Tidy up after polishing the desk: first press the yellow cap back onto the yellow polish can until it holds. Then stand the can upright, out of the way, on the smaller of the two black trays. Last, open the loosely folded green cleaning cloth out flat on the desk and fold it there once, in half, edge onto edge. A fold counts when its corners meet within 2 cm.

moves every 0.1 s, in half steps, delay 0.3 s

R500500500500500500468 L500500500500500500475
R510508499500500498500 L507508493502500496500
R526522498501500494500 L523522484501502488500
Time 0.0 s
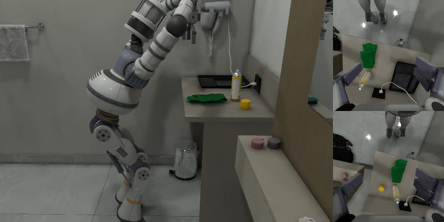C522 R528562629500600500479500598120e510538573 L525566694500600500478500598120e475541727

R550544496503498490500 L544544470502504478500
R570560494505498484500 L561562457503506468500e517520513
R586572491506496481500 L570572448505506461500e534536517
R590578490506496479500 L573574444504506457500e544544516
R591580490506496477500 L575574443502506458500e547546510
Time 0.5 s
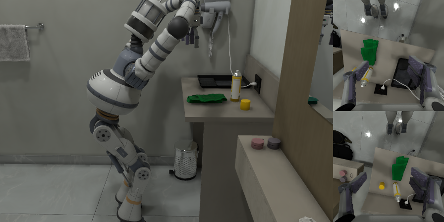C522 R534568629504600501478500598094e511540571 L530572690509600501480500598095e476541727

R592580492506498477500 L577574443502506458500e542540502
R594578492506498477500 L577576443502506458500
R594578492506496477500 L575576443504506455500
R592578492506496477500e526546478 L576576445504506455500
R590578492506496477500e526548480 L576574445502508458500
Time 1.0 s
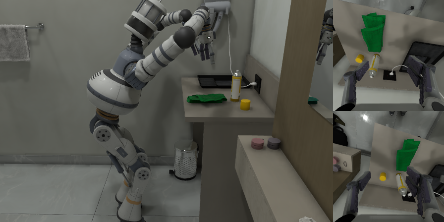C522 R555586627520598506476499597088e518548564 L548589678541591505485501599095e485550729

R592580492506498477500e525550482 L578576451502508458500e548538470
R592580492506496477500 L579580459504508457500e550546470
R590584494506496477500 L580582469504508457500e547546466
R584586499506496477500 L581580481502506458500
R577592505506498477500 L569572490503506462500
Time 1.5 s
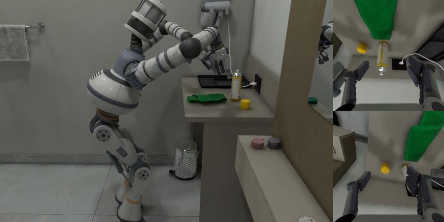C522 R577605625536593511473499596088e524559560 L566607665569572506490501600095e495556722

R569594510506498477500 L554558497501506470500
R555584511506498479500e520548504 L532534499502504480500
R541566511505498484500e516542505 L516516501
R525540508503498490500 L504502502500500496500
R510520505501498494500
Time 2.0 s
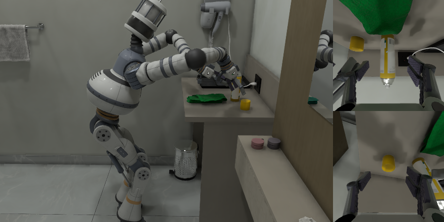C522 R595626626551585516470500596088e530570560 L583624662587549504496500600095e505568716

hold
hold
hold
hold
R512512505500500500488 L520504498500500500483
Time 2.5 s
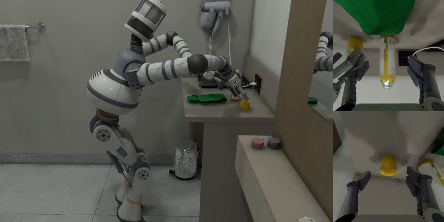C522 R599634628556581518469500595088e532575561 L584625662588547503496500600095e506570716

R525524510 L540508497
R531538513 L552516498
R529536512 L550518500
R527536508 L546520500
R525530508 L544520500
R514522505 L542522500
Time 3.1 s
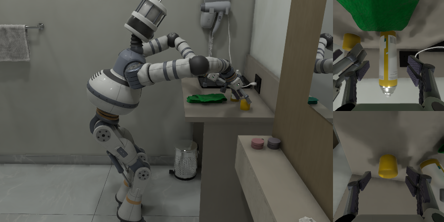C522 R604639629555581518469500595080e534578564 L591627662588547504496500600086e508572713

L536520501
L520512500
L508504501
hold
hold
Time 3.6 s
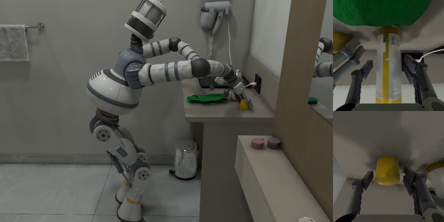C522 R607644631556581518469500595076e535581568 L601632662588547504496500600078e511578709

hold
R502500500500500500460 L500500500500500500460
R502500500500500500460 L500500500500500500460
R500500500500500500460 L500500500500500500460
hold
hold
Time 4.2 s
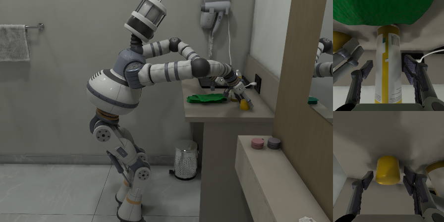C522 R608644631556581518469500595076e535581568 L601632662588547503496500600078e511579708

R500500500500500500460 L500500500500500500460
R500500500500500500460 L500500500500500500460
R500500500500500500490 L500500500500500500490
R500500500500500500490 L500500500500500500490
R500500500500500500490 L500500500500500500490
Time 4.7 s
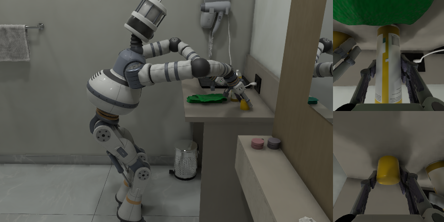C522 R608644631556581518469500595051e535581568 L601632662588547503496500600052e511579708

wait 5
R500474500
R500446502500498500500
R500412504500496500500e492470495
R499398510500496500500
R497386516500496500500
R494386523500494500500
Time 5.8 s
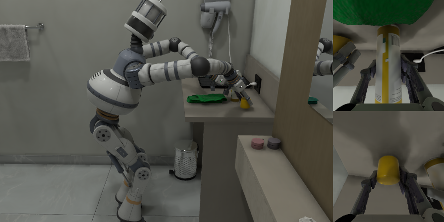C522 R608639631556581518469500595050e535579568 L601632662588547503496500600052e511579708

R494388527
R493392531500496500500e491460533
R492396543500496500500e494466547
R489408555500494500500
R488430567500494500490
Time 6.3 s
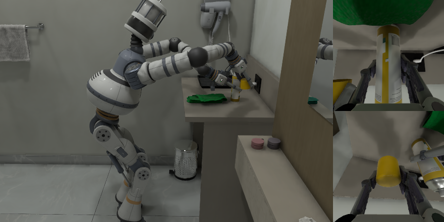C522 R607614634555581521465500594049e532569570 L601632662588547504496500600052e511579708

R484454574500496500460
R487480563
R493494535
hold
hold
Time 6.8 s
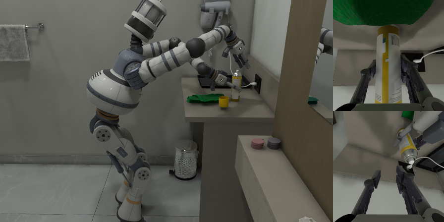C522 R604594648553581523461500592040e530562584 L601632662588547504496500600052e511579708

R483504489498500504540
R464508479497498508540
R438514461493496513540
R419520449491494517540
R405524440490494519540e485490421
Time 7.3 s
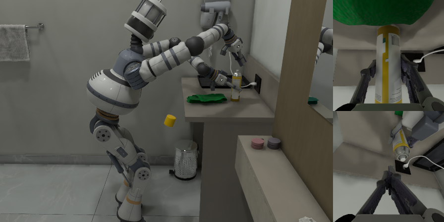C522 R602593652553582523461500592000e530561587 L601632662588547503496500600052e511579708

R400524438490494521540e484494425
R400524436488494523540e482498429
R398524436488494523540e478496436
R398524436488494523523e477500438
R398524436488496523500e477504440
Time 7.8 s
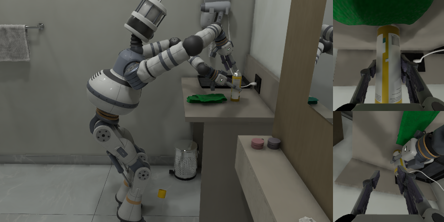C522 R583598640543588519457501590054e527558571 L601632662588547503496500600052e511579708

R398524436488496525500
R400524436488494523500
R400524436488494523500
R398524436488494523500e475516448
R396524437488494525500e484530451
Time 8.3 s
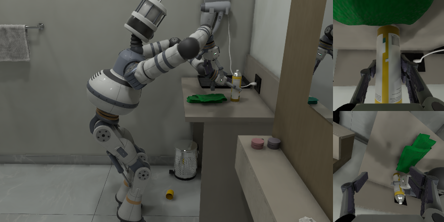C522 R560603625527595513453502588099e521558555 L601632662588547503496500600052e511579708

R400524438488494525500e486534453
R409522442490496521500e480526458
R420520451490496519500e479516466
R443514465493496515500e484512477
R464508479495498510500
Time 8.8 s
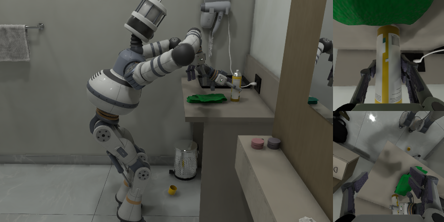C522 R536609610510599505449501586099e516563542 L601632662588547503496500600052e511579708

R483502489
hold
hold
hold
R500500500500500502485 L500500500500500500533
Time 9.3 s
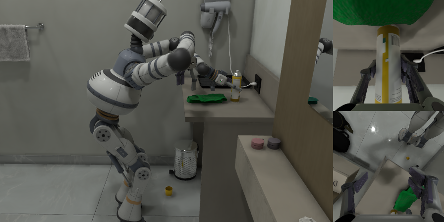C522 R524612602501600501447500585100e512565536 L601632662588547503496500600052e511579708

hold
hold
hold
hold
hold
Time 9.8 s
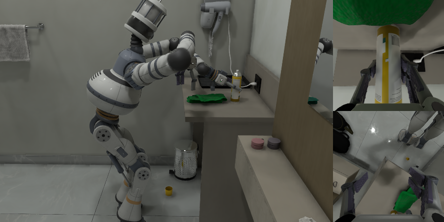C522 R523612602500600500447500585099e512565536 L601632662588547503496500600052e511579708

hold
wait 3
R501504494502502500500 L486492499500500502500
R504508482508506501500 L462480499501502506500
R507514465518512502500 L434464500499502510500
R510520449527516506500 L412454502499502514500
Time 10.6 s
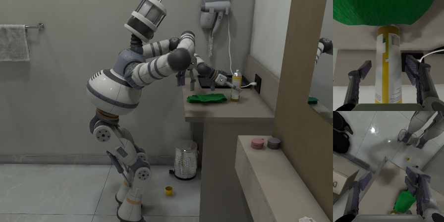C522 R523612602500600501447499585085e512565536 L601632662588547503496500600085e511579708

R513526439533520505500 L399456517502504520500
R514528433535522507500 L395472539502508528500
R514528433535522507500 L397490561503510534500
R514526433533522507500 L400500573501510538500
R514526433533524507500 L402504577503510540500e429476582
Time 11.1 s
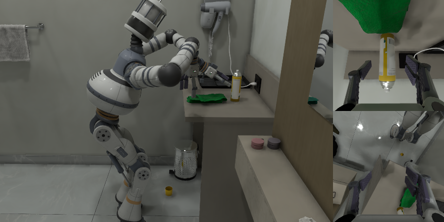C522 R526616592498598520457481588084e502577523 L583623664583556501499500600085e505568716

R514526433533524507500 L402504579503510540500e427488581
R516528432535524507500 L400506579503510540500
R516528432533522505500 L400508577503510540500
R516526434533522505500 L398512573503510540500e429520566
R515524439531522505500 L398516573505508538500e435536564
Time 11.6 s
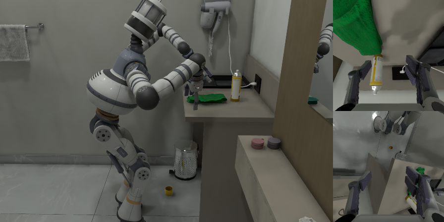C522 R529622576498588548476453585084e481597513 L559623681563577496508499600085e489560735

R512520449525518506500 L396522569505508538500e439540557
R509514465516512505500 L395526565507506538500e444544551
R506508479508506501500 L393530563507506538500e445544543
L391532563507506538500e443540537
R500500498500502500500 L393532561507506538500e444536531
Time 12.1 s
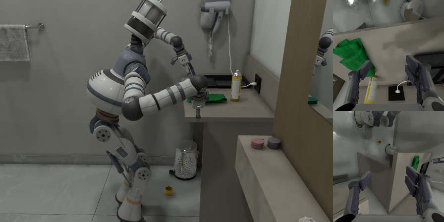C522 R533628561504572569492431572084e468608512 L534626697538592494515500599085e471565751

L393536559507506538500e446544529
L400554553507506534500e452558526
L413574544506506528500
L432594528506506520500
L457608512503506512500
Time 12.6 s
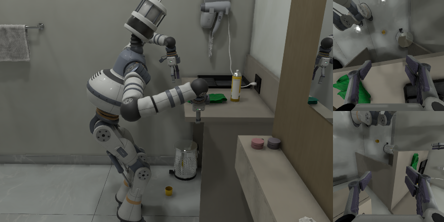C522 R533629560505570571494429571084e466608512 L509634712511599497520500598085e457575760

L476618496
L487620489502504502500
L493620487502506500500
L495620484500506498500
L495622484498506498500
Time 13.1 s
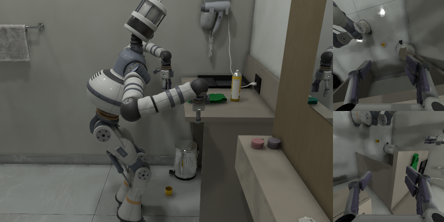C522 R533629560505571571494430571084e466608512 L497658715499600499524501597085e451587764

L495622484500506498500
L497620484500506498500
L498618480
L500618478498504498500e554568471
L502620478498504498500
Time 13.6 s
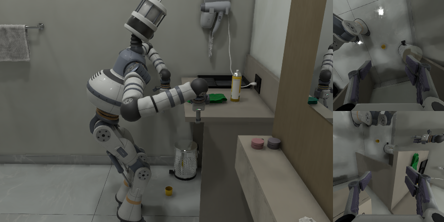C522 R533629560505571571494430571084e466608512 L496688712499600500530500596085e464594761

L502620476500506498500
L502618476500506498500
L504618476500506498500
L504620476
L504616476500504498500
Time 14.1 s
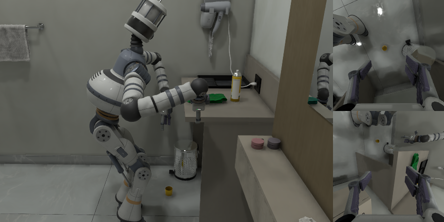C522 R533629560505571571494430571084e466609512 L496714708499600500533500594085e478610753

L504612476500504498500
L504596480500504498500
L505570486498504496500e495554460
L503540492e490532479
L502518496500500498500e493514493
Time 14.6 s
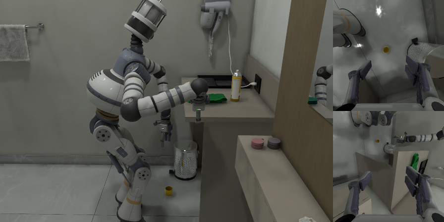C522 R533629560505571571494430571084e466609512 L496744701499600500537500593085e486629739

hold
hold
L502498502
hold
hold
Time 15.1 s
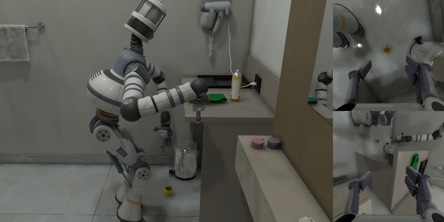C522 R533629560505571571494430571084e466609512 L496752700500600500538500592085e485637733

L500502500
R500508500e500494498 L496510498e504508498
R500524500500500502500e498502498 L494524497500500502500e510520497
R500540500e498518498 L492538499e516534499
R500550500e498534500 L496550500e516546499
R500558500500500500500e496538500 L498558500e514554495
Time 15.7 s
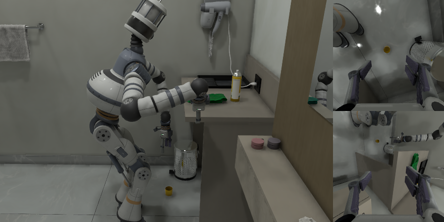C522 R533629560505571571494430571085e466608512 L496752700500600500538500592085e485637733

R500554500e496538500 L502554500e510552497
R500550500e498538500 L502550500e508548499
R500542500e498538500 L502542500e508544503
R500546500e498538500 L502546500e506546501
R500546500e498536500 L504546502e506544501
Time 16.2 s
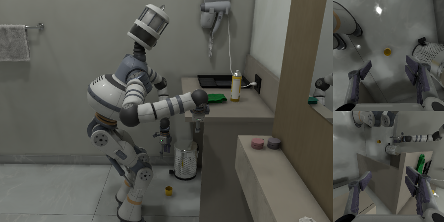C522 R533641560504571570495430571084e465615512 L495764699499600500538501592085e488648732

R500546500e498536502 L502546502e504546502
R500542500e498536502 L502542500e504542504
R500540500500500498500e498536502 L502540500e504542504
R500542500e498534502 L504542500e506542501
R500544500e498532502 L502544502e506544501
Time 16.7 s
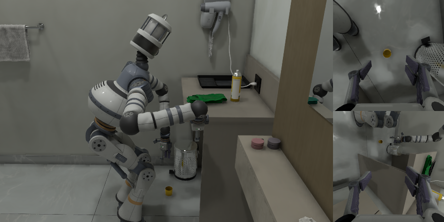C522 R533652560504571571495430571084e465624512 L495775700499600500538501592085e490659733

R502538500e500532502 L504540502500500498500e506542505
R500526500e500528502 L504526502e507532511
Re500516500 L504510500
hold
hold
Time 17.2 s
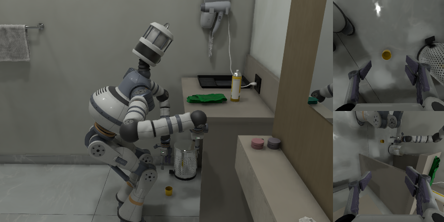C522 R533662560504571570494430571084e464632513 L496785700499600500538500592085e491669733

hold
hold
L500502500
R500506500 L498506500
R500518500e500506500 L496520500e502518500
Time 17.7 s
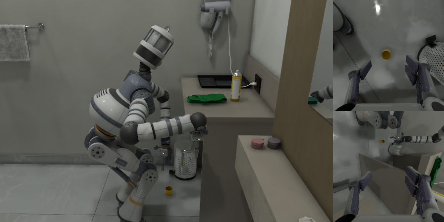C522 R533663560504571571494430571084e464634513 L497786700500600500538500592085e492671734

R500536500e500518502 L496536498e504536502
R500552500e500532502 L496552498e506552501
R502560500e500538504 L498558500e504558500
R502558500500500500500e500538504 L498558500500500502500e504558500
R500552500e500538504 L500550500e504554506
R500546500e500540504 L502546500e505552510
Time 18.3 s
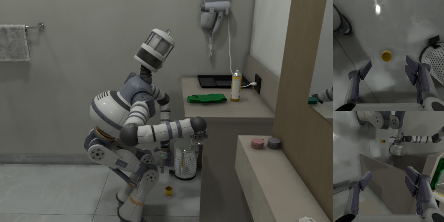C522 R533669560504571570495430571084e464637513 L496793700500600500538500592085e493677734

R500546500e500542504 L502546502e505552512
R500546500e501542506 L502548500500500498500e507552509
R500544500e499540506 L504544502e507550511
R500534500e499538506 L502534502e508544517
L504516502500500498500e506526518
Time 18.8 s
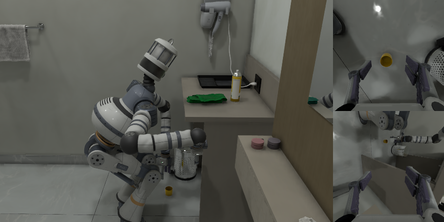C522 R533682560504571570495430571084e464646514 L496805700499600500538501592085e494690735

R498504500 Le503510510
L502500500
hold
R500502500500500500500
hold
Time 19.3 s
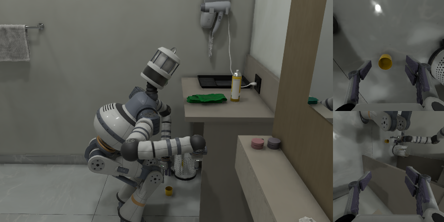C522 R533688560504571570494430571084e464654515 L497811700500600500538500592085e495698738

L504508496
L513526489
L522544478
L528558472
L526560474
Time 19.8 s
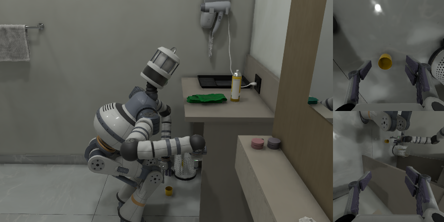C522 R533688560504571570494430571085e463653515 L497812700500600500538500592085e495698738

L519554482
L511548489
L505544494
L502544498
L498542500
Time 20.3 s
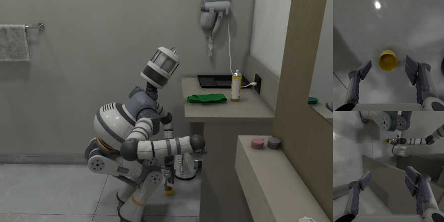C522 R533688560504571570494430571084e463653515 L503825694500600500538500592085e497707725

L500534500
L500520500
hold
hold
hold
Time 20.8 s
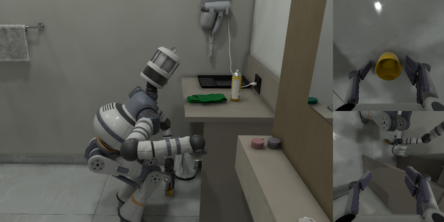C522 R533688560504571570494430571084e463653515 L503835694500600500538500592085e494713716

L500500500500500500460
L500500500500500500460
L500500500500500500460
hold
L500500500500500500460
L500500500500500500490
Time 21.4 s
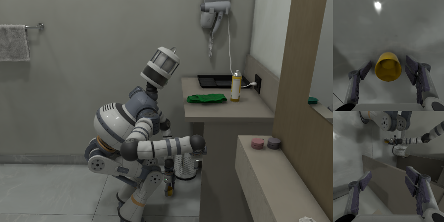C522 R533688560504571570494430571084e463653515 L503835694500600500539500592081e494714715

L500500500500500500490
L500500500500500500490
hold
hold
hold
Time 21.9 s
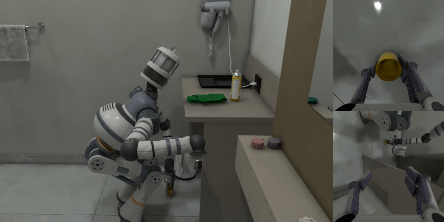C522 R533688560504571570494430571084e463653515 L503835694500600500538500592051e494714715

hold
L500498500
R500492500e498488500 L500492500e502492496
R500482500500500498500e498476498 L502482500e501480492
R500470500e498464496 L504470500e499466486
R500460500e498456496 L502460502e496456482
R500450500e499450494 L502450502502500500500e497446484
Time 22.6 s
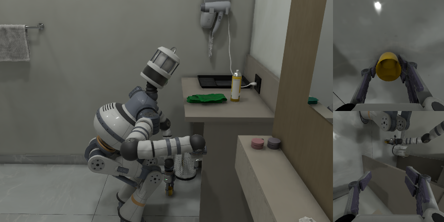C522 R533687560504571570494430571084e463653515 L503834694500600500539500592050e494714715

R500442500e499450494 L502442500e501438490
R500444500e499452494 L500442498e503440490
R500450500e500454496 L500448500e499444486
R500452500e500454496 L500452500e499446484
R500456500e500458496 L500454500e497450484
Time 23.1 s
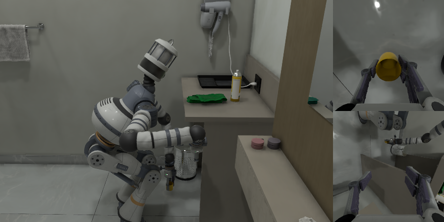C522 R533678560505571570494430571084e463643514 L504825694501600500539499592050e494703712

R500454500e500458496 L500454502e499450486
R500458500e500460496 L498456500e497454486
R502458502502500500500e500458496 L500458498e497454486
R502458502e500460498 L500458500e497456486
R500454500e500460498 L500454500e501452488
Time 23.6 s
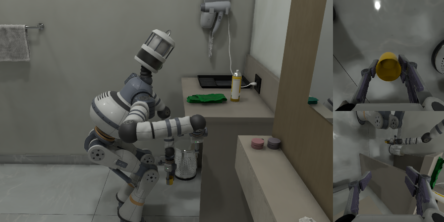C522 R533665560505571570494430571084e463632513 L504812694501600500538499592050e494690709

R500454498e500460498 L500454500e499452488
R500454500e500460498 L500452500e501450490
R500456500e502460498 L498456500e499454490
R500456500e502462498 L500456500e499454490
R500456500e502460498 L500456500e499454488
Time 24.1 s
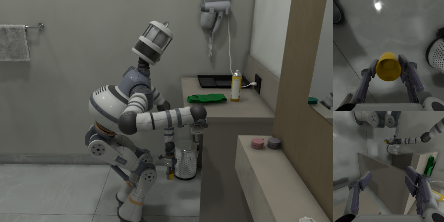C522 R533654560505570571494429570084e463622512 L504801694501600501538499592050e494679706

R500456502e502460498 L500454500e501452488
R500452500e502460498 L500452500e503448486
R500454500e500460498 L498452500e499452488
R500452500e500458498 L500452500e497450488
R500454500e502458498 L498452500e493452491
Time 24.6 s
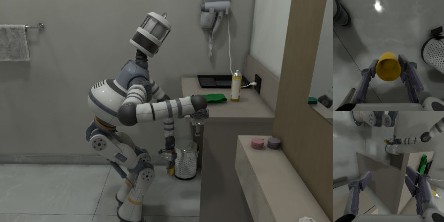C522 R533643560505570571494429570084e464613512 L505790694501600501538499592050e494668703

R500452500e502456498 L498452498e491452491
R500458500e500456498 L496458498e480460496
R500466500e500456498 L496466498e462474501
R500478500e500466498 L494478501e460486499
R500490500498500500500 L492490501498500502500e474494496
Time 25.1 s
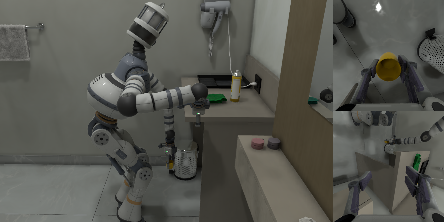C522 R533632560505570571494429570084e464603511 L505779694501600501538499592050e493656701

L492502499e492500495
R500500500 Le502502498
R500498500500500500500
hold
hold
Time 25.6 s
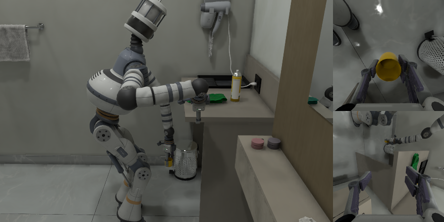C522 R533629560505571570494430571084e464596511 L502776694499600500538500592050e486653700

hold
Le497500508
Le493502517
R500498500 Le488504523
Le486506523
Le482508522
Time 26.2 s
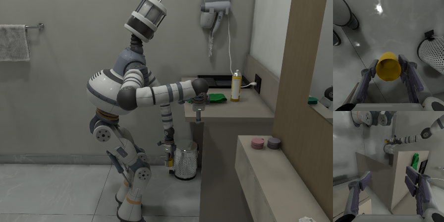C522 R533629560505571571494430571084e464597511 L503775694499600500539500592050e486653700

Le480508520
L502498500500500498500e478510520
Le475510518
L500500502
hold
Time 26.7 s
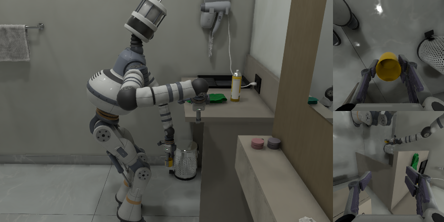C522 R533629560505571571494430571084e464597511 L503775694499600500539500592050e483655705

hold
hold
R500500500500500500495 L500476504e513480537
L497452510e526458572
L494418521500502500500e533434606
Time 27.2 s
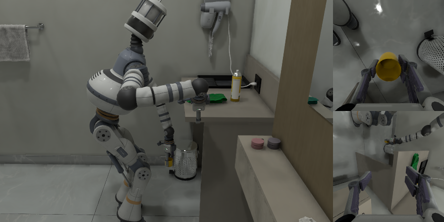C522 R533629560505571571494430571084e464596511 L503775694500600500539500592050e479656707

L486396527e524422612
L488380529e512412611
R500498500 L486378529498502502500e502414598
L486380529e495416587
L486382529500504502500e489416577
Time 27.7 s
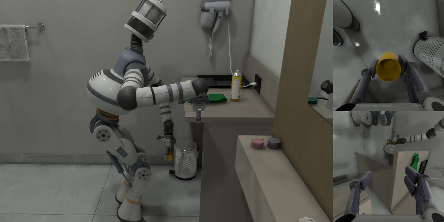C522 R533629560505571571494430571080e464597511 L502762697501600501539499592050e484646724

L487380531e480416570
L485380531
L486382529500502502500
L486382527
L488382527500502504500
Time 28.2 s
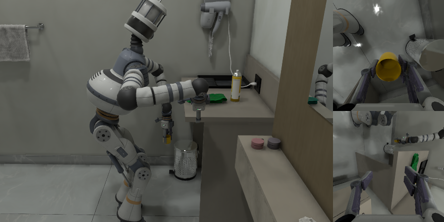C522 R533628560505571571494430571079e464597511 L499733704501600500541499591050e481625745

L492380525500502504500
L496380522e443434535
L498378520500504502500
L500378518
L501376516
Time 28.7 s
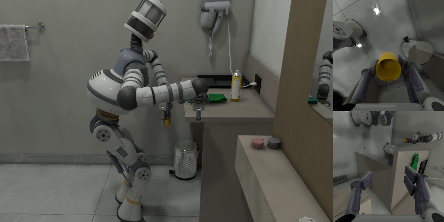C522 R533628560505571571494430571079e464597511 L496705711501600500542500591050e471605758

L501378516500502502500
L501378516
L501378516502504502500
L503378514
L509378507
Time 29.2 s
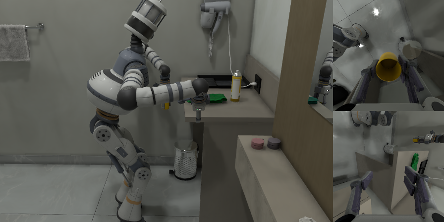C522 R533628560505571571494430571079e464597511 L497675715501600500544500590050e455593763

L518382498498504500500
L535390483491508491500
R502500502502500500500 L551400468482510477500
R512494519506500501500 L566418450473514464500e496492498
R525486540514500501500 L575432437468516455500
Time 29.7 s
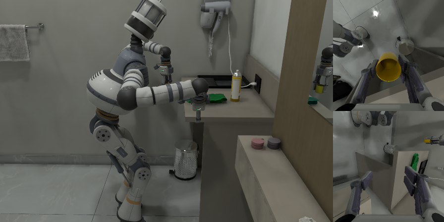C522 R533628560505571571494430571079e464597511 L498646718502600500546499589050e448585764

R544476567522498502500 L580446429466518449500
R555470586530498501500 L582454425463518447500
R562466597532498503500 L584458421463518447500
R565466601534500503500 L583462417461518447500
R567464599534500503500 L581466411460516451500
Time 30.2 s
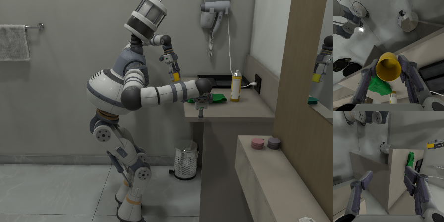C522 R537626567504565576494424565079e469596511 L514627706529594480555501583050e448582763

R564466597536500503500 L580470407456516456500
R565464599536500503500 L580474403454514456500
R563468601536500503500 L580478403454514458500e571522488
R557472606536500501500e550502524 L574480399454516458500e583546483
R548478610536500501500e576512544 L572482398456516458500
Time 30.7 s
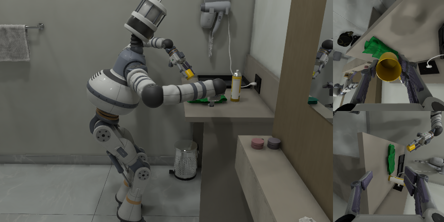C522 R552618590500542591496409542079e489595515 L533619686556566450566501575050e453583763

R534488614534500503500 L568482398456516458500
R522496615534498503500 L564482408457514462500
R508506596528500504500 L553490433465510471500
R502504570522502502500 L536492455474506478500
R499502536512502501500 L518496476
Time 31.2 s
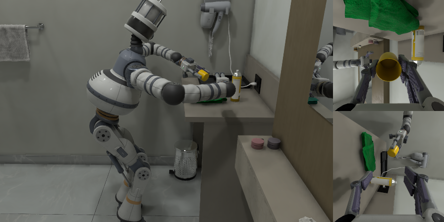C522 R564612615498515599498401515080e508596524 L552614662563524426576500565050e473596758

R499502514
hold
hold
hold
R498500522
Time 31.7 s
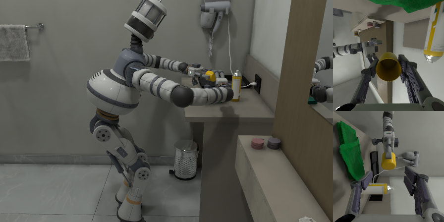C522 R565613630497500600500400500080e515601531 L560613652561500421579500561050e482615750

R498500544
R497498558
R497500554
R498500546
R498500544
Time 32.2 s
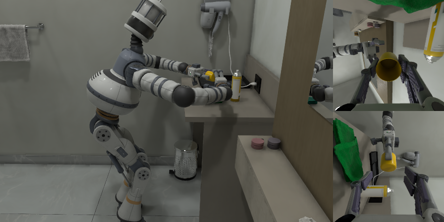C522 R565613636497500600500400500079e517601532 L560613652561500421579500561050e482615750

R499500540
R499500538
R500500524
hold
hold
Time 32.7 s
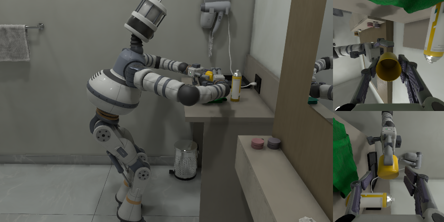C522 R564613647497500600500400500080e522602538 L560613652561500421579500561050e482615750

hold
R500500500500500500460
R500500500500500500460
R500500500500500500460
hold
R500500500500500500460
R500500500500500500460
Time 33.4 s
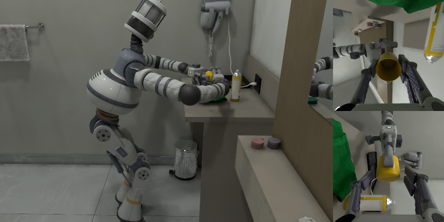C522 R564613649497500600500400500079e523602540 L560613652561500421579500561050e482615750

R500500500500500500490
R500500500500500500490
R500500500500500500490
hold
hold
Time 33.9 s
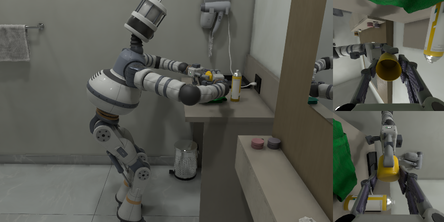C522 R564613649497500600500400500050e523602540 L560613652561500421579500561050e482615750

hold
hold
hold
L500500500500500500530
hold
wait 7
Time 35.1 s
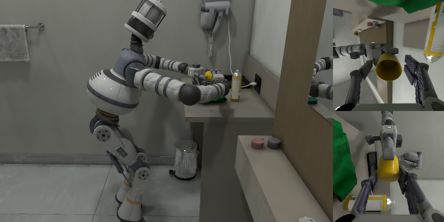C522 R564613649497500600500400500050e523602540 L560613652561500421579500561080e482615750

hold
L482500524
R502498498498500498500 L468502549500498500500
R507492489489502493500 L475508564503490506500e441504533
R516486481479502488500 L497516558505478512500e451528516
R528476472466504481500 L519522538507470515500
R535468469458506477500 L536522525510462517500
R540460477454508474500 L545520512510460519500
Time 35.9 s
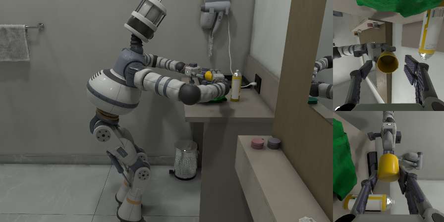C522 R565612648498502600499400502050e523601539 L556613659563501422578500563080e474614754

R541456486454508474500e500408522 L549516506508458519500e548542452
R542452496454508474500e503406536 L550514500508456519500e562530445
R542452500452508474500e502406546 L550514496508456519500
R545452506453508472500 L547510492510456519500
R547458512453508472500 L547512490510458521500
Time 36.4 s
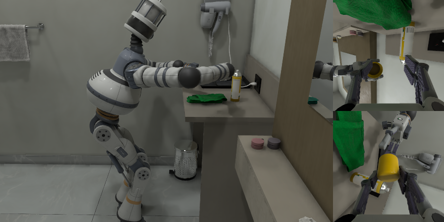C522 R573605643505533594481408534050e522582540 L563618665581516443557505582080e476626749

R548464522454508474500 L547510486510458521500e582472427
R549472530452508474500 L545512486510458521500e581446433
R546480540453508472500 L543508488510458519500e575438433
R544490544453508472500 L539508489510462517500e564442432
R542500551453508472500 L531506489507470515500e547454444
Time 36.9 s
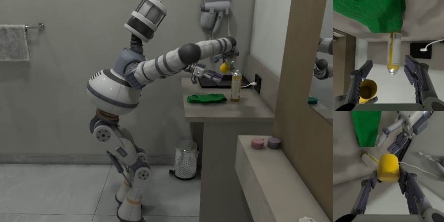C522 R584594644521563575466433566050e523561554 L575621663591534475525505597080e493627733

R541506553454508474500 L520504494505480510500e531466461
R537510553456506474500 L510500497503490506500
R532510549458506476500
R526510542466504479500
R517508531477502486500
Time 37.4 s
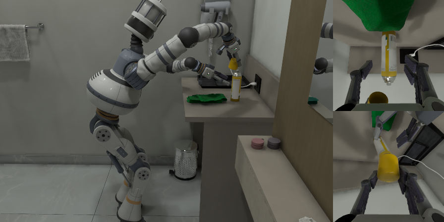C522 R595591654541580544461471587050e523550581 L583623661589546502497500600080e506615719

R508508517489500493500
R503506508496500498500
hold
hold
hold
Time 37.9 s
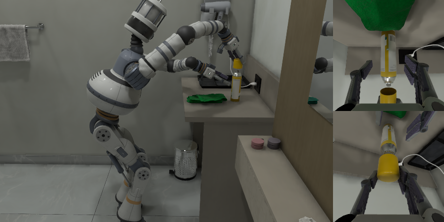C522 R600593662554581523462500592050e521551602 L584622661588547504496500600080e507614718

hold
hold
L516510501e502490500
L532518501e504480500
L546524502e508474497
L548526502e509474493
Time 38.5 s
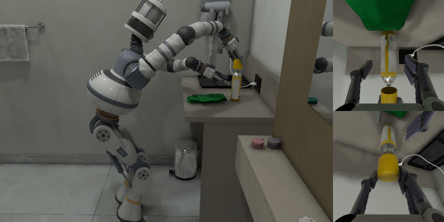C522 R600593663554581523462500592050e521551602 L584623661588547504496500600080e507614719

L550526502e509476489
L548524500e509474487
L544522500e509474487
L536520501e509478487
L522512502e505484492
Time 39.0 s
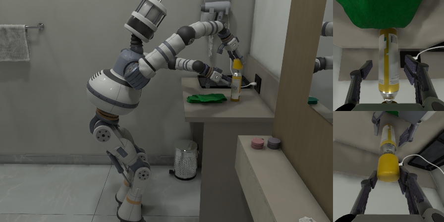C522 R600593663554581523462500592050e521551602 L595628661588547504496499600080e509609717

L510504501
hold
hold
hold
L500498500500500500460
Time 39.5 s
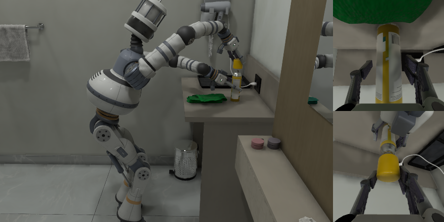C522 R600593663554581523462500592052e521551602 L601632662588547504496500600080e511605714

L500498500500500500460
L500500500500500500460
hold
hold
L500500500500500500460
L500500500500500500460
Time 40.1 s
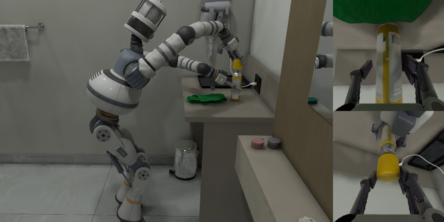C522 R600593663554581523462500592052e521551602 L601632662588547504496500600080e511605714

L500500500500500500490
L500500500500500500490
L500500500500500500490
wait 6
R500514498
R500528498
R502538498
R500534500
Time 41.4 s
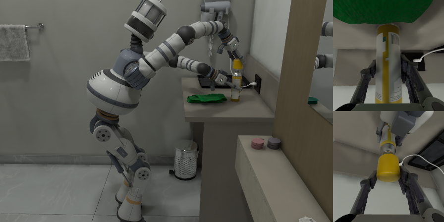C522 R600593663554581523462500592052e521551602 L601632662588547504496500600052e511605714

R500530500
R500526498
R500522498
R500518500
R500518500
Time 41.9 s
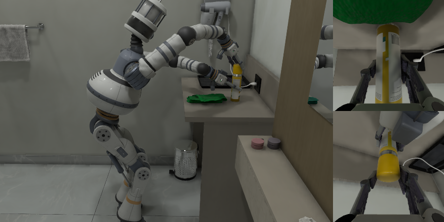C522 R600601662554581523462500592052e522552601 L601632662588547504496500600052e511605714

R498520500
R500520500
hold
hold
R500510500
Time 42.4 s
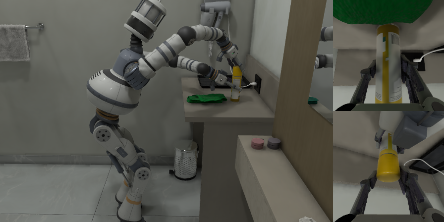C522 R600603662555580523462500592052e522552601 L601632662588547504496500600052e511605714

R500504500
R502500500
R502496500
hold
R500496500
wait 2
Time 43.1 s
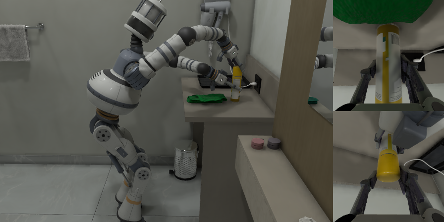C522 R600603662554581523462499592052e522552601 L601632662588547504496500600052e511605714

hold
R500498500500500500528
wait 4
R498502500498500500500
hold
hold
hold
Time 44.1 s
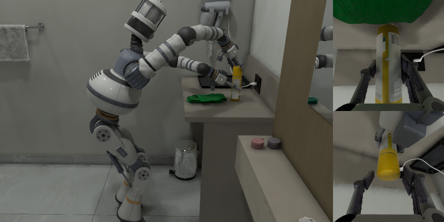C522 R600603662554581523462499592079e522552601 L601632662588547504496499600052e511605714

hold
R494488497
R481466492
R470444478
R460434459e471454448
R460446435
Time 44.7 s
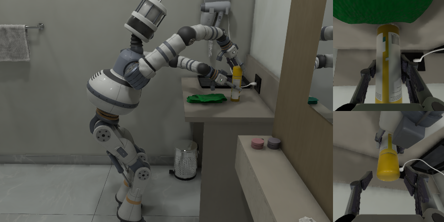C522 R600602662554581522462500592080e522552601 L601632662588547504496500600052e511605714

R466470411e476466404
R475496396e488488389 L500484500e502484502
R479506391e499510376 L500460500e504458504
R482506405e503522389 L500436500
R486504427e505526415 L498434500
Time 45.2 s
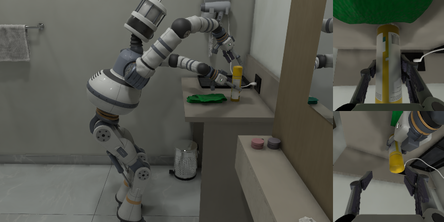C522 R591590648555580523462500592080e515542588 L601632662588547504496500600052e511605714

R492506455e504522450 L498450500
R498504478 L500474500
hold
hold
L500498500
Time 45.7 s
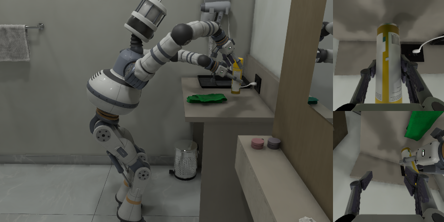C522 R588592630555581523462500592080e515545564 L601620662588547504496500600052e511596715

R498502500502500502460 L500500504
R484510497506500505460e504512478 L496498524500494500500
R465520493513500511460e506526455 L492496553500488500500
R445532487522500518500e506544431 L489494583500482500500
R430544484528500526462e503560417 L487496605500478500500
R422548483531502530500e500574412 L486494616500474500500
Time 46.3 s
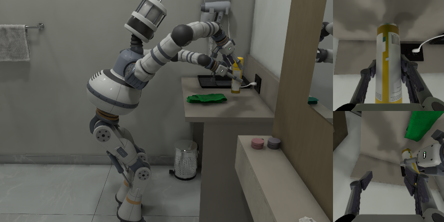C522 R587592630553581524462498592080e515546563 L601619663588547505495500600052e511595716

R418548481533502529500e495580414 L484494622500472500500
R416548481533502529500e485576419 L486494622500472500500
R418548481533500529500 L488494619500474500500
R416550481533500531500 L492496623500476500500
R418552481533500531500 L494500621500480500500
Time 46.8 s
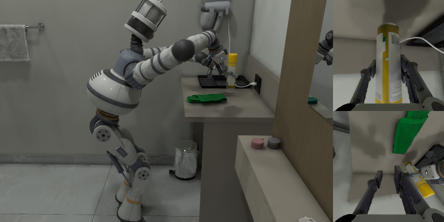C522 R571602626539583541466472590030e516560544 L597618687586547520477500597052e505595728

R420554479533500531500 L500500620500482500500
R422554479533500531500 L502502618500482500500e471504535
R424556476533500531500 L504510614500484500500e472510530
R426556476533500531500 L503518604502486500500e478514524
R430558474533500529500 L503528582502490500500
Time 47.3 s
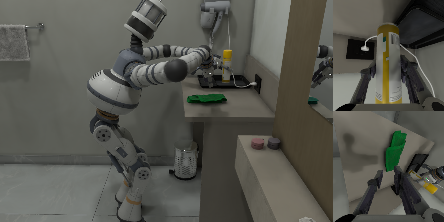C522 R552613622521576562477442578030e507576527 L595617716581546535460500592052e497594739

R434558474530500528500 L503540556
R446548479524500524500 L501548534500498500500
R461534485518500519500 L500546522
R479518492 L499530512
R492508497504500504500
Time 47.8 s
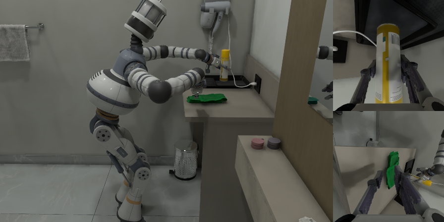C522 R535626616506559580493420560030e491593516 L596623738577547543451500587052e492597745

L500500498
hold
hold
hold
L500500500
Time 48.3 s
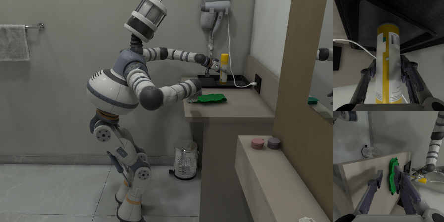C522 R530631614501552585500415552030e485597514 L596629741577547543451500587052e491599746

L500504500
L500508500
L500512500
L500512500
L500500500
hold
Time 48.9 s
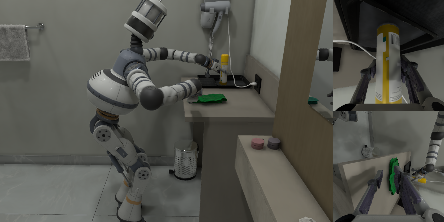C522 R530631614501553585500415553030e485597514 L596630741577547543451500587052e491599745

hold
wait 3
L500500500500500500533
hold
hold
hold
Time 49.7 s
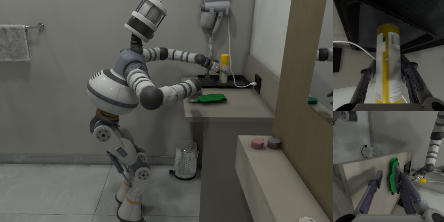C522 R530631614501553585500415553030e485597514 L596630741577547543451500587052e491599745

hold
hold
hold
hold
hold
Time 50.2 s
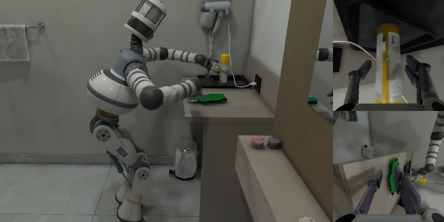C522 R530631614501553585500415553030e485597514 L596630741577547543451500587085e491599745

L483492491503508506500
L460480477507520513500
L432466462512534521500
L416460451515544529500
L412458435515550533500
L417464421517552535500e460460523
L431474401517554535500e486466505
L444484390517554537500e509468491
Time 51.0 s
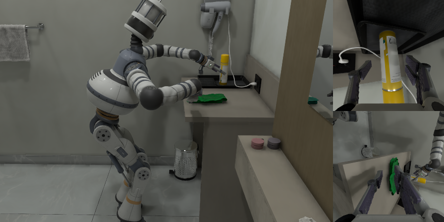C522 R530631614501553585500415553030e485597514 L586625735578553532469489594085e483594752

L452488384517552537500e528464478
L454492380517554537500e541464466
L454490380517552535500e547460460
L454492382517554535500e554466451
L454490380517554535500
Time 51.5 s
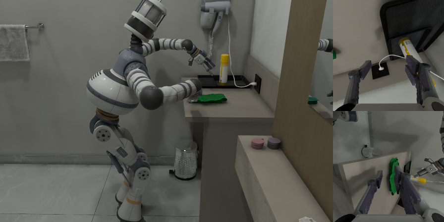C522 R530631614501553585500415553030e485597514 L570619712569572509516473595085e481585753

L454490380517554537500
L452490380517552537500
L452490382517552535500e559472413
L454498383517552535500e556482407
L456510385517554535500e556494399
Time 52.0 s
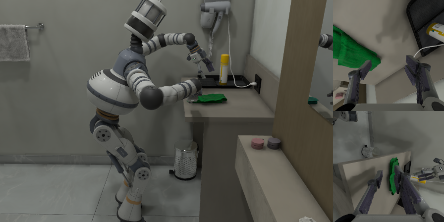C522 R530631614501553585500415553030e485597514 L559617684547588495561472574085e492577741

L465530391515552533500e553506393
L474554402515550533500e547522394
L483566423513544529500e538530406
L491560445510534521500e528532423
L497538470505520512500
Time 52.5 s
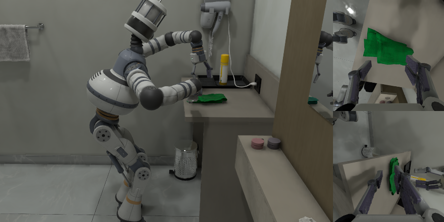C522 R530631614501553585500415553030e485597514 L549618657517598494592486537085e506572718

L501518490502508504500
L500506500500502500500
hold
hold
hold
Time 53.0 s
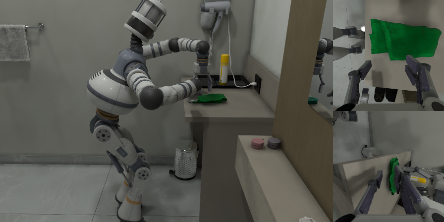C522 R530631614501553585500415553030e485597514 L547629644500600500599500513085e512578702

L510516495500502500460
L519534488500506500460
L523548486500508500460
L521548488500508498500
L513544491500504498460
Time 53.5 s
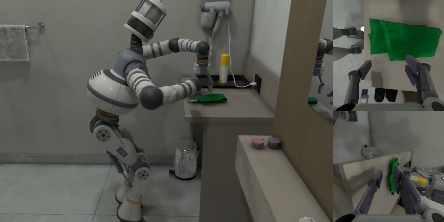C522 R530631614501553585500415553030e485597514 L547631644500600500599500512085e512579702

L509538493500502498477
L504536498e504524500
L502534500e504524502
L500532500e502524504
L500530500
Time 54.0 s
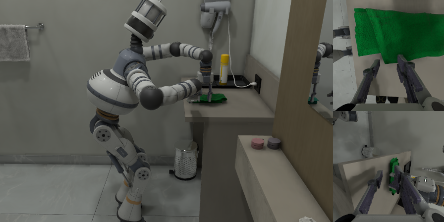C522 R530631614501553585500415553030e485597514 L551642642500600500600500507037e514584698

L500520498
L500510500
hold
hold
L498506500500500502490
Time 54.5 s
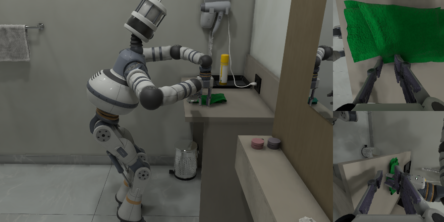C522 R530631614501553585500415553030e485597514 L551647642501600500600499507030e514588698

L498506500500500502490
L498506500500500502490
hold
L500506500498500502490
L498506500498500502490
L498506500498500502490
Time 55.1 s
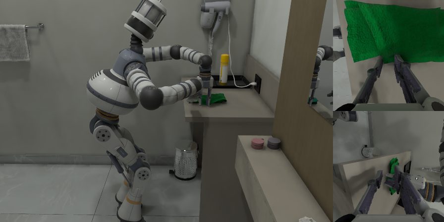C522 R530631614501553585500415553030e485597514 L551648642501600500600499507026e514588698

L498506500500500502490
L498506500500500502493
L498504500500500502495
hold
hold
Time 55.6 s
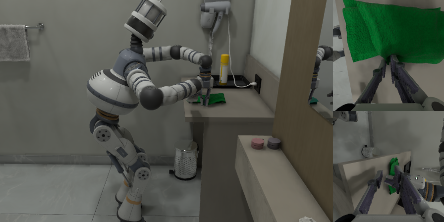C522 R530631614501553585500415553030e485597514 L551648642501600500600499507011e514588698

hold
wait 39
R500500500500500500496 L508480503
L517454507
L527430510
R500502504 L531424515
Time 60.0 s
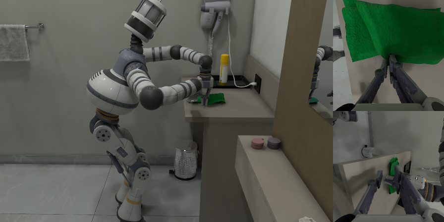C522 R530631614501553585500415553030e485597514 L551648641500600500600500507004e514588698

R504510522 L540426527
R506520546 L547430538e495474486
R508526566 L554438548e496482482
R508530572 L557444551
R508528566 L548454546
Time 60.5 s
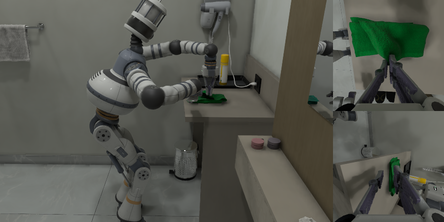C522 R530632616501553585500415553026e487597514 L559632646500600500600500507004e513581696

R507520554 L537462535
R503512532 L522480520
hold
hold
hold
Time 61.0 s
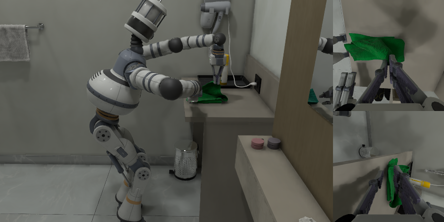C522 R532638631501553585500415553026e504590522 L570620656499600499600501507004e512576690

L500500500
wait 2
R513514507
R523528514
R524532524
R517522531
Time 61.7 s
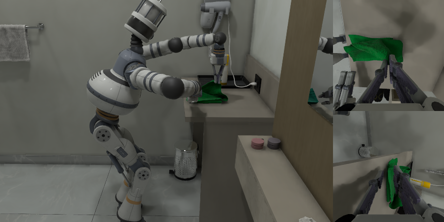C522 R532638632501553585500415553026e505590523 L570619656500600500600500507004e512576689

R509510537
R505504540
R501500538
R501500532
R500500522
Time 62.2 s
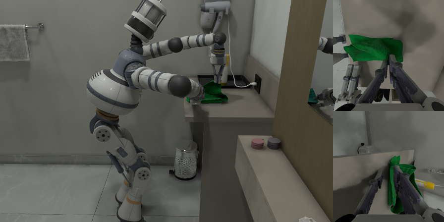C522 R536644638501553585500415553026e514589529 L570619656500600500600500507004e512576689

hold
hold
hold
R500500500500500500474
hold
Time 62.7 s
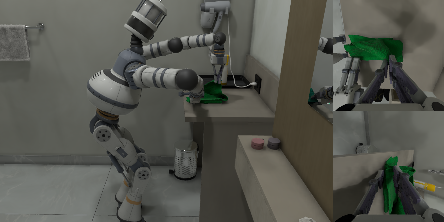C522 R536644644501553585500415553026e520585536 L570620656500600500600500507004e512576689

hold
hold
hold
hold
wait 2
R500478496
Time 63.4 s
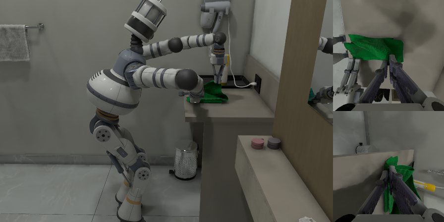C522 R536644644501553585500415553002e520585536 L570620656500600500600500507004e512576689

R499456494
R499444492
R499452494
R500470498
R500488500
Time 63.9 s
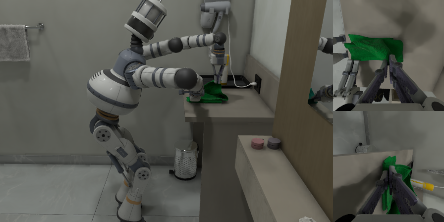C522 R536640644501553585500415553002e518584535 L570620656500600500600500507004e512576689

hold
hold
hold
R510486495494496495500 L504488506500500496500
R519468492487490487500 L511476511501500490500
R533446487478482476500e499470508 L518460521500500482500
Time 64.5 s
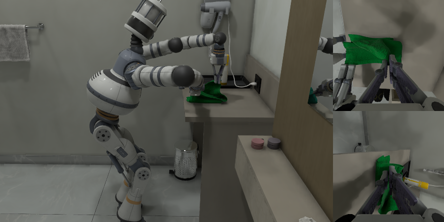C522 R536634643501553585500415553002e516581533 L570620656500600500600500507004e512576689

R541432484471476470500 L522450526500502478500
R548422480469472467500 L527442530500502476500
R548418480467472467500 L529440530502502476500
R550418480467472465500 L529440530502502476500
R550420480467472465500 L529444530500502476500e488480529
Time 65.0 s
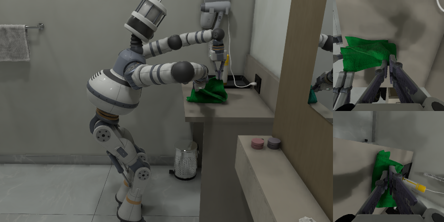C522 R542625640500563578484423562002e516576534 L573613660510600500599490507004e511572693

R552420479465472465500 L529444532500500474500e489482533
R554422477465472465500 L531448533500500474500e491484531
R558422477465472463500e512462549 L533446535502502474500
R562428475467472463500e514470551 L533452537502502476500
R570434474467472465500e513470553 L535452539502500476500
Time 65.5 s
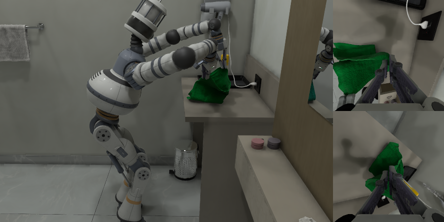C522 R553606635504580559450450571002e517564543 L580599667529596501595471506004e508566700

R572440472467474465500e509466555 L538456541500500476500
R576442471465474463500e507470554 L540456543502502474500
R582448469465472463500 L542460547502502474500
R585454467465472463500 L542462547502502474500
R587460464467472463500 L544466548500500474500
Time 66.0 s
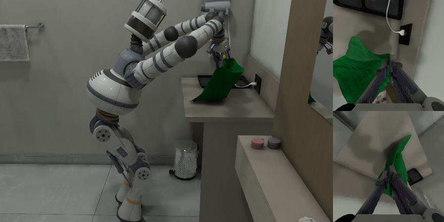C522 R568589629517591539425487565002e519555555 L588587676548588502588452505004e505562706

R589466464467472461500 L544468550502500474500
R591470464467474463500 L544472550502500474500
R591476466467474463500 L544476548502502474500
R588480468469476465500 L542482545500502476500
R568484474474480472500 L533486537500502482500
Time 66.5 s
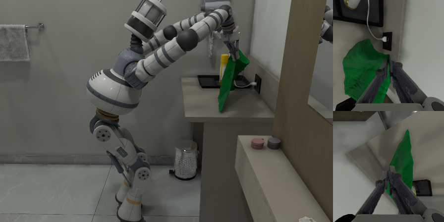C522 R588578621537591520414526544002e521551567 L598579687565576502576435503004e504561712

R549490482482486479500 L522492526501500488500e503514512
R525494490491492487500 L511496513501500492500
hold
hold
hold
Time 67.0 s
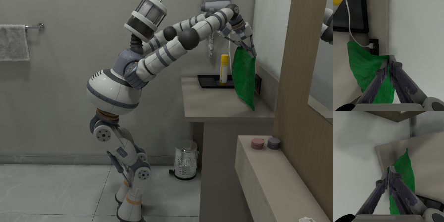C522 R605573615555583509417553520002e523551573 L606574697577564501564423501004e503564716

L500500500
hold
hold
hold
hold
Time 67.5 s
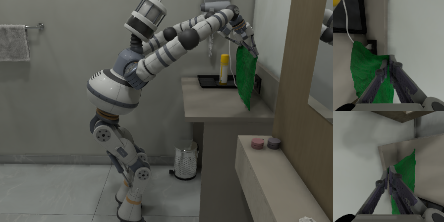C522 R607573614557581509419555518002e523551572 L607574698578563502563422501004e503565717

hold
hold
hold
hold
hold
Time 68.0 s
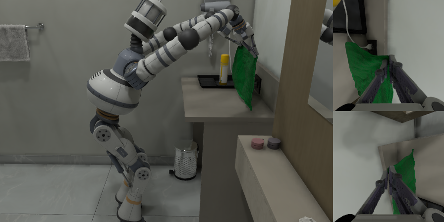C522 R607573614557582509419555518002e523551572 L607574698578563502563422501004e503564717

hold
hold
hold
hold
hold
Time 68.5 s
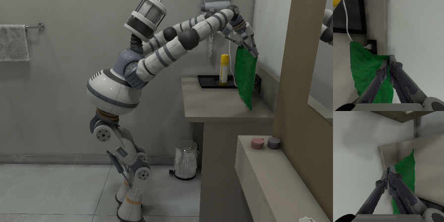C522 R607573614557582509419555518002e523551572 L607574698578563502563422501004e503564717

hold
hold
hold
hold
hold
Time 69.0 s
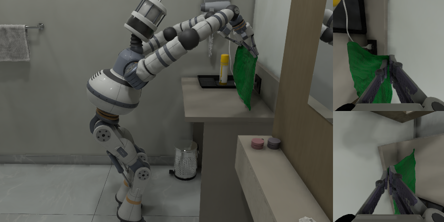C522 R607573614557582509419555518002e523551572 L607574698578563502563422501004e503564717

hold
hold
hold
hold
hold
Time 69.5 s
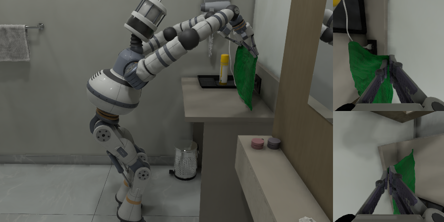C522 R607573614557582509419555518002e523551572 L607574698578563502563422501004e503564717

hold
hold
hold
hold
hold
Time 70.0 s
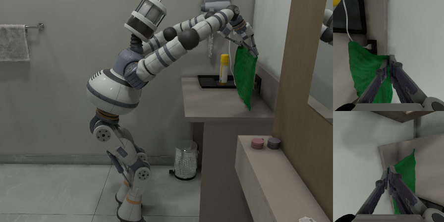C522 R607573614557582509419555518002e523551572 L607574698578563502563422501004e503564717

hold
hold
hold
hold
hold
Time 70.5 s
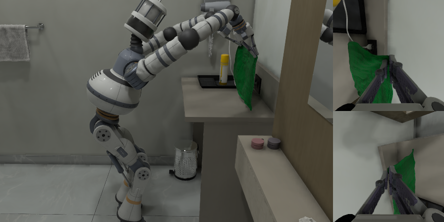C522 R607573614557582509419555518002e523551572 L607574698578563502563422501004e503564717

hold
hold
R493518493493494507500 L494518499501502506500
R485540485489488511500e507514483 L484540499503502514500
R468564481487486517500e505520465 L470564501504504524500
R452576484490488519500e500518454 L458574502503502530500
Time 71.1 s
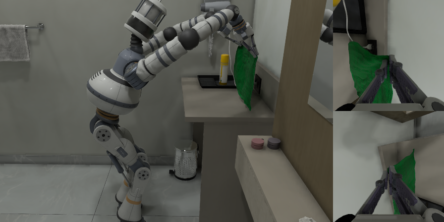C522 R606573614557582509418555518002e523551572 L607574698578563502563422501004e503564717

R437580489492494521500e496516452 L446578503501502536500
R429582496496498522500 L438580501499500540500
R426584500498500522500 L434582502500500542500
R424582502498500522500 L434580502500500542500
R422582503498498522500 L432580502500502542500
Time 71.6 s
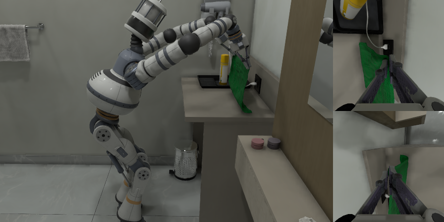C522 R597589611546589506411545506002e523555564 L598590698563578501578437498004e503567720

R424580502498500522500 L432578504500500542500
R426578500498500522500e502522474 L432576502499500538500e501526516
R426576502498500520500 L434574502499500532500e498530524
R426574502500500518500 L432570502500500522500e489530539
R426570502499500516500 L432570502500500518500
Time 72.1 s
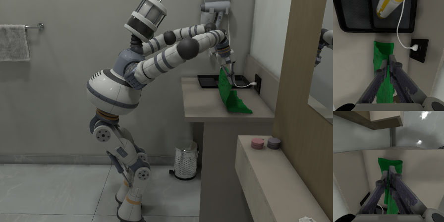C522 R579608611531595504405531505002e521558555 L582609698534594501594466499004e503571724

R426568502499500514500 L432570502499500516500
R426566502497500514500 L434566502499500514500
R426568502497500514500 L432568502499500514500
R426566500499500516500 L432566502499500514500e479530536
R426564502499500514500 L432564502499500516500e481532532
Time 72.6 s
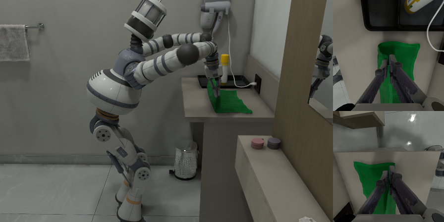C522 R561625611519598503402519505002e521563549 L566626698519598500598481499003e500577733

R428560502499500514500 L434558502499500514500
R434546502499500512500 L438546501499500514500
R442536501499500514500 L442538503499500512500
R448526500499500512500e506514499 L448528500499500512500
R454522502497500512500 L454522500499500512500
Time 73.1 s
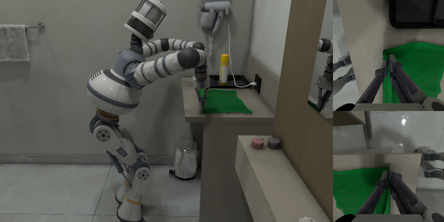C522 R544640612509600501400509505002e522566548 L550640698508600500600492499003e494584741

R470512501 L470512501
L488506501
hold
hold
hold
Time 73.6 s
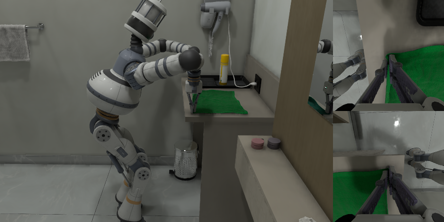C522 R533646612501600500400501505002e523568548 L540646698501600499600499499003e491586745

R500500500500500500528 L500500500500500500526
hold
hold
hold
hold
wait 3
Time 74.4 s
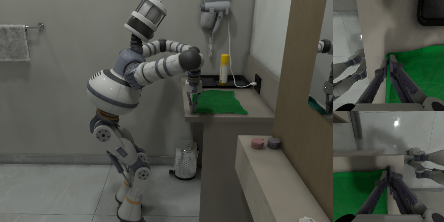C522 R533646612501600500400501505010e523568548 L540646698500600499600500498011e491586745

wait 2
R500496500 L496496502
R496484500 L488482505
R492468503 L479468510
R488458503 L473458512e479488516
R488456503 L471458513
R488462503 L473462510
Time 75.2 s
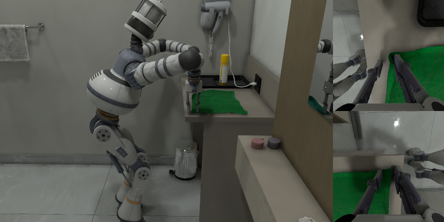C522 R533645612501600500400501505030e523568548 L539645699500600499600500498030e490585746

R492470503 L479468508
R494482503 L488482505
R498494500
hold
L500500500
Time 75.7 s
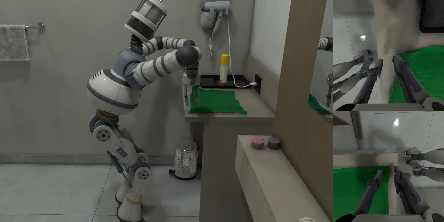C522 R531635613501600500400501505030e520564547 L533636701501600499600499498030e485582749

hold
hold
R506518503
R511536507
R511546507500498500500
R508540505
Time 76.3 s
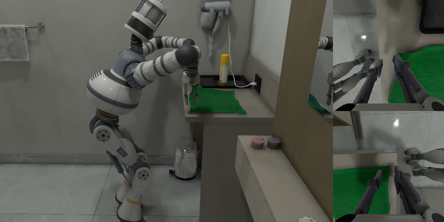C522 R530634613501600500400501505030e520563547 L532635701500600499600500498030e485582749

R504534504
R502530502
R500528500
R500526500e510520499 L500500502
R500516500e506512497 L501498512
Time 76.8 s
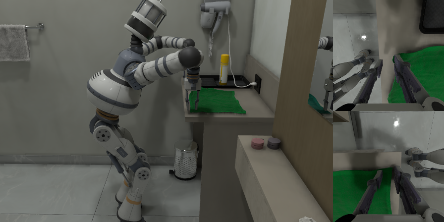C522 R532643614500600500400500504030e523566550 L532635701500600499600500499030e485582749

L500494524
R500506500 L501494532
R498506500500500502500 L501492532
L501494530
L500494528
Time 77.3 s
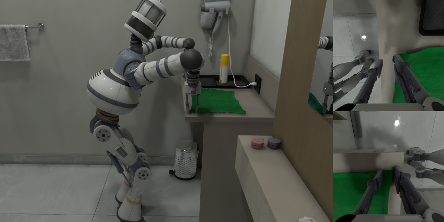C522 R533647614501600500400501504030e525568550 L532635703500600499600500499030e483581750

L502496520
hold
hold
hold
R500490500 L507512491502502500500
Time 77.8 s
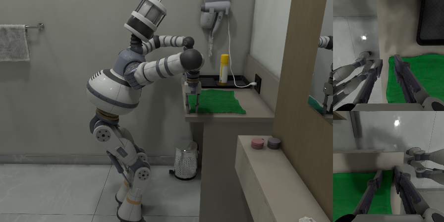C522 R532647614501600500400501504030e525568550 L532633710500600499600500499030e480581753

R500474500 L515522483502504500500
R500464500 L518530476500506500500e525514486
R500464500 L514528479500506500500e521514488
R500476500 L509518487e513512493
L505508494500502500500
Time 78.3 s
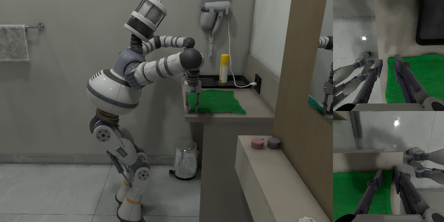C522 R532646614501600500400501504030e524568550 L534635709500600500600500497030e481582752

hold
L500498500
hold
hold
hold
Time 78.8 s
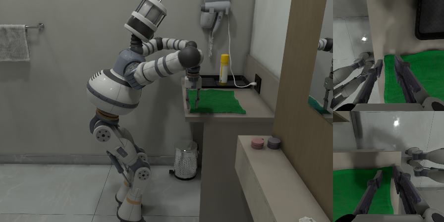C522 R532641614500600500400500504030e523566549 L536639706500600500600500494030e485584750

R500512500 L498516498500498500500
R498522502500498500500 L497532494500496500500
R498528502 L497540494
R500526502 L500536496
R500524500 L500530500
R500522500 L500528500
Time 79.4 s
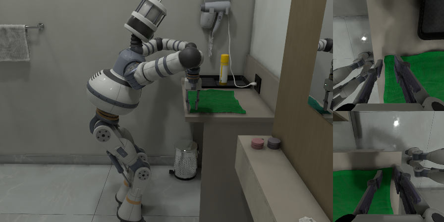C522 R532643614500600500400500503030e523566550 L536642706500600500600500496030e485585750

R500514500 L500520500
hold
hold
hold
R500506500500500502470 L498508500500500502490
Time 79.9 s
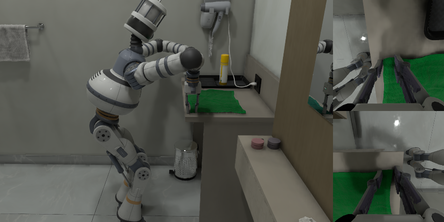C522 R532647614501600500400501503030e525568551 L536647705501600500600499496029e485587750

L498508500500500502490
L500508500500500502490
hold
hold
L498508500500500502490
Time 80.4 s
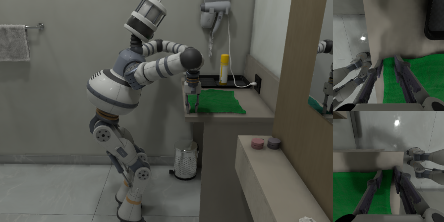C522 R532647614501600500400501503029e525568551 L536648705501600500600499496030e485587750

L498508500500500502490
L498508500500500502490
L498508500500502504490
L498506500500502502494
L498506500500500502495
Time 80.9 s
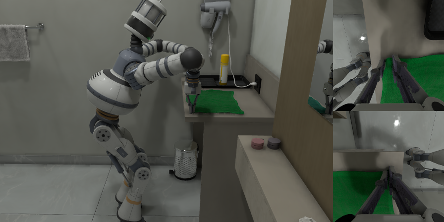C522 R532648614500600500400500503002e525568551 L536648705501600500600499496014e485587750

hold
hold
hold
hold
hold
R516482501500502498500 L514486501500498498500
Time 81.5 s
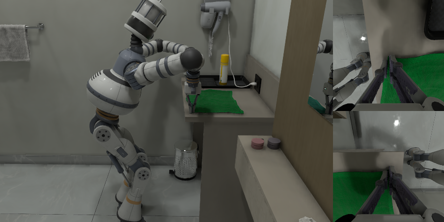C522 R532648614500600500400500503002e525568551 L536648705501600500600499496004e485587750

R532460499501504494500e491492493 L530464499500498496500e511492489
R546442498501504492500 L546446498499496494490
R550440498501506492500 L550440496499496492500
R560442497501506492500 L558440497501494490500
R568442498501506490500 L568442496501494490500
R578448495501506490500 L578448495501494490500
R586456497501506490500 L586456495499494488500e540488454
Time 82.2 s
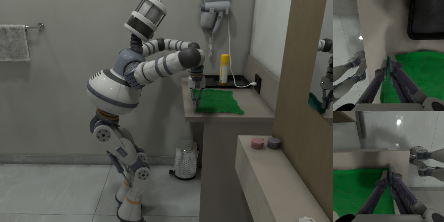C522 R540639614504600501400504505002e523566549 L543639705504600500600496498004e488584747

R592474496501506488500 L592474496499494486500
R592494496501506488500 L594494496501494486500
R588512497501504486500e517516515 L590512496501496486500
R582526497503502486500 L582524495501498486500
R576534498503500484500 L576534498501500484500
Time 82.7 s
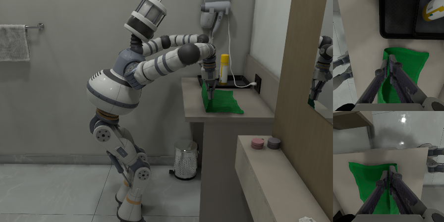C522 R558627614511599502401511510002e523563552 L561628704511599500599489503004e497580737

R570540496501500486500 L572538496503500484500
R562538497501500486500 L564538497503500486500
R552532498501500488500 L552532498501500488500
R530520499 L532522499
R510508501
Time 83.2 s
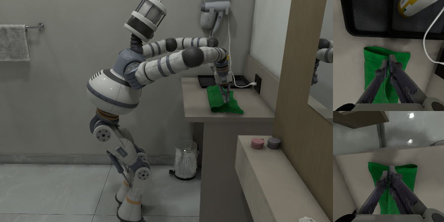C522 R577632613521598503403520512002e527567556 L581633703521598500598479505003e505582726

hold
R500502500
hold
hold
hold
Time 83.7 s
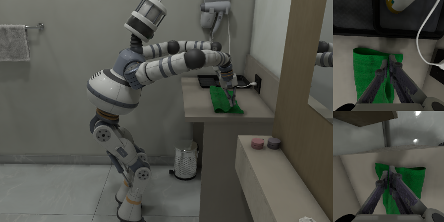C522 R584637613526596504404525512002e529569558 L588637703526597501596474505003e508585721

R514504497 L514502499501500494500e506510496
R526506494500502500500 L530506495501502488500
R534512493 L538512493501502486500
R532516495 L538516493501502484500
R528526498500502498500 L530524495501500486500
R524530498 L526530498501500488500
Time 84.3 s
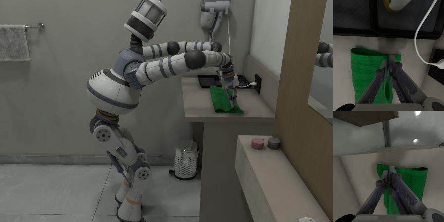C522 R587637612526597504404525513002e529570559 L590638703529596501596471504003e509587720

R520530498 L520532498501500490500
R516528499e508524503 L518530498501500490500
R510518499e506516503 L510520499
Re504508502 L506508499
hold
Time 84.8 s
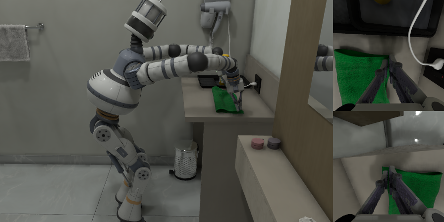C522 R593643611526597503404525514002e532574562 L597643702538592502592462503003e510590718

hold
hold
hold
R502498500500500500522 L500500500500500500521
L502498500
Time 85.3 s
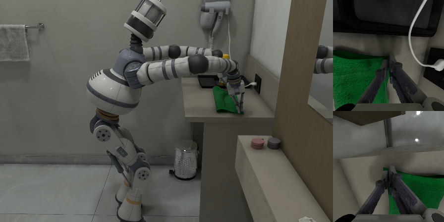C522 R594645611526596503404526514002e533576562 L599646702541591502591459503003e510591718

R504496502 L504496500
R506494501 L506494499
R508488499 L508490499
R510484499 L508486501
R506470499 L506470499
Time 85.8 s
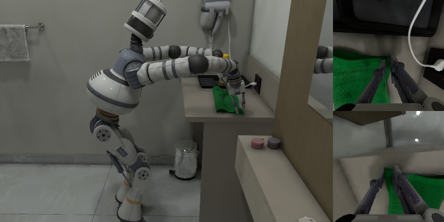C522 R595645611526596503404525514024e533576563 L599645702541591502591459503019e510591717

R500456500 L500454500
R488444501 L490442497e493476513
R478440500 L478440496
R464440501 L463440491
R452440500 L451438488
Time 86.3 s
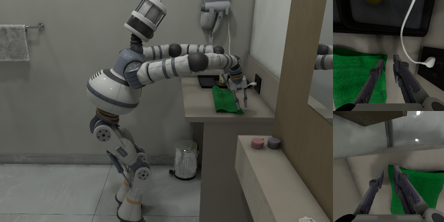C522 R596638611526596503404526514024e532574564 L600639702541591502591459503025e511589715

R442442501 L443442485
R442444501e476474472 L441446485
R450454500 L449456486
R462468499 L461466489
R480484500 L479482494
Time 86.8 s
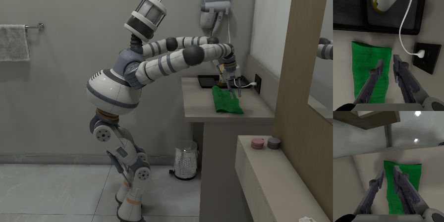C522 R586624611527596503405526514024e527566559 L590624699542591502591458503024e506581724

R492494501 L492494497
hold
hold
hold
R480494500500500500540 L482494500500500500540
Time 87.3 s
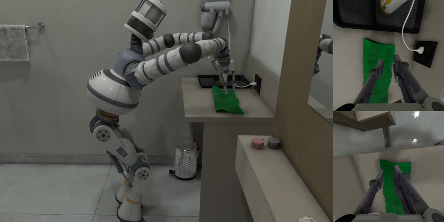C522 R579618611526596503404526514024e524562555 L583619697541591502591459503025e502576729

R460488501500500500540 L460488501500500500540e480498530
R434480502500500500540 L434480502500500500540
R420476503500500502540 L418476503498500500540
R414476501500500502540e477498468 L414476501500500502540
R416476501500500502530e487514469 L416476501500500502540
R434482500e496520476 L434482502500500502540
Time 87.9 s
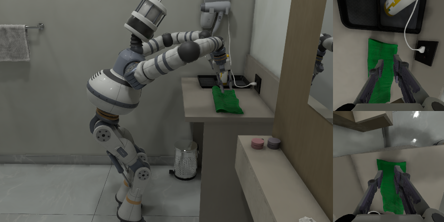C522 R573616612527596503404526514037e521560552 L577616697541591502591459503025e498575734

R454486500e497510486 L452486502498500502526
R476494500 L474494502
hold
hold
hold
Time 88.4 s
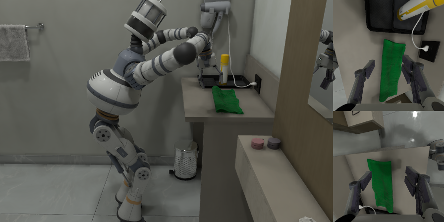C522 R556611612527596504404526514089e518561546 L560611697542591502591458503077e488572743

hold
hold
hold
hold
hold
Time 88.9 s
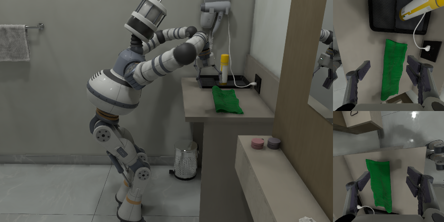C522 R554610612526597503404525514090e518561546 L558611697541591501591459504090e488572743

hold
hold
hold
hold
hold
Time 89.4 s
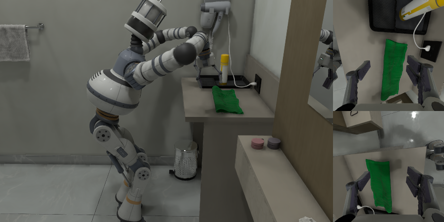C522 R554610612526597503404525514090e518561546 L558611697541591501591459504090e488572743

done
